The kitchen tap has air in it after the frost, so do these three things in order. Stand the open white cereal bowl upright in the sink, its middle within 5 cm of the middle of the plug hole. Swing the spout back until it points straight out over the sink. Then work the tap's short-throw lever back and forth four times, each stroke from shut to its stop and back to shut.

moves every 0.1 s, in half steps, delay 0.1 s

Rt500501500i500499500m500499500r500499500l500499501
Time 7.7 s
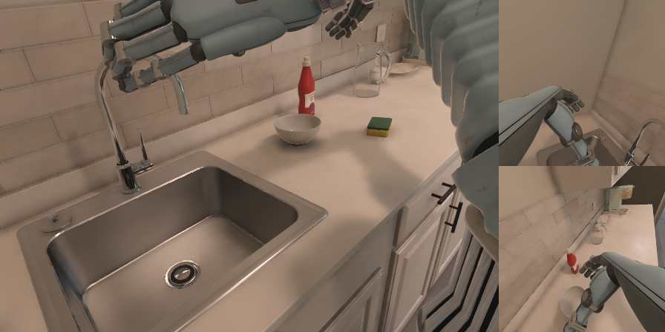C529 R546519459424565508544541580108t516523626i525655627m507655627r489656622l472656603e630483453 L480513343468559574594507534108t516477626i525345627m506345627r489344622l472344603e538532260

R499512506t500508502i500488500m500488500r500488500l501493503
R498532518504502500500t500510502l500491503
R497554532506502499500t500511500i500488500m500488500r500488500l500489501
R497574545508502499500t500510499i500488500m500488500r500488500l500489500
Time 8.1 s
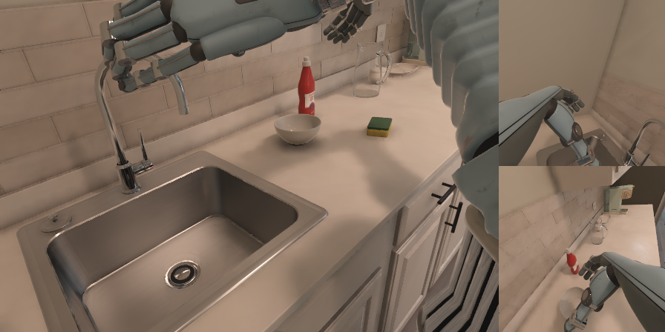C529 R546524462425565510545540580097t516530628i525644627m506644627r489645622l473647607e629484454 L480513343468559574594507534108t516477626i525345627m506345627r489344622l472344603e538532260

R495588551510504499500t500511499i500488500m500488500r500488500l500489500
R495592553510504499500t500507500i500488500m500488500r500488500l500489500
R495594553510504499500i500488500m500488500r500488500l500489499
R495594553510504499500t500505499i500488500m500488500r500488500l500489499
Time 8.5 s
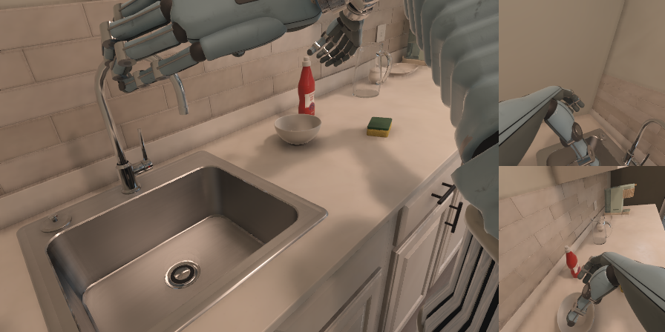C529 R545543473425564516546534582073t516541628i525630627m506630627r489631622l473633607e629487457 L480513343469559574594507534108t516477626i525345627m506345627r489344622l472344603e538532260

R496594555510506499500t500508500i500495500m500495500r500495500l500496500
R496594555510506499500t500512500i500495500m500495500r500495500l500495500
R495592553510504499500t500511500m500497500
R495588551510504499500t500511499
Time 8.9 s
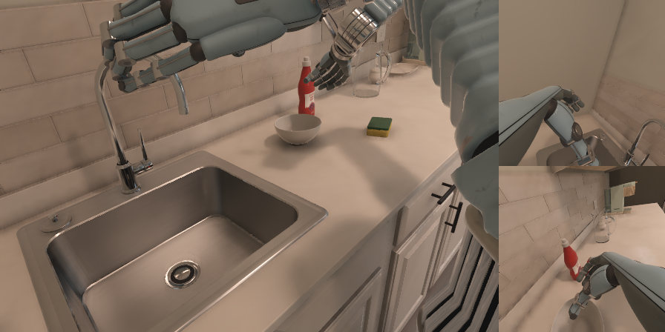C529 R543566487426563523549527583051t516552628i525620627m506620627r489621622l473623606e618494464 L480513343468559574594507534108t516477626i525345627m506345627r489344622l472344603e538532260

R498572542508504499500t500506501i500494500m500496500
R499552530506504499500t500505500i500499500m500499500
R500530518t500507500i500495500m500497500
Rt500501499i500502500m500501500
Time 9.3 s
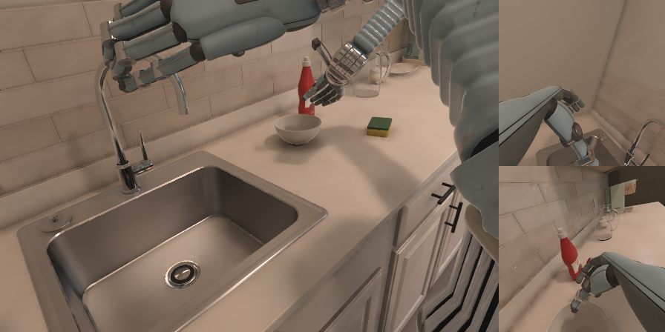C529 R543578494427563527551523583042t516559628i525617627m506618627r489620622l473623606e614502468 L480513343468559574594507534108t516477626i525345627m506345627r489344622l472344603e538532260

Ri500502500
hold
Rt500501500i500499500m500499500r500499500l500499500
R498510500t500505499i500495500m500495500r500495500l500495500
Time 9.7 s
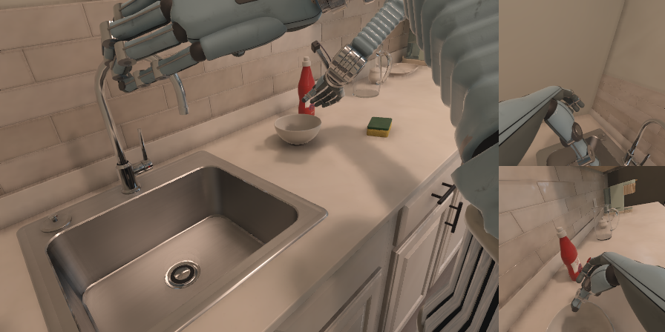C529 R543578494427563528551523583042t516560627i525618627m506618627r489620622l473622606e613503469 L480513343468559574594507534108t516477626i525345627m506345627r489344622l472344603e538532260

R498524502
R497540506t500505499i500495500m500495500r500495500l500495500
R495550507t500505501i500495500m500495500r500495500l500495500
R494552505t500505501i500495500m500495500r500495500l500495500
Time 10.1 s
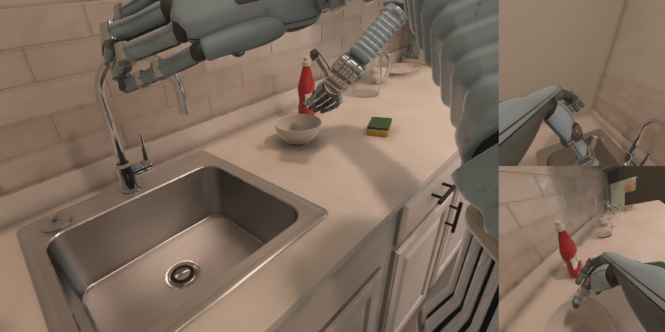C529 R542585495427563528551523583030t516566626i525613627m506613627r489615622l473617606e612508471 L480513343468559574594507534108t516477626i525345627m506345627r489344622l472344603e538532260

R494548501t500504500i500495500m500495500r500495500l500495500
R496540496t500505499i500495500m500495500r500495500l500495500
R497530494i500495500m500495500r500495500l500495500
R499518494i500495500m500499500r500495500l500495500
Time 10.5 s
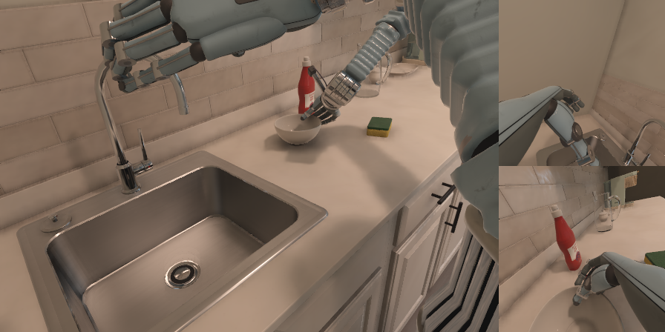C529 R541595495427563528551523583018t516572627i525606627m506607627r489608622l473611606e609518474 L480513343468559574594507534108t516477626i525345627m506345627r489344622l472344603e538532260

R500508496i500495500r500495500l500495500
Ri500495500m500501500r500495500l500495500
Rt499498501i500495500r500495500l500495500
Rt499494502i500495500r500495500l500495500
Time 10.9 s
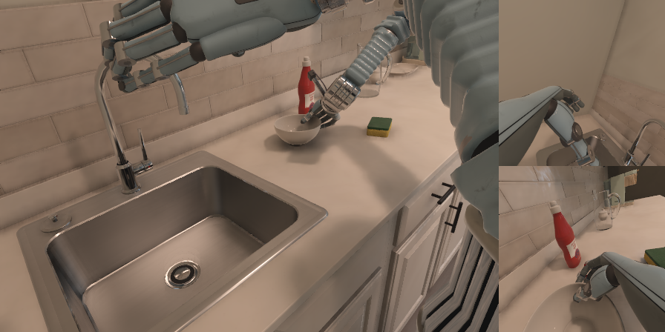C529 R540597495427563528551523583012t517575627i525600628m506607628r489602623l473604606e608520474 L480513343468559574594507534108t516477626i525345627m506345627r489344622l472344603e538532260

Rt500502500i500499500m500499500l500497500
Rt501510496i499497498m500497499
Rt501516494i499495498m500496499
Rt501515493i498492497m500495498
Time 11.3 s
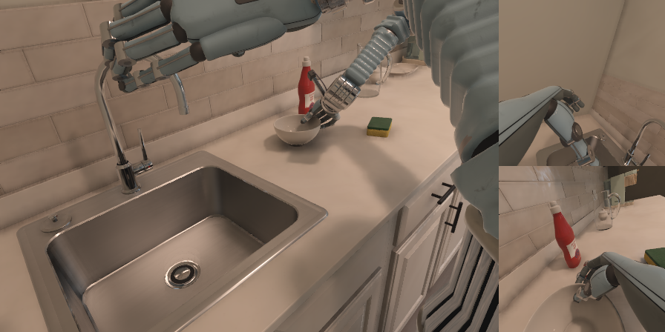C529 R540597495427563528551523583004t517580625i525597627m506605627r489598622l473601606e608520474 L480513343468559574594507534108t516477626i525345627m506345627r489344622l472344603e538532260

Rt501508496i499494498m500497499
Rt501507497i499493498m500496499r500499500l500499500
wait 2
R500484500494500505500t501508497
R500470500487500507500
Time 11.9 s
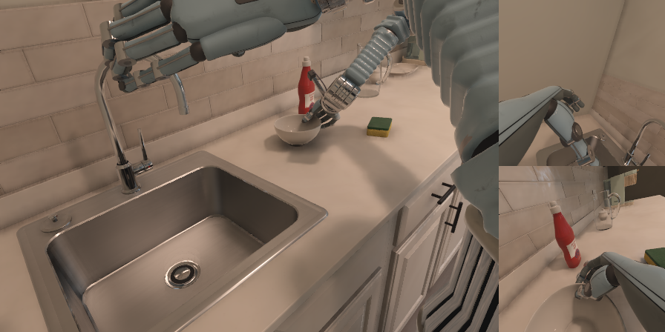C529 R540597495427563528551523583002t517582624i525597626m507604627r489597622l473600606e608520474 L480513343468559574594507534108t516477626i525345627m506345627r489344622l472344603e538532260

R502456500481500512500t501510496i499493498m500496499
R498448496477498514500r500498499
R475452476477494512500
R449460455481488510500t503510496i499495499r500496498
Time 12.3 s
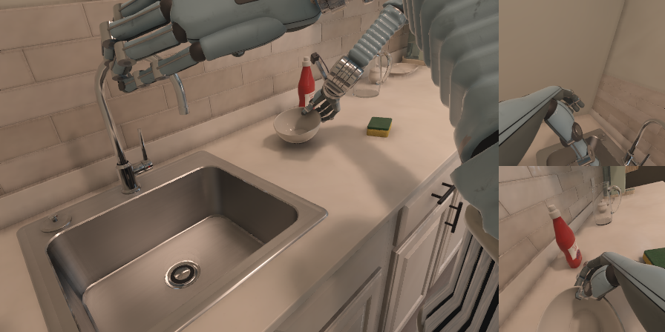C529 R540588494422559519548538579001t515581625i525594626m507603627r489600623l473600606e613505470 L480513343468559574594507534108t516477626i525345627m506345627r489344622l472344603e538532260

R433478441489486507500r500496499 L500500498
R425494433496484502500
R422502432500482500500
R422502432500482502500
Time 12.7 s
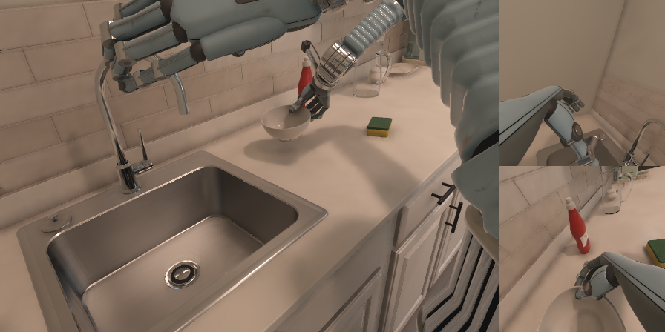C529 R526583482418557506539546580001t515582625i525594626m507603627r489600622l473600606e610511472 L480513343468559574594507534108t516477626i525345627m506345627r489344622l472344603e538532260

R424502429498484504500
R424500429498484502500e429574497
R422500432500484502500
R422500432500482502500
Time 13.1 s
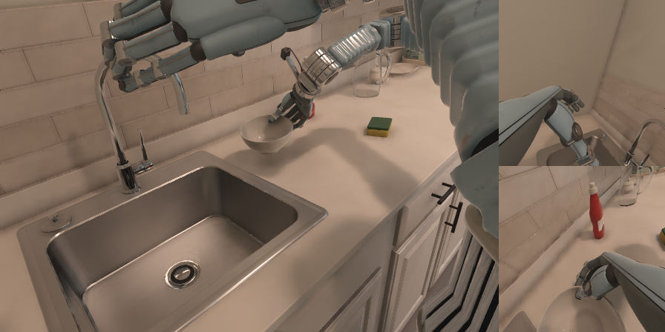C529 R509584466418557496528546584001t515582625i525594626m507603627r489600622l473600606e595531474 L480513343468559574594507534108t516477626i525345627m506345627r489344622l472344603e537532260

R424502429498482502500
R424502429498484502500
R424500431498484502500
R424500431498482502500
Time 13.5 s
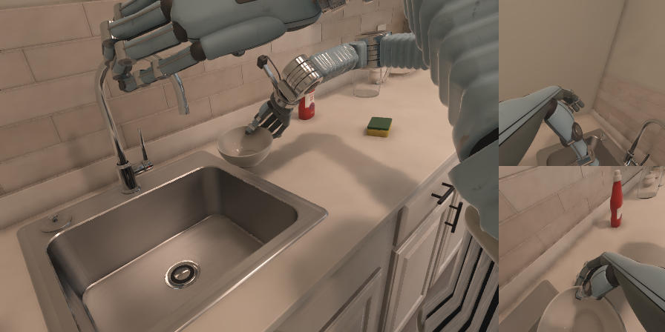C529 R492585451419557486517546587001t515582625i525594626m507603627r489600622l473600606e578543468 L480513343468559574594507534108t516477626i525345627m506345627r489344622l472344603e537532261

R424502431498482500500t504510496r500496499
R424500431498484500500
R424500431498484502500
R422500432498482502500
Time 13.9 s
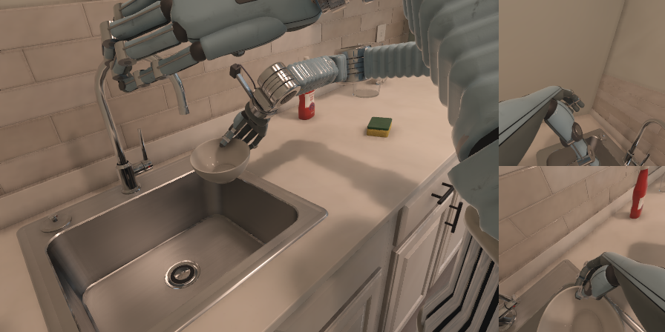C529 R474586435422558476506546589001t516582625i525595626m507603627r489600622l473600606e563548458 L480513343468559574594507534108t516477626i525345627m506345627r489344622l472344603e537532261

R422500432498482500500
R424502431498484500500
R425506433496484502500
R427516437496484502500
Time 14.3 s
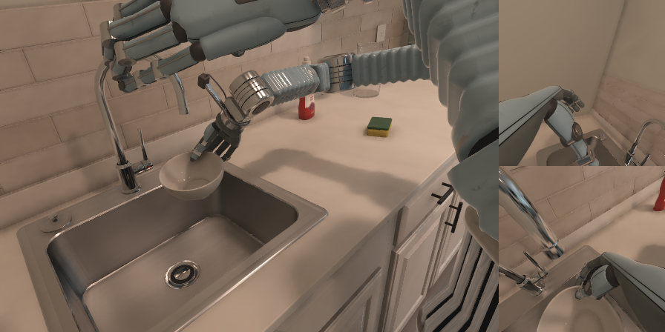C529 R457586419426558466495546589001t516582625i525595626m507603627r489600622l473600606e550550445 L480513343468559574594507534108t516477626i525345627m506345627r489344622l472344603e537532261

R438538446498486500500
R451560457498488500500
R471578475
R489584491498498502500
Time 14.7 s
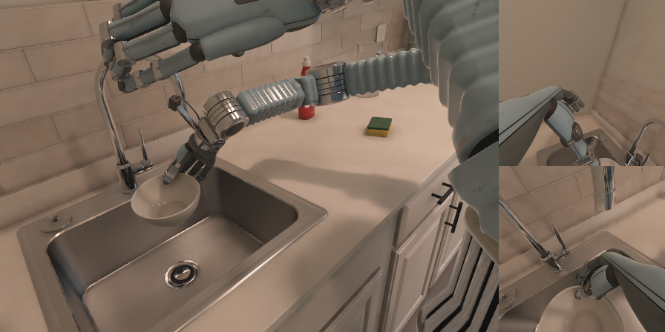C529 R442597405430558457485546587001t516582625i525595626m507603627r489600622l473600606e542554430 L480513343468559574594507534108t516477626i525345627m506345627r489344622l472344603e537532260

R500570500
R502548502e504508496
R502524504e500494500
R502504504
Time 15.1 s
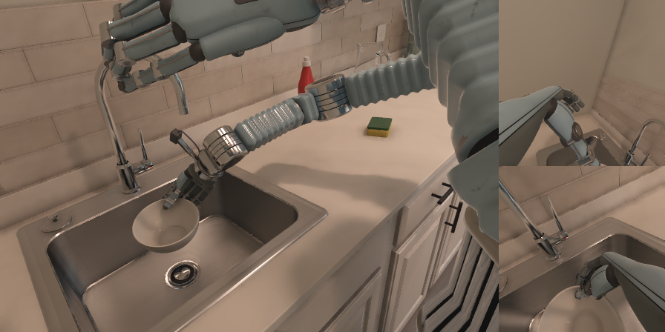C529 R441609405430557457484546587001t516582625i525595626m507603627r489600622l473600606e542558428 L480513343468559574594507534108t516477626i525345627m506345627r489344622l472344603e537532260

hold
hold
R502498502498500498500
hold
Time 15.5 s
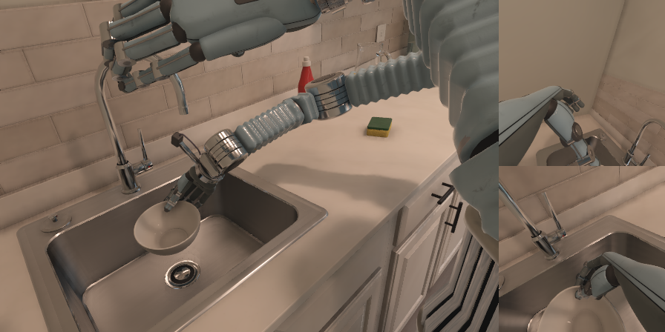C529 R441610405430557457484546587001t516582625i525595626m507603627r489600622l473600606e542558428 L480513343469559574594507534108t516477626i525345627m506345627r489344622l472344603e537532260

R500508502496500500500
R500526502494500501500
R500548502494500501500
R500562504492500501500t505510496
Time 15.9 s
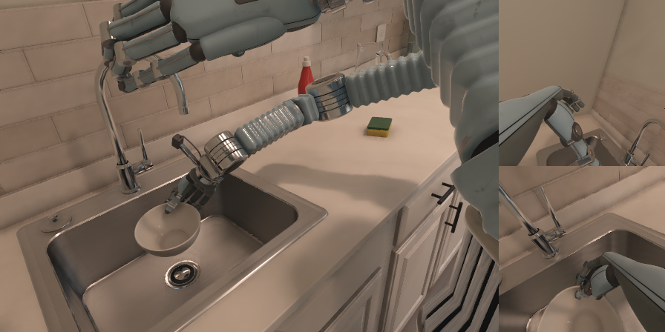C529 R441613405430556456484548586001t516582625i525595626m507603627r489600622l473600606e543559428 L480513343468559574594507534108t516477626i525345627m506345627r489344622l472344603e538532260

R500572504490500501500
R501576506490500503500
R500568504492500503500e504522481
R500554502494500501500e498512480
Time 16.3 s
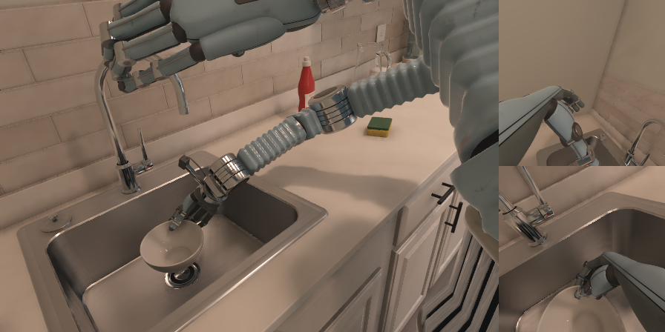C529 R440629406430553453483552583001t517582625i525595626m507603627r489600622l473600606e544566425 L480513343468559574594507534108t516477626i525345627m506345627r489344622l472344603e538532260

R502538500e498510482
R502528502e501510486
R502514500e497506492
hold
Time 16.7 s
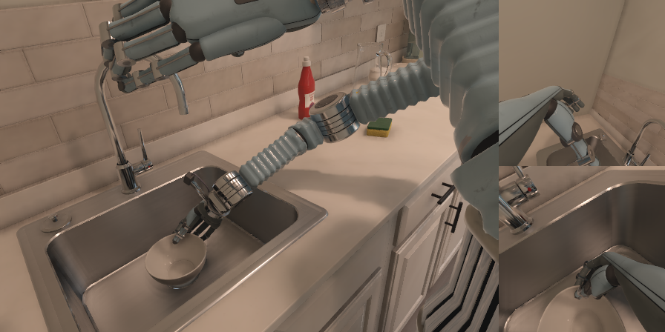C529 R440638406429551451483554582001t517582625i525595626m507603627r489600622l473600606e544569421 L480513343468559574594507534108t516477626i525345627m506345627r489344622l472344603e538532260

R502500500
hold
hold
R500500500500500500500t502505498i499497499m500498499r500498499
Rt500501500i500499500m500499500r500499500
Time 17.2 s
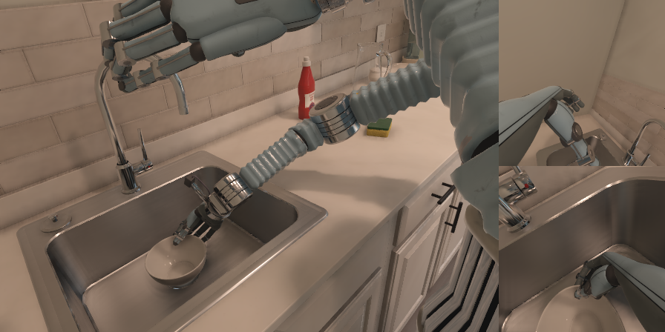C529 R440639406429551451483554582001t517582625i525595626m507603627r489599622l473600606e544569420 L480513343468559574594507534108t516477626i525345627m506345627r489344622l472344603e538532260

Rt500500499i500502500m500502500r500502500l500502500
Rt500498500i500504500m500505500r500505500l500505500
Rt501498499i501513500m500507500r500512500l500512500
Rt500489500i501517501m500507500r500511500l500512500
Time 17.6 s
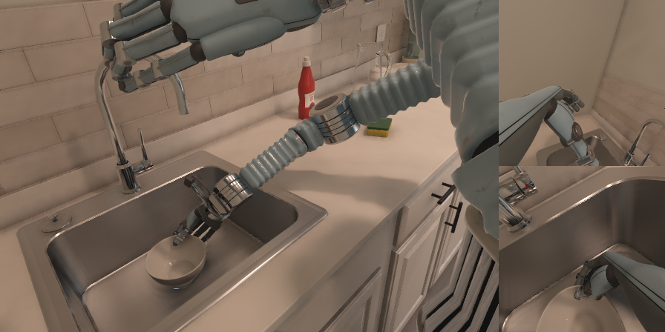C529 R440639406429551451483554582004t517580625i525597626m507605627r489601622l473602606e544569420 L480513343468559574594507534108t516477626i525345627m506345627r489344622l472344603e538532260

Rt501491500i500517501m500503500r500507500
Rt500490501i499506500
Rt499491502i499499500
Rt499497501
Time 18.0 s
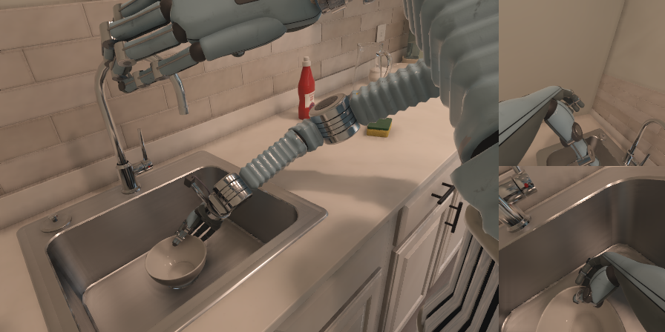C529 R440639406429552452483554582026t518570626i525614627m507611627r489612622l473613606e544569420 L480513343468559574594507534108t516477626i525345627m506345627r489344622l472344603e538532260

Rt499501500i500497501
Rt500504497
R500486502t500502499
R501464506
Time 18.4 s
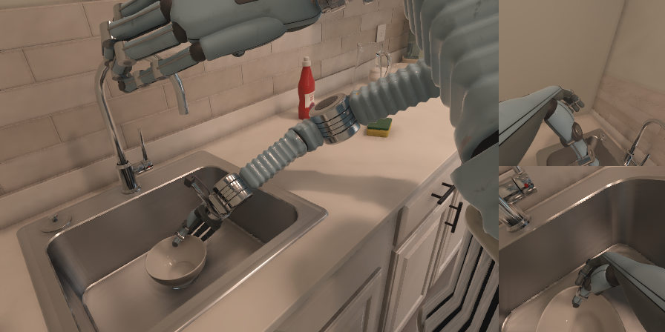C529 R440639406429551451483554582026t516568627i525610628m507611627r489612622l473614606e544569420 L480513343468559574594507534108t516477626i525345627m506345627r489344622l472344603e538532260

R499440510
R501420510
R511414493494500501500
R530422463484500500500
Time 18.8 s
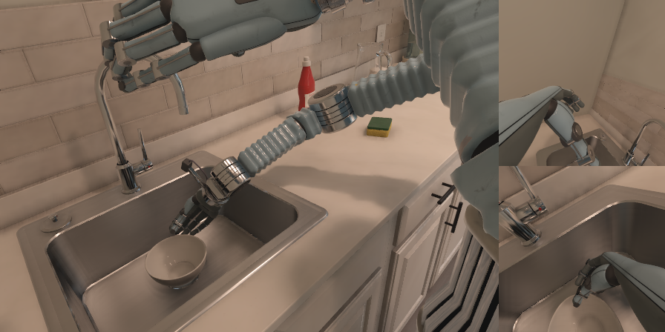C529 R440627408429552452483554582026t516568626i525610628m507611627r489612622l473614606e544563427 L480513343469559574594507534108t516477626i525345627m506345627r489344622l472344603e538532260

R542430441480500500500
R545432433478502502500
R541428433476502504500
R534420438477502508500
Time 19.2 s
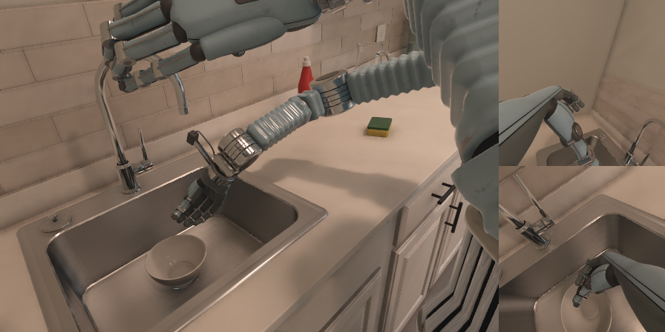C529 R448611397428544446484564575026t516568626i525610628m507611627r489612622l473614606e546558436 L480513343469559574594507534108t516477626i525345627m506345627r489344622l472344603e538532260

R530418439475502511500
R530422437471502511500
R531434434467498509500
R532448436465494508500
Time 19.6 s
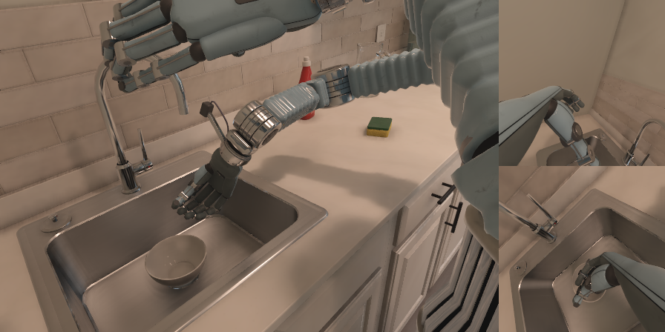C529 R455593383425529441480576562026t516568626i525610628m507611627r489612622l473614606e547555439 L480513343469559574594507534108t516477626i525345627m506345627r489344622l472344603e538532260

R532464440464488506500
R531478449464486506500
R530488457464486506500
R526492463464484506500
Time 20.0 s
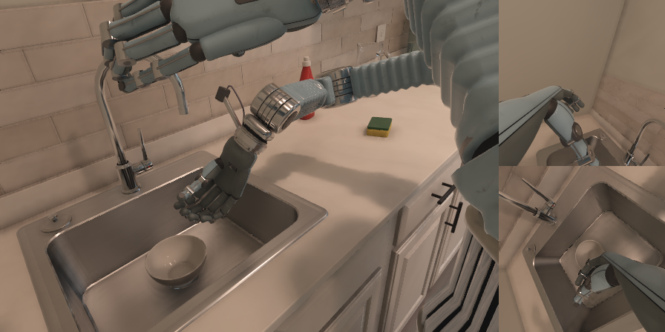C529 R462584370428508431473588538026t516568626i525610628m507611627r489612622l473614606e551557442 L480513343469559574594507534108t516477626i525345627m506345627r489344622l472344603e538532260

R523494471467484508500
R520494478467486511500
R516494482465488512500
R511492487465490512500
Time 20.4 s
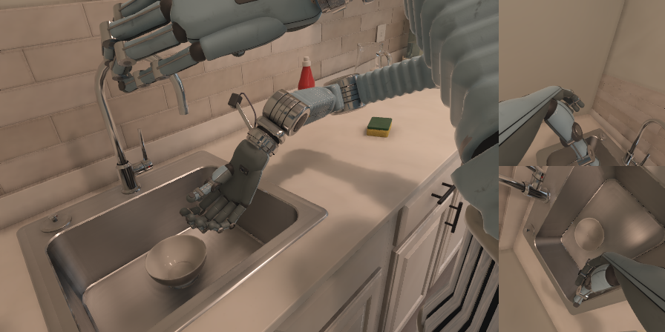C529 R468581362437482424464593508026t516568626i525610628m507611627r489612622l473614606e560566447 L480513343469559574594507534108t516477626i525345627m506345627r489344622l472344603e538532260

R509490489467490513500
R507488489467490515500
R505488489465490514500
R503490490465490512500
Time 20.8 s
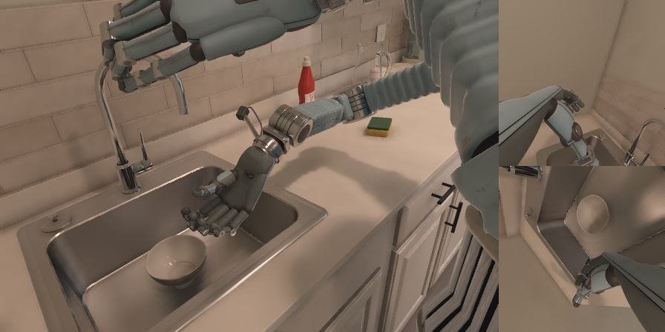C529 R470578360445459427456588484026t516568626i525610628m507611627r489612622l473614606e565572449 L480513343469559574594507534108t516477626i525345627m506345627r489344622l472344603e538532260

R505488491467488509500
R507488493467486508500
R508486497467486508500e469412527
R509488505466486506500e460398520
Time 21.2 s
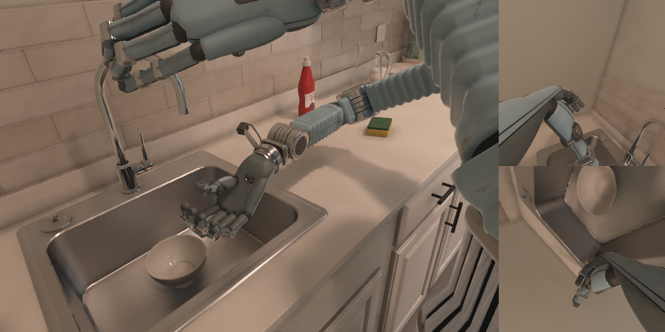C529 R471575358455437437452577458026t516568626i525610628m507611627r489612622l473614606e567570451 L480513343468559574594507534108t516477626i525345627m506345627r489344622l472344603e538532260

R512486517468482503500e467416509
R520484522470478501500
R525480528472476497500
R528478533472476497500
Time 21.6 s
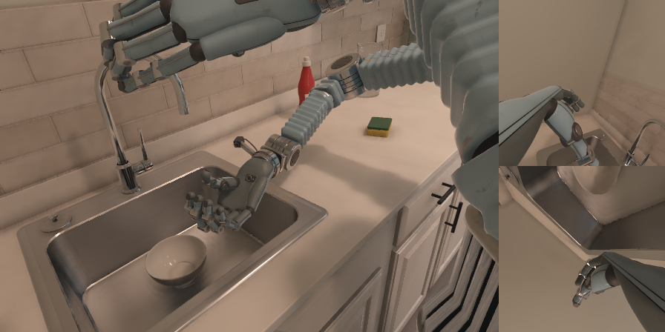C529 R474571362464422449457562434026t516568626i525610628m507611627r489612622l473614606e560553454 L480513343468559574594507534108t516477626i525345627m506345627r489344622l472344603e538532260

R532474539470478497500
R536470540469480495500
R538462540467482493500
R538458536465486494500
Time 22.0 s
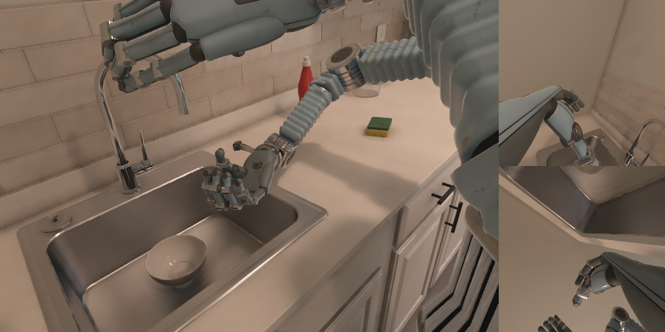C529 R482564372467412465474544414026t516568626i525610628m507611627r489612622l473614606e563548457 L480513343469559574594507534108t516477626i525345627m506345627r489344622l472344603e538532260

R537456530465490494500
R537452526463494494500
R537452524463496492500
R533452525463496492500
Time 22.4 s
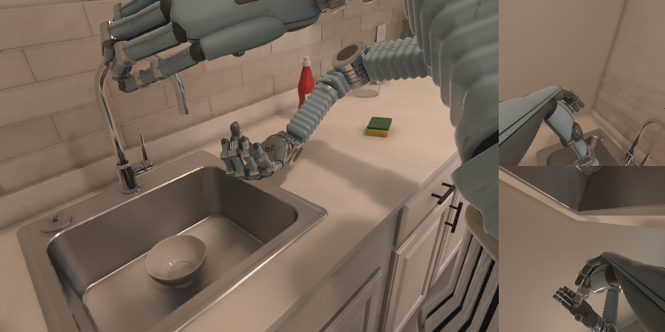C529 R489555379464408484481524405026t516568626i525610628m507611627r489612622l473614606e567549460 L480513343469559574594507534108t516477626i525345627m506345627r489344622l472344603e538532260

R529454529465496492500
R524460536465492490500
R518464540465490490500
R511470545467490489500
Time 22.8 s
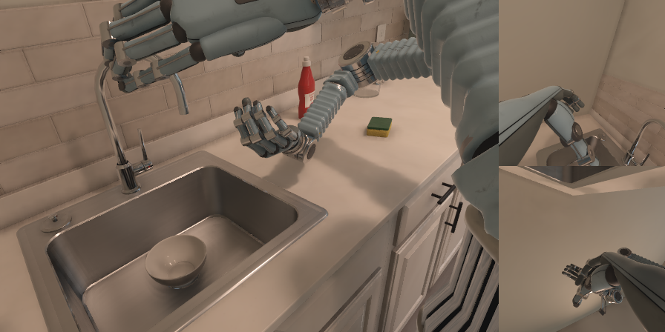C529 R495546387457410507486498401026t516568626i525610628m507611627r489612622l473614606e572549463 L480513343469559574594507534108t516477626i525345627m506345627r489344622l472344603e538532260

R505474544465492490500
R500478542465492488500
R496480541467494487500
R492484541467494487500
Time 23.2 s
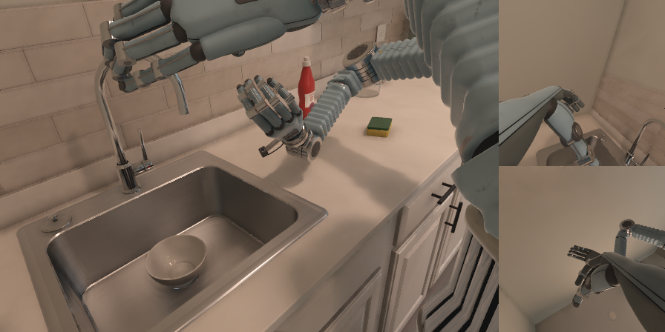C529 R496540398447419527492473404026t516568626i525610628m507611627r489612622l473614606e575550465 L480513343469559574594507534108t516477626i525345627m506345627r489344622l472344603e538532260

R490488541466494485500e500500500
R486492542466494485500
R484494540466496485500
R484498540466496485500
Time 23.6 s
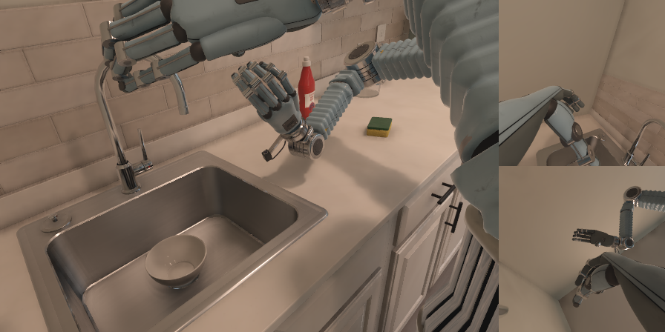C529 R493538409437437545492448415026t516568626i525610628m507611627r489612622l473614606e576551465 L480513343468559574594507534108t516477626i525345627m506345627r489344622l472344603e538532260

R484502540464496486500
R482508540464496486500
R482510538467498487500
R482514538467498487500
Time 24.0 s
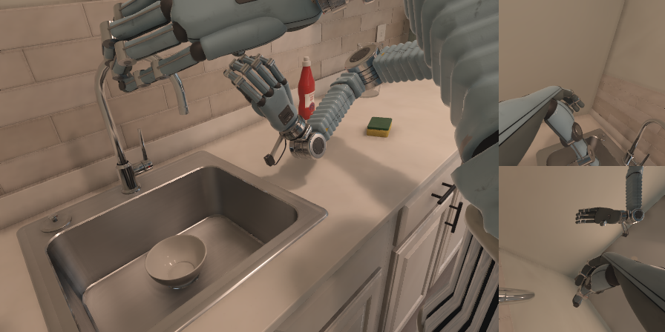C529 R489540417430455556488430429026t516568626i525610628m507611627r489612622l473614606e576552465 L480513343468559574594507534108t516477626i525345627m506345627r489344622l472344603e538532260

R482518538465498488500
R480522538465498488500
R480522536465498488500
R479524534465498488500e495508494
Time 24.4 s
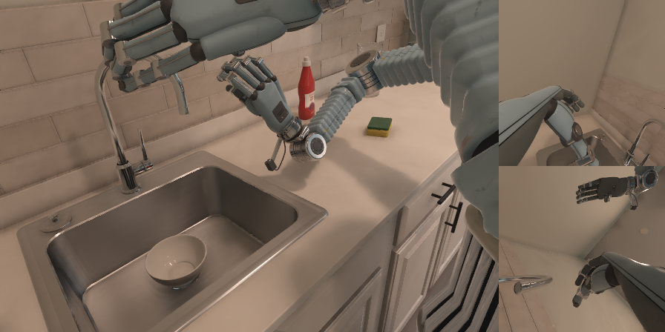C529 R484545427426478563482416450026t516568626i525610628m507611627r489612622l473614606e577556464 L480513343468559574594507534108t516477626i525345627m506345627r489344622l472344603e538532260

R477528533465498488500
R475530531465500488500
R473530529467500487500
R470530525467500487500
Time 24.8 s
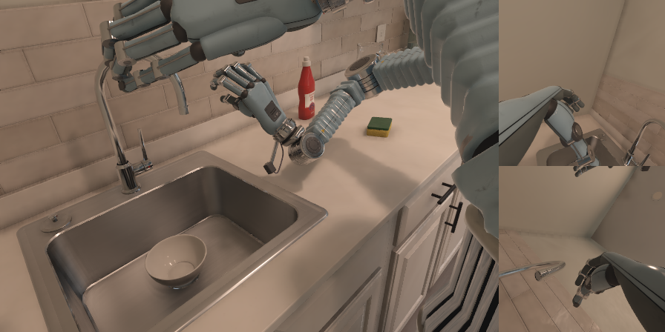C529 R479552434424503565474407474026t516568626i525610628m507611627r489612622l473614606e576558463 L480513343468559574594507534108t516477626i525345627m506345627r489344622l472344603e538532260

R468532521464500486500
R463532516464500486500
R459532512465500488500
R457532509465500488500e476510482
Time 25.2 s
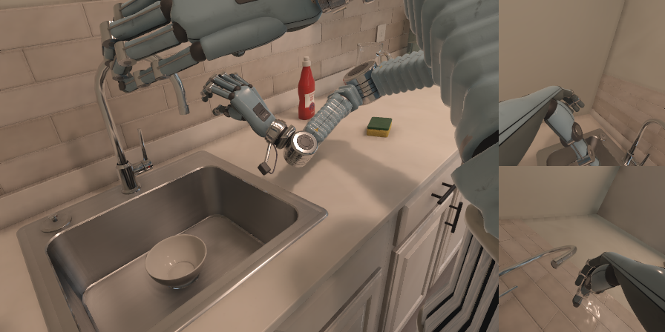C529 R472560439425528561464407499026t516568626i525610628m507611627r489612622l473614606e574562460 L480513343468559574594507534108t516477626i525345627m506345627r489344622l472344603e538532260

R456532505467500487500e474506481
R456530501469500487500
R460524498473500489500
R472518497481500492500
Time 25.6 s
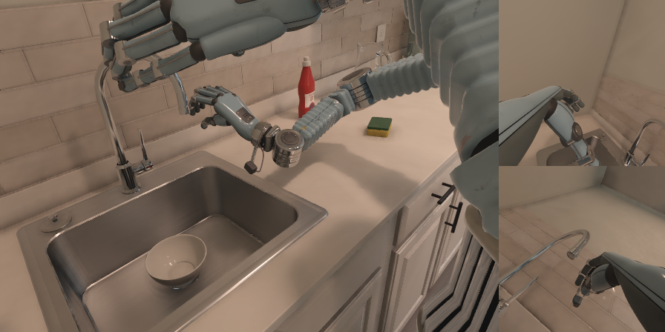C529 R462569440429549550456413523026t516568626i525610628m507611627r489612622l473614606e569564456 L480513343468559574594507534108t516477626i525345627m506345627r489344622l472344603e538532260

R484510498489500495500
hold
hold
R500498500500500500500
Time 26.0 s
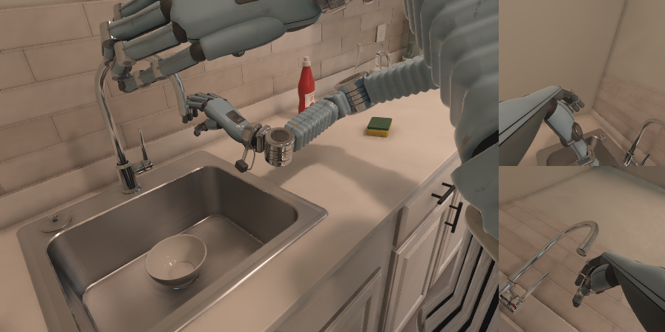C529 R458572439432557545452418532026t516568626i525610628m507611627r489612622l473614606e566565454 L480513343468559574594507534108t516477626i525345627m506345627r489344622l472344603e538532260

hold
R495498490
R486496477
R480496460
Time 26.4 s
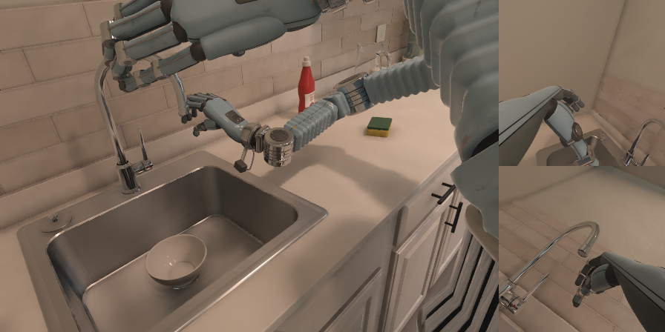C529 R457572438432557545452418532026t516568626i525610628m507611627r489612622l473614606e566566453 L480513343468559574594507534108t516477626i525345627m506345627r489344622l472344603e538532260

R480498440e464510462
R478500428e459510452
R476500424e458512446
R472500424e460512440
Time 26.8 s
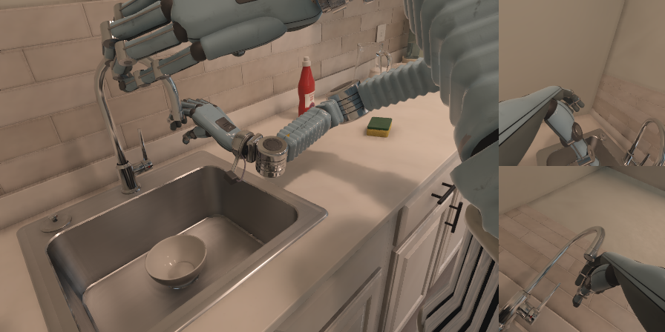C529 R451572423432557545453418532026t516568626i525610628m507611627r489612622l473614606e556569442 L480513343468559574594507534108t516477626i525345627m506345627r489344622l472344603e537532260

R466500429i500500499e459508436
R461498436e461502436
R460500444i500501499e464498439
R465500453
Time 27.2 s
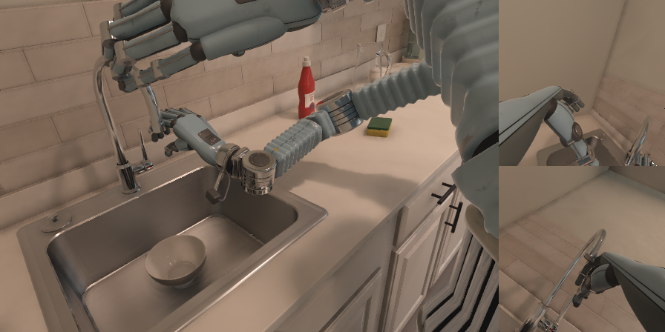C529 R443572409432557545453418532026t516568626i525610627m507611627r489612622l473614606e548569428 L480513343468559574594507534108t516477626i525345627m506345627r489344622l472344603e538532260

R474500466
R484498480
Ri500500501
hold
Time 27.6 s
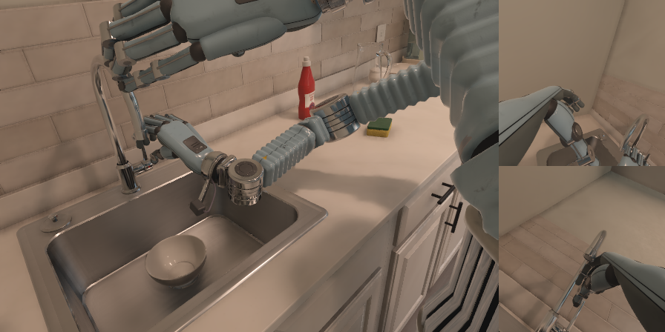C529 R439572404432557545452418532026t516568626i525611627m507611627r489612622l473614606e545569422 L480513343468559574594507534108t516477626i525345627m506345627r489344622l472344603e538532260

hold
hold
R500502522496500500500t500502502i500495500m500495500r500495500l500495500
R499500544492498501500t500505500
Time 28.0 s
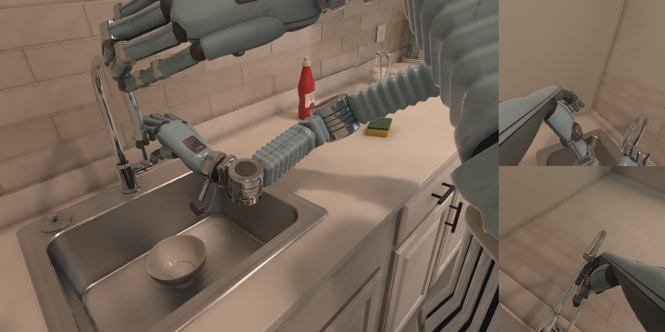C529 R439572404431557545452418532026t516568626i525611628m507611627r489611622l473614606e545569422 L480513343469559574594507534108t516477626i525345627m506345627r489344622l472344603e538532260

R486490556482494500500i500495500r500495500l500495500
R472478561472492501500t500502500i500499499m499500500r500497500
R466470562466492502500t500508498i500495499m500498500
R466470562464490502500t500502500i500498499m500499500e503472532
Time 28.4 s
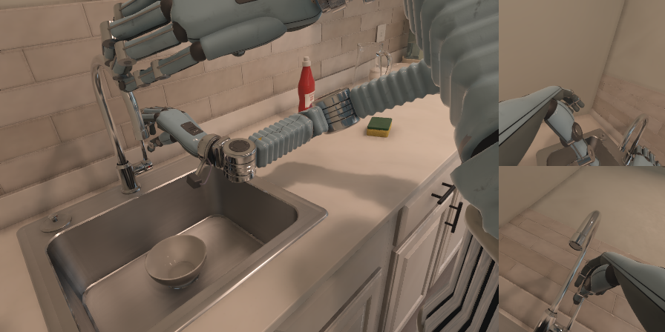C529 R434569416430563532451424543016t516573627i525606627m506606627r489606622l473608606e547567429 L480513343469559574594507534108t516477626i525345627m506345627r489344622l472344603e538532260

R466472558464490504500t500505498i499494499m500496499e503472528
R470476555464492504500t500495501i500501501m500499501e502476522
R473482549464492502500t500496500
R476486541464490502500m500501501
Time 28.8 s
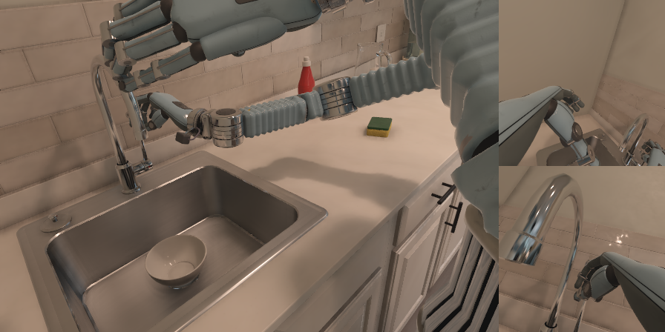C529 R427564428427568509449437559010t517576626i524602627m506604627r489605622l473608606e548562435 L480513343468559574594507534108t516477626i525345627m506345627r489344622l472344603e538532260

R479490534464492502500
R483496528464492502500
R486500520466492502500
R490506515466492502500
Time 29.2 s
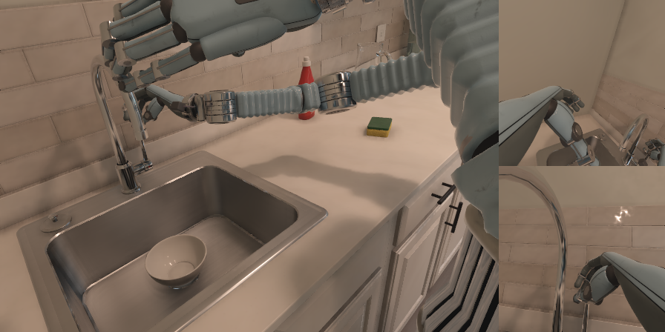C529 R422563433427567485445454570014t516574626i525604628m506604628r489605622l473608606e548559437 L480513343468559574594507534108t516477626i525345627m506345627r489344622l472344603e538532260

R491508513464492502500
R493514511466492502500
R495530507472494501500
R494550505478496500500e504514498
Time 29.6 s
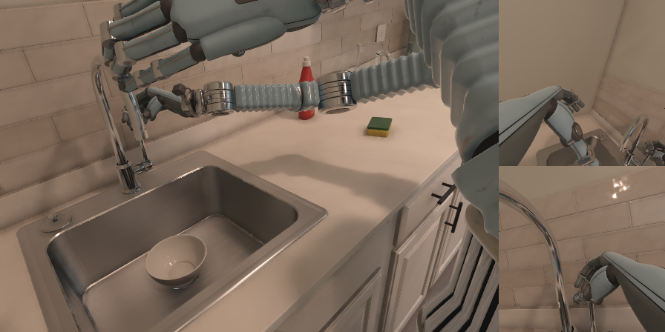C529 R420565435428559464441473576014t516574626i525604628m506604628r489605622l473608606e549559438 L480513343468559574594507534108t516477626i525345627m506345627r489344622l472344603e538532260

R496560500488498499500
R498558500496500500500
R500550498
R500542498500500500500
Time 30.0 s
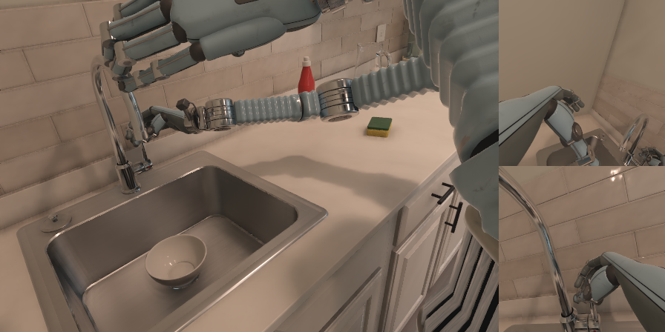C529 R419578435428556458439479577014t516574626i525604628m506604628r489605622l473608606e550564437 L480513343468559574594507534108t516477626i525345627m506345627r489344622l472344603e537532260

R500522498
hold
R502500500
hold
Rr500509500l500509500
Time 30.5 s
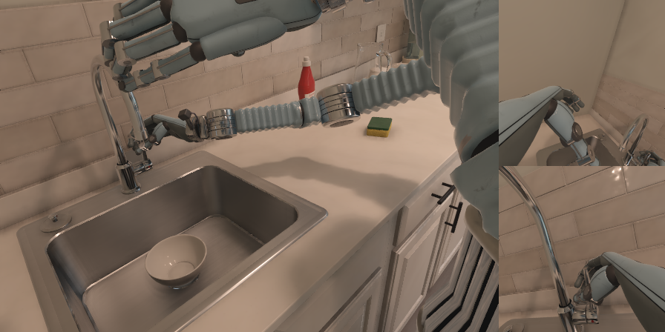C529 R419582435428556458439479577014t516574626i525604628m506604628r489605622l473608606e550566435 L480513343468559574594507534108t516477626i525345627m506345627r489344622l472344603e538532260

Rr500517502l501514499
Rr500517502l501514499
Rr500517500l501510499
Rr500517499l500507500
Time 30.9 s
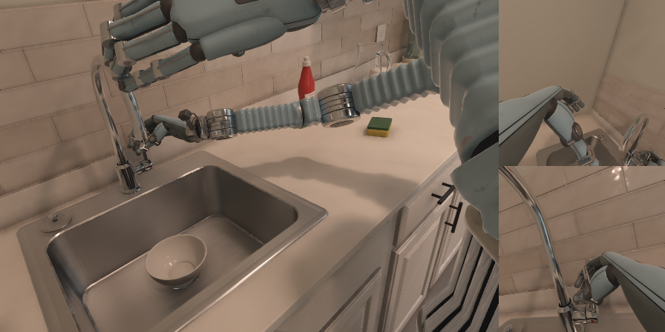C529 R419582435428556458439479577014t516574626i525604628m506604628r489620624l473620606e550567435 L480513343468559574594507534108t516477626i525345627m506345627r489344622l472344603e538532260

Rr500516498l500506501
Rr500511499l499505501
Rt500502499l499505500
Rl499505500
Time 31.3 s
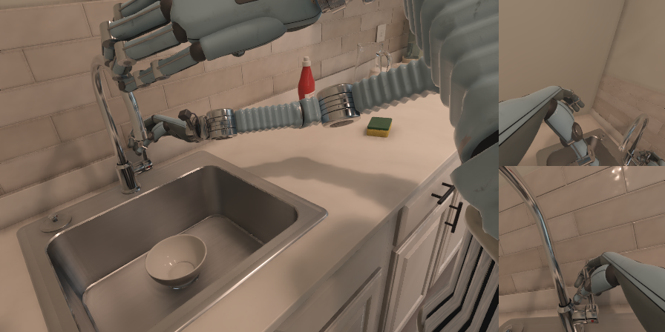C529 R419582435428556458439479577015t516572627i525604628m506604628r489638623l473629606e550567434 L480513343468559574594507534108t516477626i525345627m506345627r489344622l472344603e538532260

hold
hold
R509500489504500504500
R518504478509500507500
R527514465515500512500
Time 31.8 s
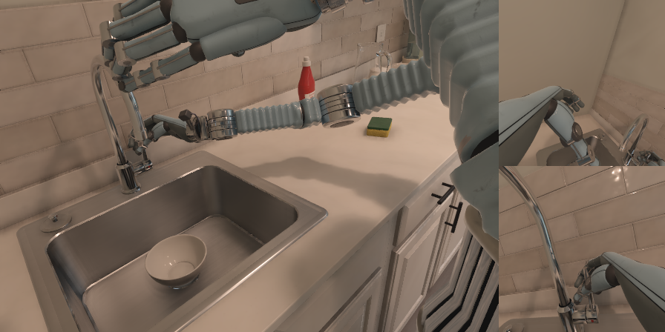C529 R420582434428556459439478576014t516574626i525604628m506604628r489640622l472634606e550568435 L480513343469559574594507534108t516477626i525345627m506345627r489344622l472344603e538532260

R532522456520500518500e527552487
R533532450522500522500e528556479
R533540448522500522500e527556469
R528540457518500516500
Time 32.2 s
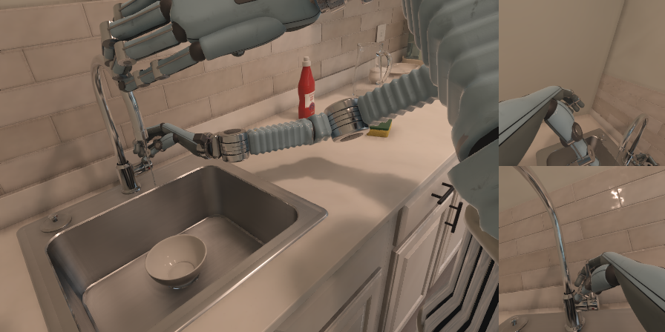C529 R426586427421552467444460572016t516574627i525607628m506605628r489640622l472634606e556577433 L480513344469559574594507534108t516477626i525345627m506345627r489344622l472344603e537532260

R519536468513498513500i500498500m500497499
R512526479509498507500i500500499m500495499
Ri500498500
R501504494496500496500r500499500
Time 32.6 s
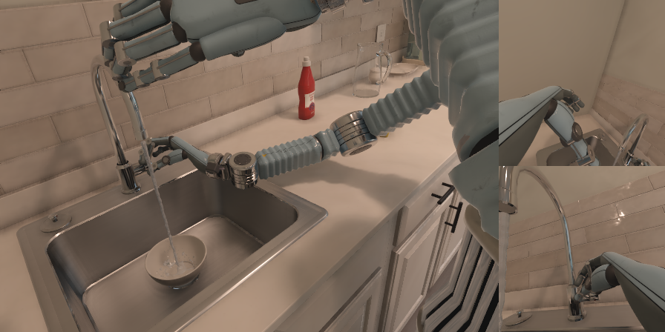C529 R429590422416547472448447567019t516574627i525608628m507611628r489641622l472634606e558583428 L480513344469559574594507534108t516477626i525345627m506345627r489344622l472344603e537532260

R493488509489500491500r500498500
R477470533482502486500
R463454554478502480500r500499500
R457458567476500478500r500501500
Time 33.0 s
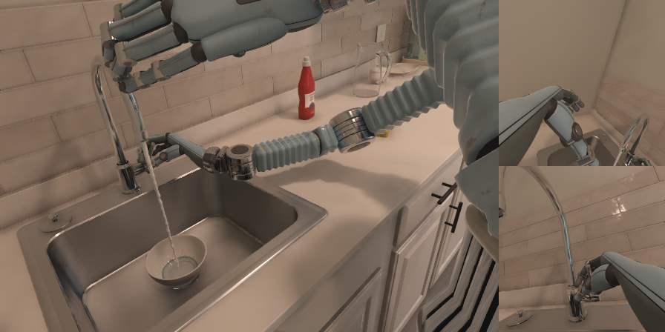C529 R427588424420550468444455570014t516574627i525604628m507605627r489639622l472634606e557581430 L480513343468559574594507534108t516477626i525345627m506345627r489344622l472344603e538532260

R455470567476500478500
R458480563480502480500
R469492551484502484500
R484498538491502491500
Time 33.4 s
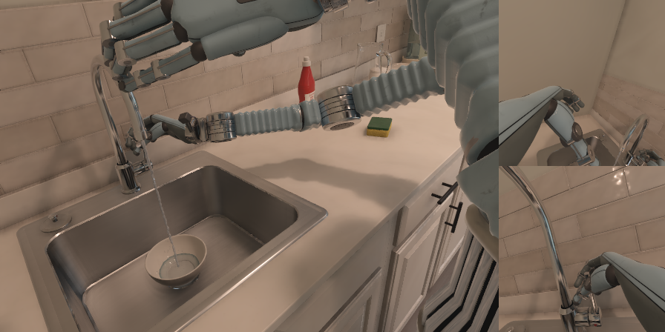C529 R417581435428555458439477576016t516571627i525604628m507604627r489640622l472634606e548566433 L480513343468559574594507534108t516477626i525345627m506345627r489344622l472344603e538532260

hold
R507502511502502502500
R518504498509502507500
R534510478517500512500e534546517
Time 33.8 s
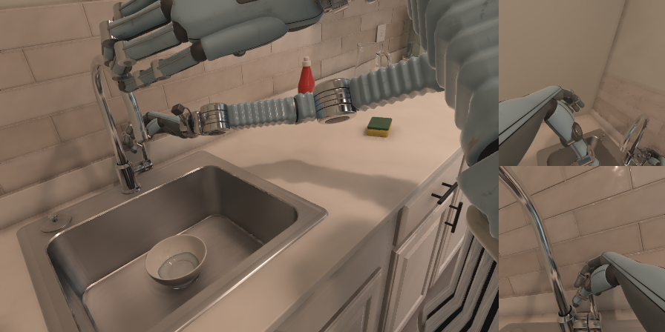C529 R416581437429556458439481577019t516569628i525604628m507604627r489640622l472634606e547563432 L480513343468559574594507534108t516477626i525345627m506345627r489344622l472344603e538532260

R548516457522500518500e543562510
R549530435525498524500e543574485
R544544423525498524500e537574466
R537550430520498520500
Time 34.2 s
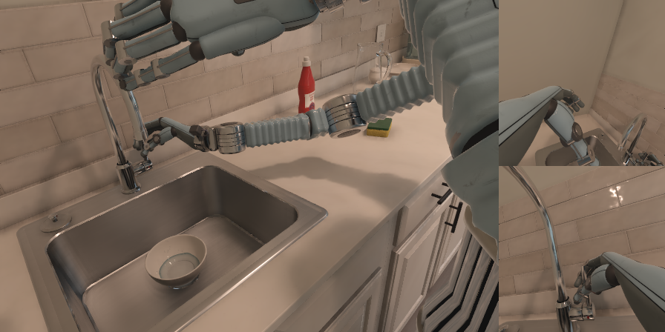C529 R424584431422553467444462573018t516573627i525605628m507611629r489640622l472634606e555575433 L480513344469559574594507534108t516477626i525345627m506345627r489344622l472344603e537532261

R529542451516498514500m500497499
R517530468509498509500
R508516483m499495499
R503504494496498496500m499494499
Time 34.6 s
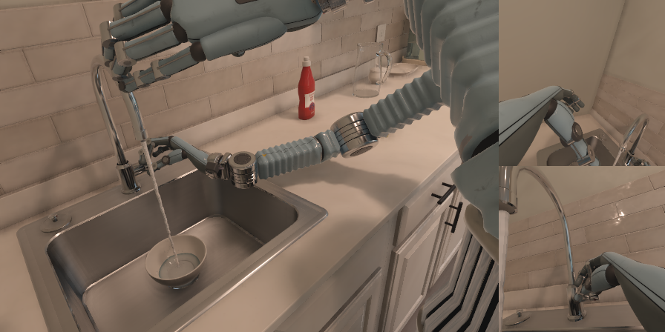C529 R429590422416547473448447567019t516574627i525607628m507611628r489640622l472634606e559584427 L480513344468559574594507534108t516477626i525345627m506345627r489344622l472344603e538532260

R493490509491500491500r500499500
R479470532484502486500
R464454556478502480500
R457458567476500478500
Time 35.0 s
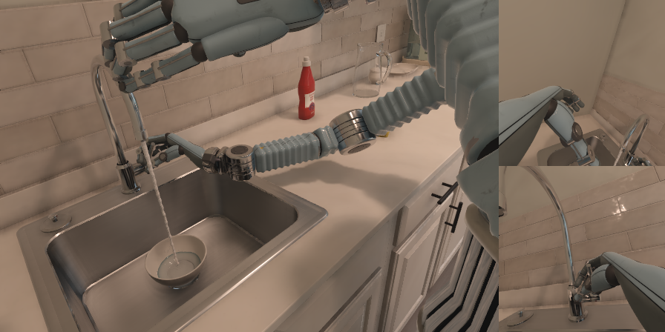C529 R426588424420550468444455570015t516574627i525604628m506605628r489640622l472634606e557581429 L480513342468559574594507535108t516477626i525345627m506345627r489344622l472344603e538532260

R457470567476500478500 L500500504
R462482562480502480500 L500500502
R471494553484502486500
R484498538491502491500
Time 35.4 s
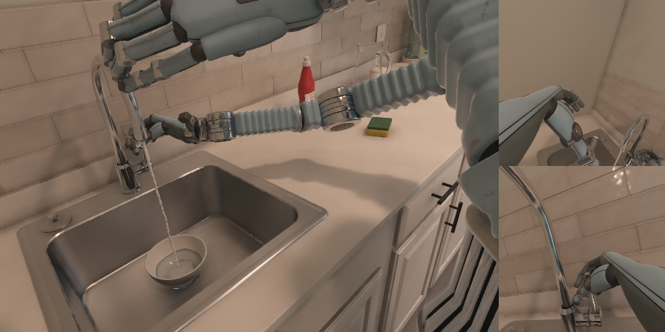C529 R417581435428555458439477576017t517571627i525604628m506605628r489640622l472634606e548566432 L480513343468559574594507534108t516477626i525345627m506345627r489344622l472344603e538532260

R497502524 L500500504
R509504513504502502500
R520506498509502507500e522524518
R534510478515500512500
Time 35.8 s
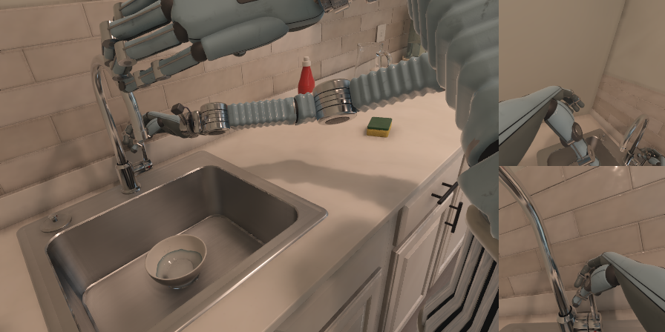C529 R416581437429556458439481577019t517569628i525604628m506605628r489640622l472634606e547564432 L480513343468559574594507534108t516477626i525345627m506345627r489344622l472344603e538532260

R546518455522500518500
R547532435527498523500
R544544423527498523500
R539550428520498520500m500493498 L501498494
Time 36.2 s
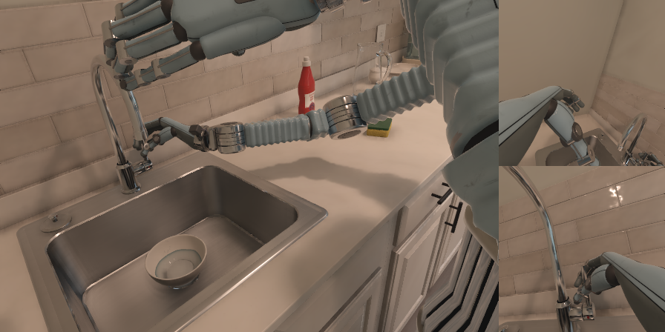C529 R425585429421552468444459572018t516573627i525606628m507610629r489640622l472634606e557580430 L480513344469559574594507534108t516477626i525345627m506345627r489344622l472344603e537532260

R529542449514498517500m500497499 L504498500
R517530468509498509500i499497499m500497499
R508518483 L500500500
R503504494498498496500i500497500e501498508
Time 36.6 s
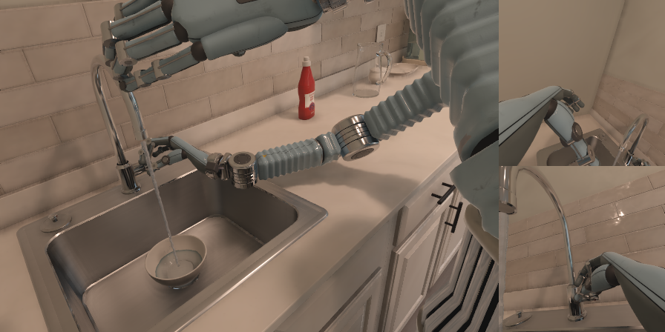C529 R429590422416547472448447568019t516574627i525607628m507610628r489640622l472634606e559585426 L480513344468559574594507534108t516477626i525345627m506345627r489344622l472344603e537532260

R495490509491500491500r500500501e495486515
R479470532484502486500e484468522
R466454556478502482500e471444529
R457458567476500478500
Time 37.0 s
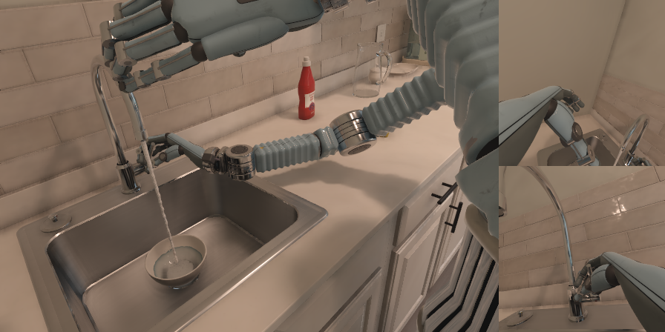C529 R426588424420551469444455570015t516574627i525604628m507605627r489640623l472634606e557581429 L480513342468559574594507535108t516477626i525345627m506345627r489344622l472344603e538532260

R455472567475500476500
R460482562480502480500r500500499
R471494551484502486500
R486500538491502491500
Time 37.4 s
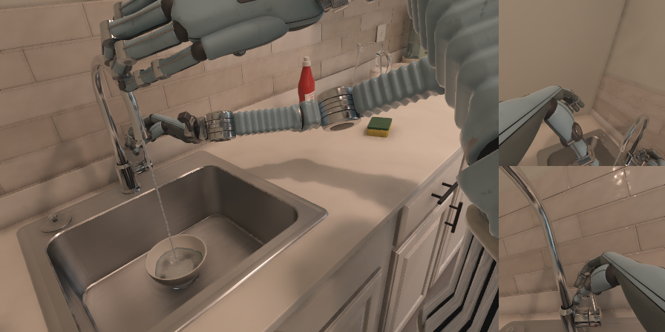C529 R417581435428556459439477576017t517571627i525604628m507605627r489640623l472634606e548566432 L480513343468559574594507534108t516477626i525345627m506345627r489344622l472344603e538532260

hold
R507504511504502502500
R520506498509500507500
R536512478515500512500
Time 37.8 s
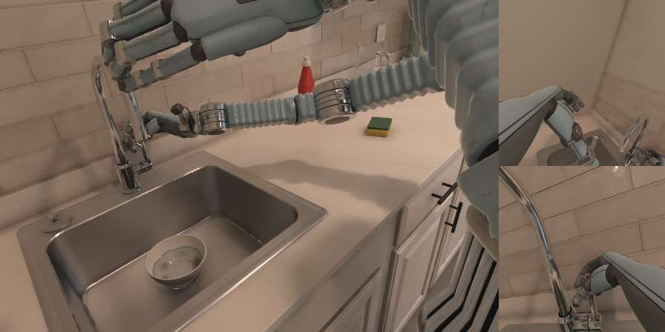C529 R416580437429556458439481577019t516569628i525604628m507605627r489640622l472634606e546564431 L480513343468559574594507534108t516477626i525345627m506345627r489344622l472344603e538532260

R548520457522500520500
R547532433525498524500e543578483
R542544421525498524500e537572470
R539550428520496520500m499492498e528562463 L501500494
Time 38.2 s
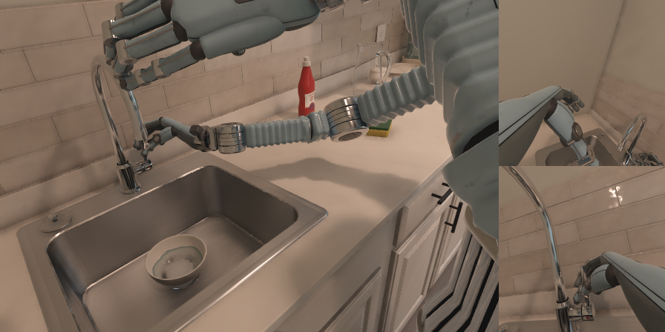C529 R424584432421553467444462573018t516573627i525605628m507612629r489640622l472634606e555577432 L480513344469559574594507534108t516477626i525345627m506345627r489344622l472344603e537532261

R531544447516498514500m500496499 L504498498
R517532468509498509500i499497500m500498500 L502498502
R508518483m500496500 L500500500
R503506494498498496500i499497500m499494499
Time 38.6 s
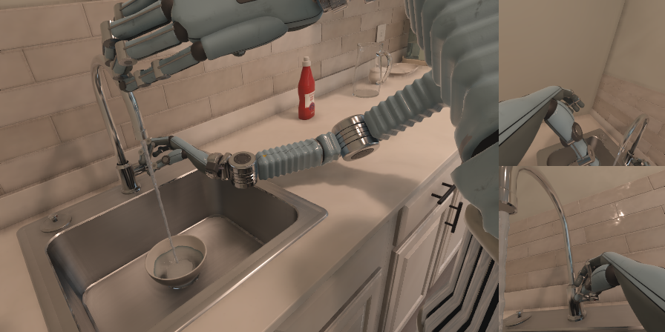C529 R429590422416547473448447567019t516574627i525607628m507610628r489640622l472634606e559585426 L480513343468559574594507534108t516477626i525345627m506345627r489344622l472344603e538532260

R493490509491500491500r500499501
R479470532482502486500
R465454554478502480500
R458458565476500478500
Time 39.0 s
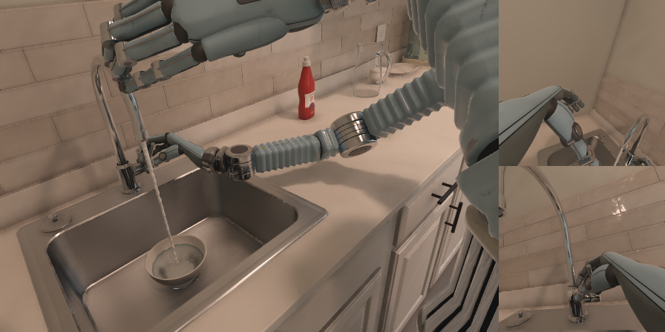C529 R426587424420550468445456570014t516574627i524604628m506605628r489640623l472634606e557582428 L480513342468559574594507535108t516477626i525345627m506345627r489344622l472344603e538532260

R457472567476500478500
R460484562480502480500
R471496553484502484500
R486502538491502491500
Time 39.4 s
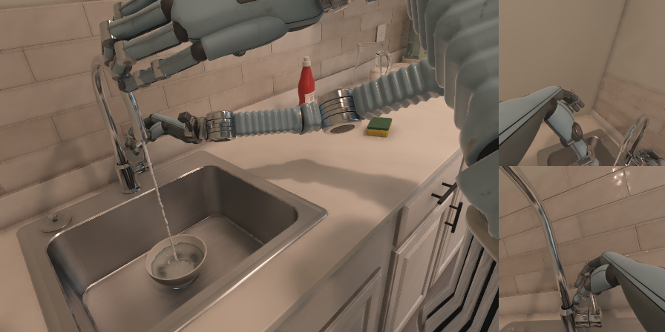C529 R417581435428556459439477576017t517571627i524604628m506605627r489639623l472634606e548567431 L480513343468559574594507534108t516477626i525345627m506345627r489344622l472344603e538532260

R497502524
R498504522
hold
R500506520498500498500
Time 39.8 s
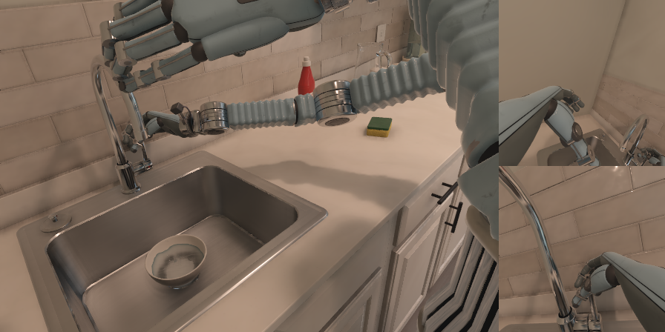C529 R415580437429556457439482577021t516567628i524604628m506605627r489640623l472634606e546564430 L480513343468559574594507534108t516477626i525345627m506345627r489344622l472344603e538532260

hold
hold
R511508507502500500500t500505500i500508500m500508500r500477499l500482500e510502517
R520508496504500502500t500486500i500520500m500519500r500486500l500494500e521514524
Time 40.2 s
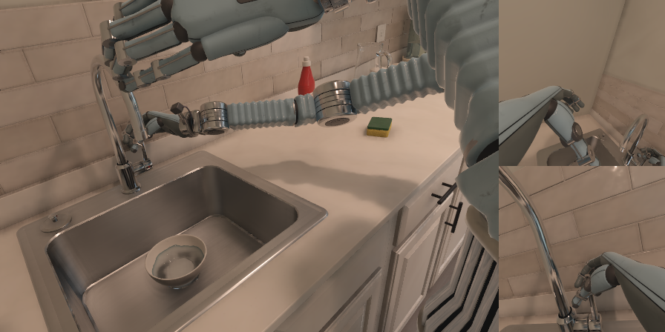C529 R415580437429556457439482577021t516567628i524604628m506605627r489640623l472634606e546564430 L480513343468559574594507534108t516477626i525345627m506345627r489344622l472344603e538532261

R523492490t499472499i500527500m500521501r500498499l500505500e521514524
R522468484502498502500t499469497m500520499
R514436480t500487499m500512499
R514424482t500499500 L501500494
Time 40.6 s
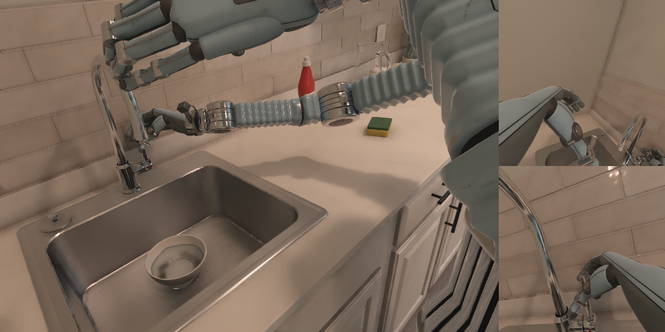C529 R420576436428556460440479578069t516544628i525631628m506628628r489632622l472634607e550565437 L480513344469559574594507534108t516477626i525345627m506345627r489344622l472344603e537532261

R538430482t500502500m500502500 L500500498
R568450479e542500552
R588468477t500501500e552510557
R594480474e556514551
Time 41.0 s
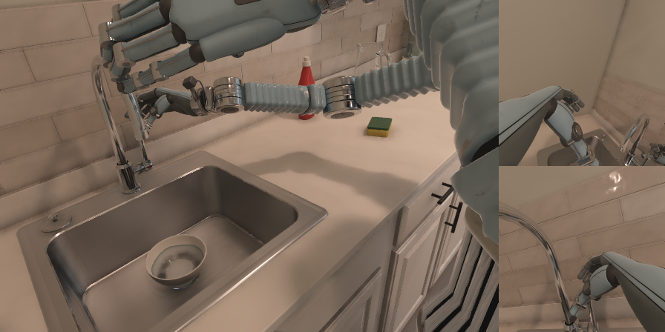C529 R428563432428556459440479577070t516545628i525632628m506632627r489633622l472635607e554564443 L480513343468559574594507534108t516477626i525345627m506345627r489344622l472344603e538532260

R592486474
R584484475
R564490481 L502500500
R541494488
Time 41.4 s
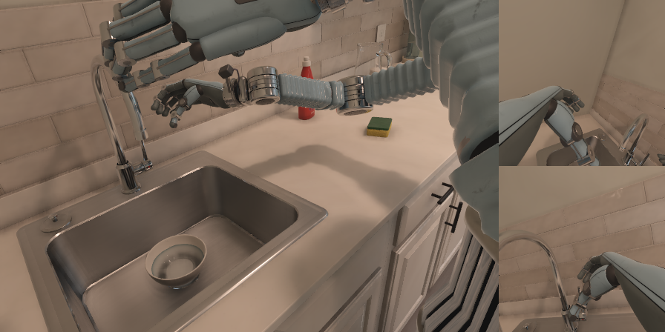C529 R448559426428556459440479577070t516546628i525632628m506632627r489633622l472635607e565567452 L480513343469559574594507534108t516477626i525345627m506345627r489344622l472344603e537532260

R519498494
hold
hold
hold
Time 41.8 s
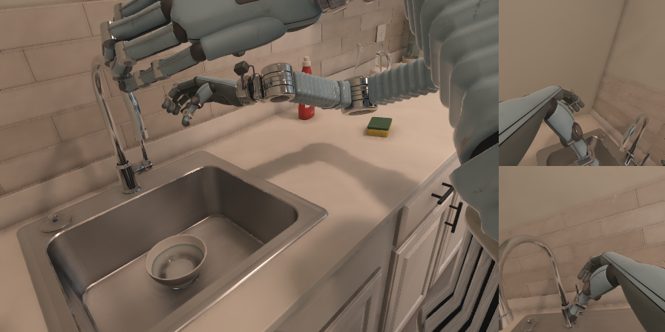C529 R453558424428556459440479577070t516546628i525632628m506632627r489633622l472635607e568568454 L480513343468559574594507534108t516477626i525345627m506345627r489344622l472344603e537532261

R502500500
hold
hold
hold
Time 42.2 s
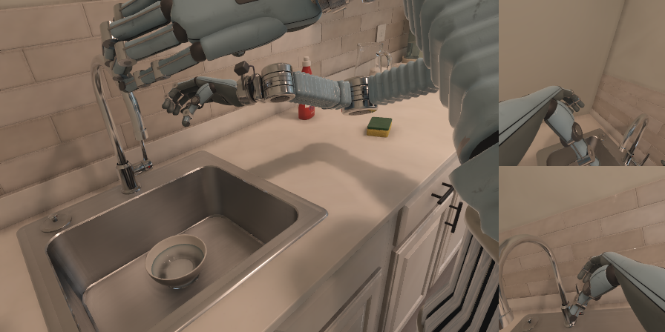C529 R454558424428556459440479577070t516546628i525632628m506632627r489633622l472635607e568568454 L480513343468559574594507534108t516477626i525345627m506345627r489344622l472344603e537532261

hold
hold
hold
hold
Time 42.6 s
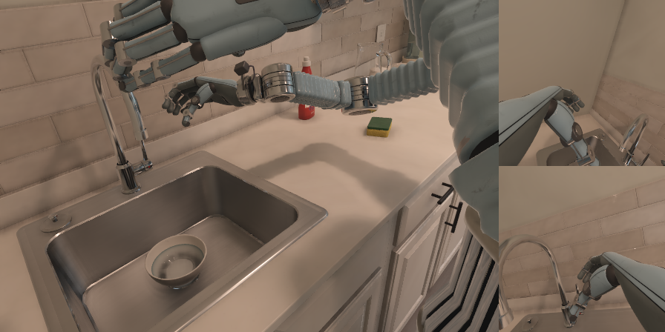C529 R454558424428556459440479577070t516546628i525632628m506632627r489633622l472635607e568568454 L480513343468559574594507534108t516477626i525345627m506345627r489344622l472344603e537532261

hold
hold
hold
hold
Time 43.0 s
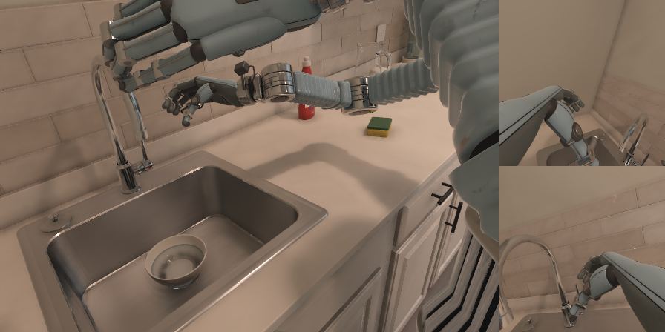C529 R454558424428556459440479577070t516546628i525632628m506632627r489633622l472635607e568568454 L480513343468559574594507534108t516477626i525345627m506345627r489344622l472344603e537532261

done
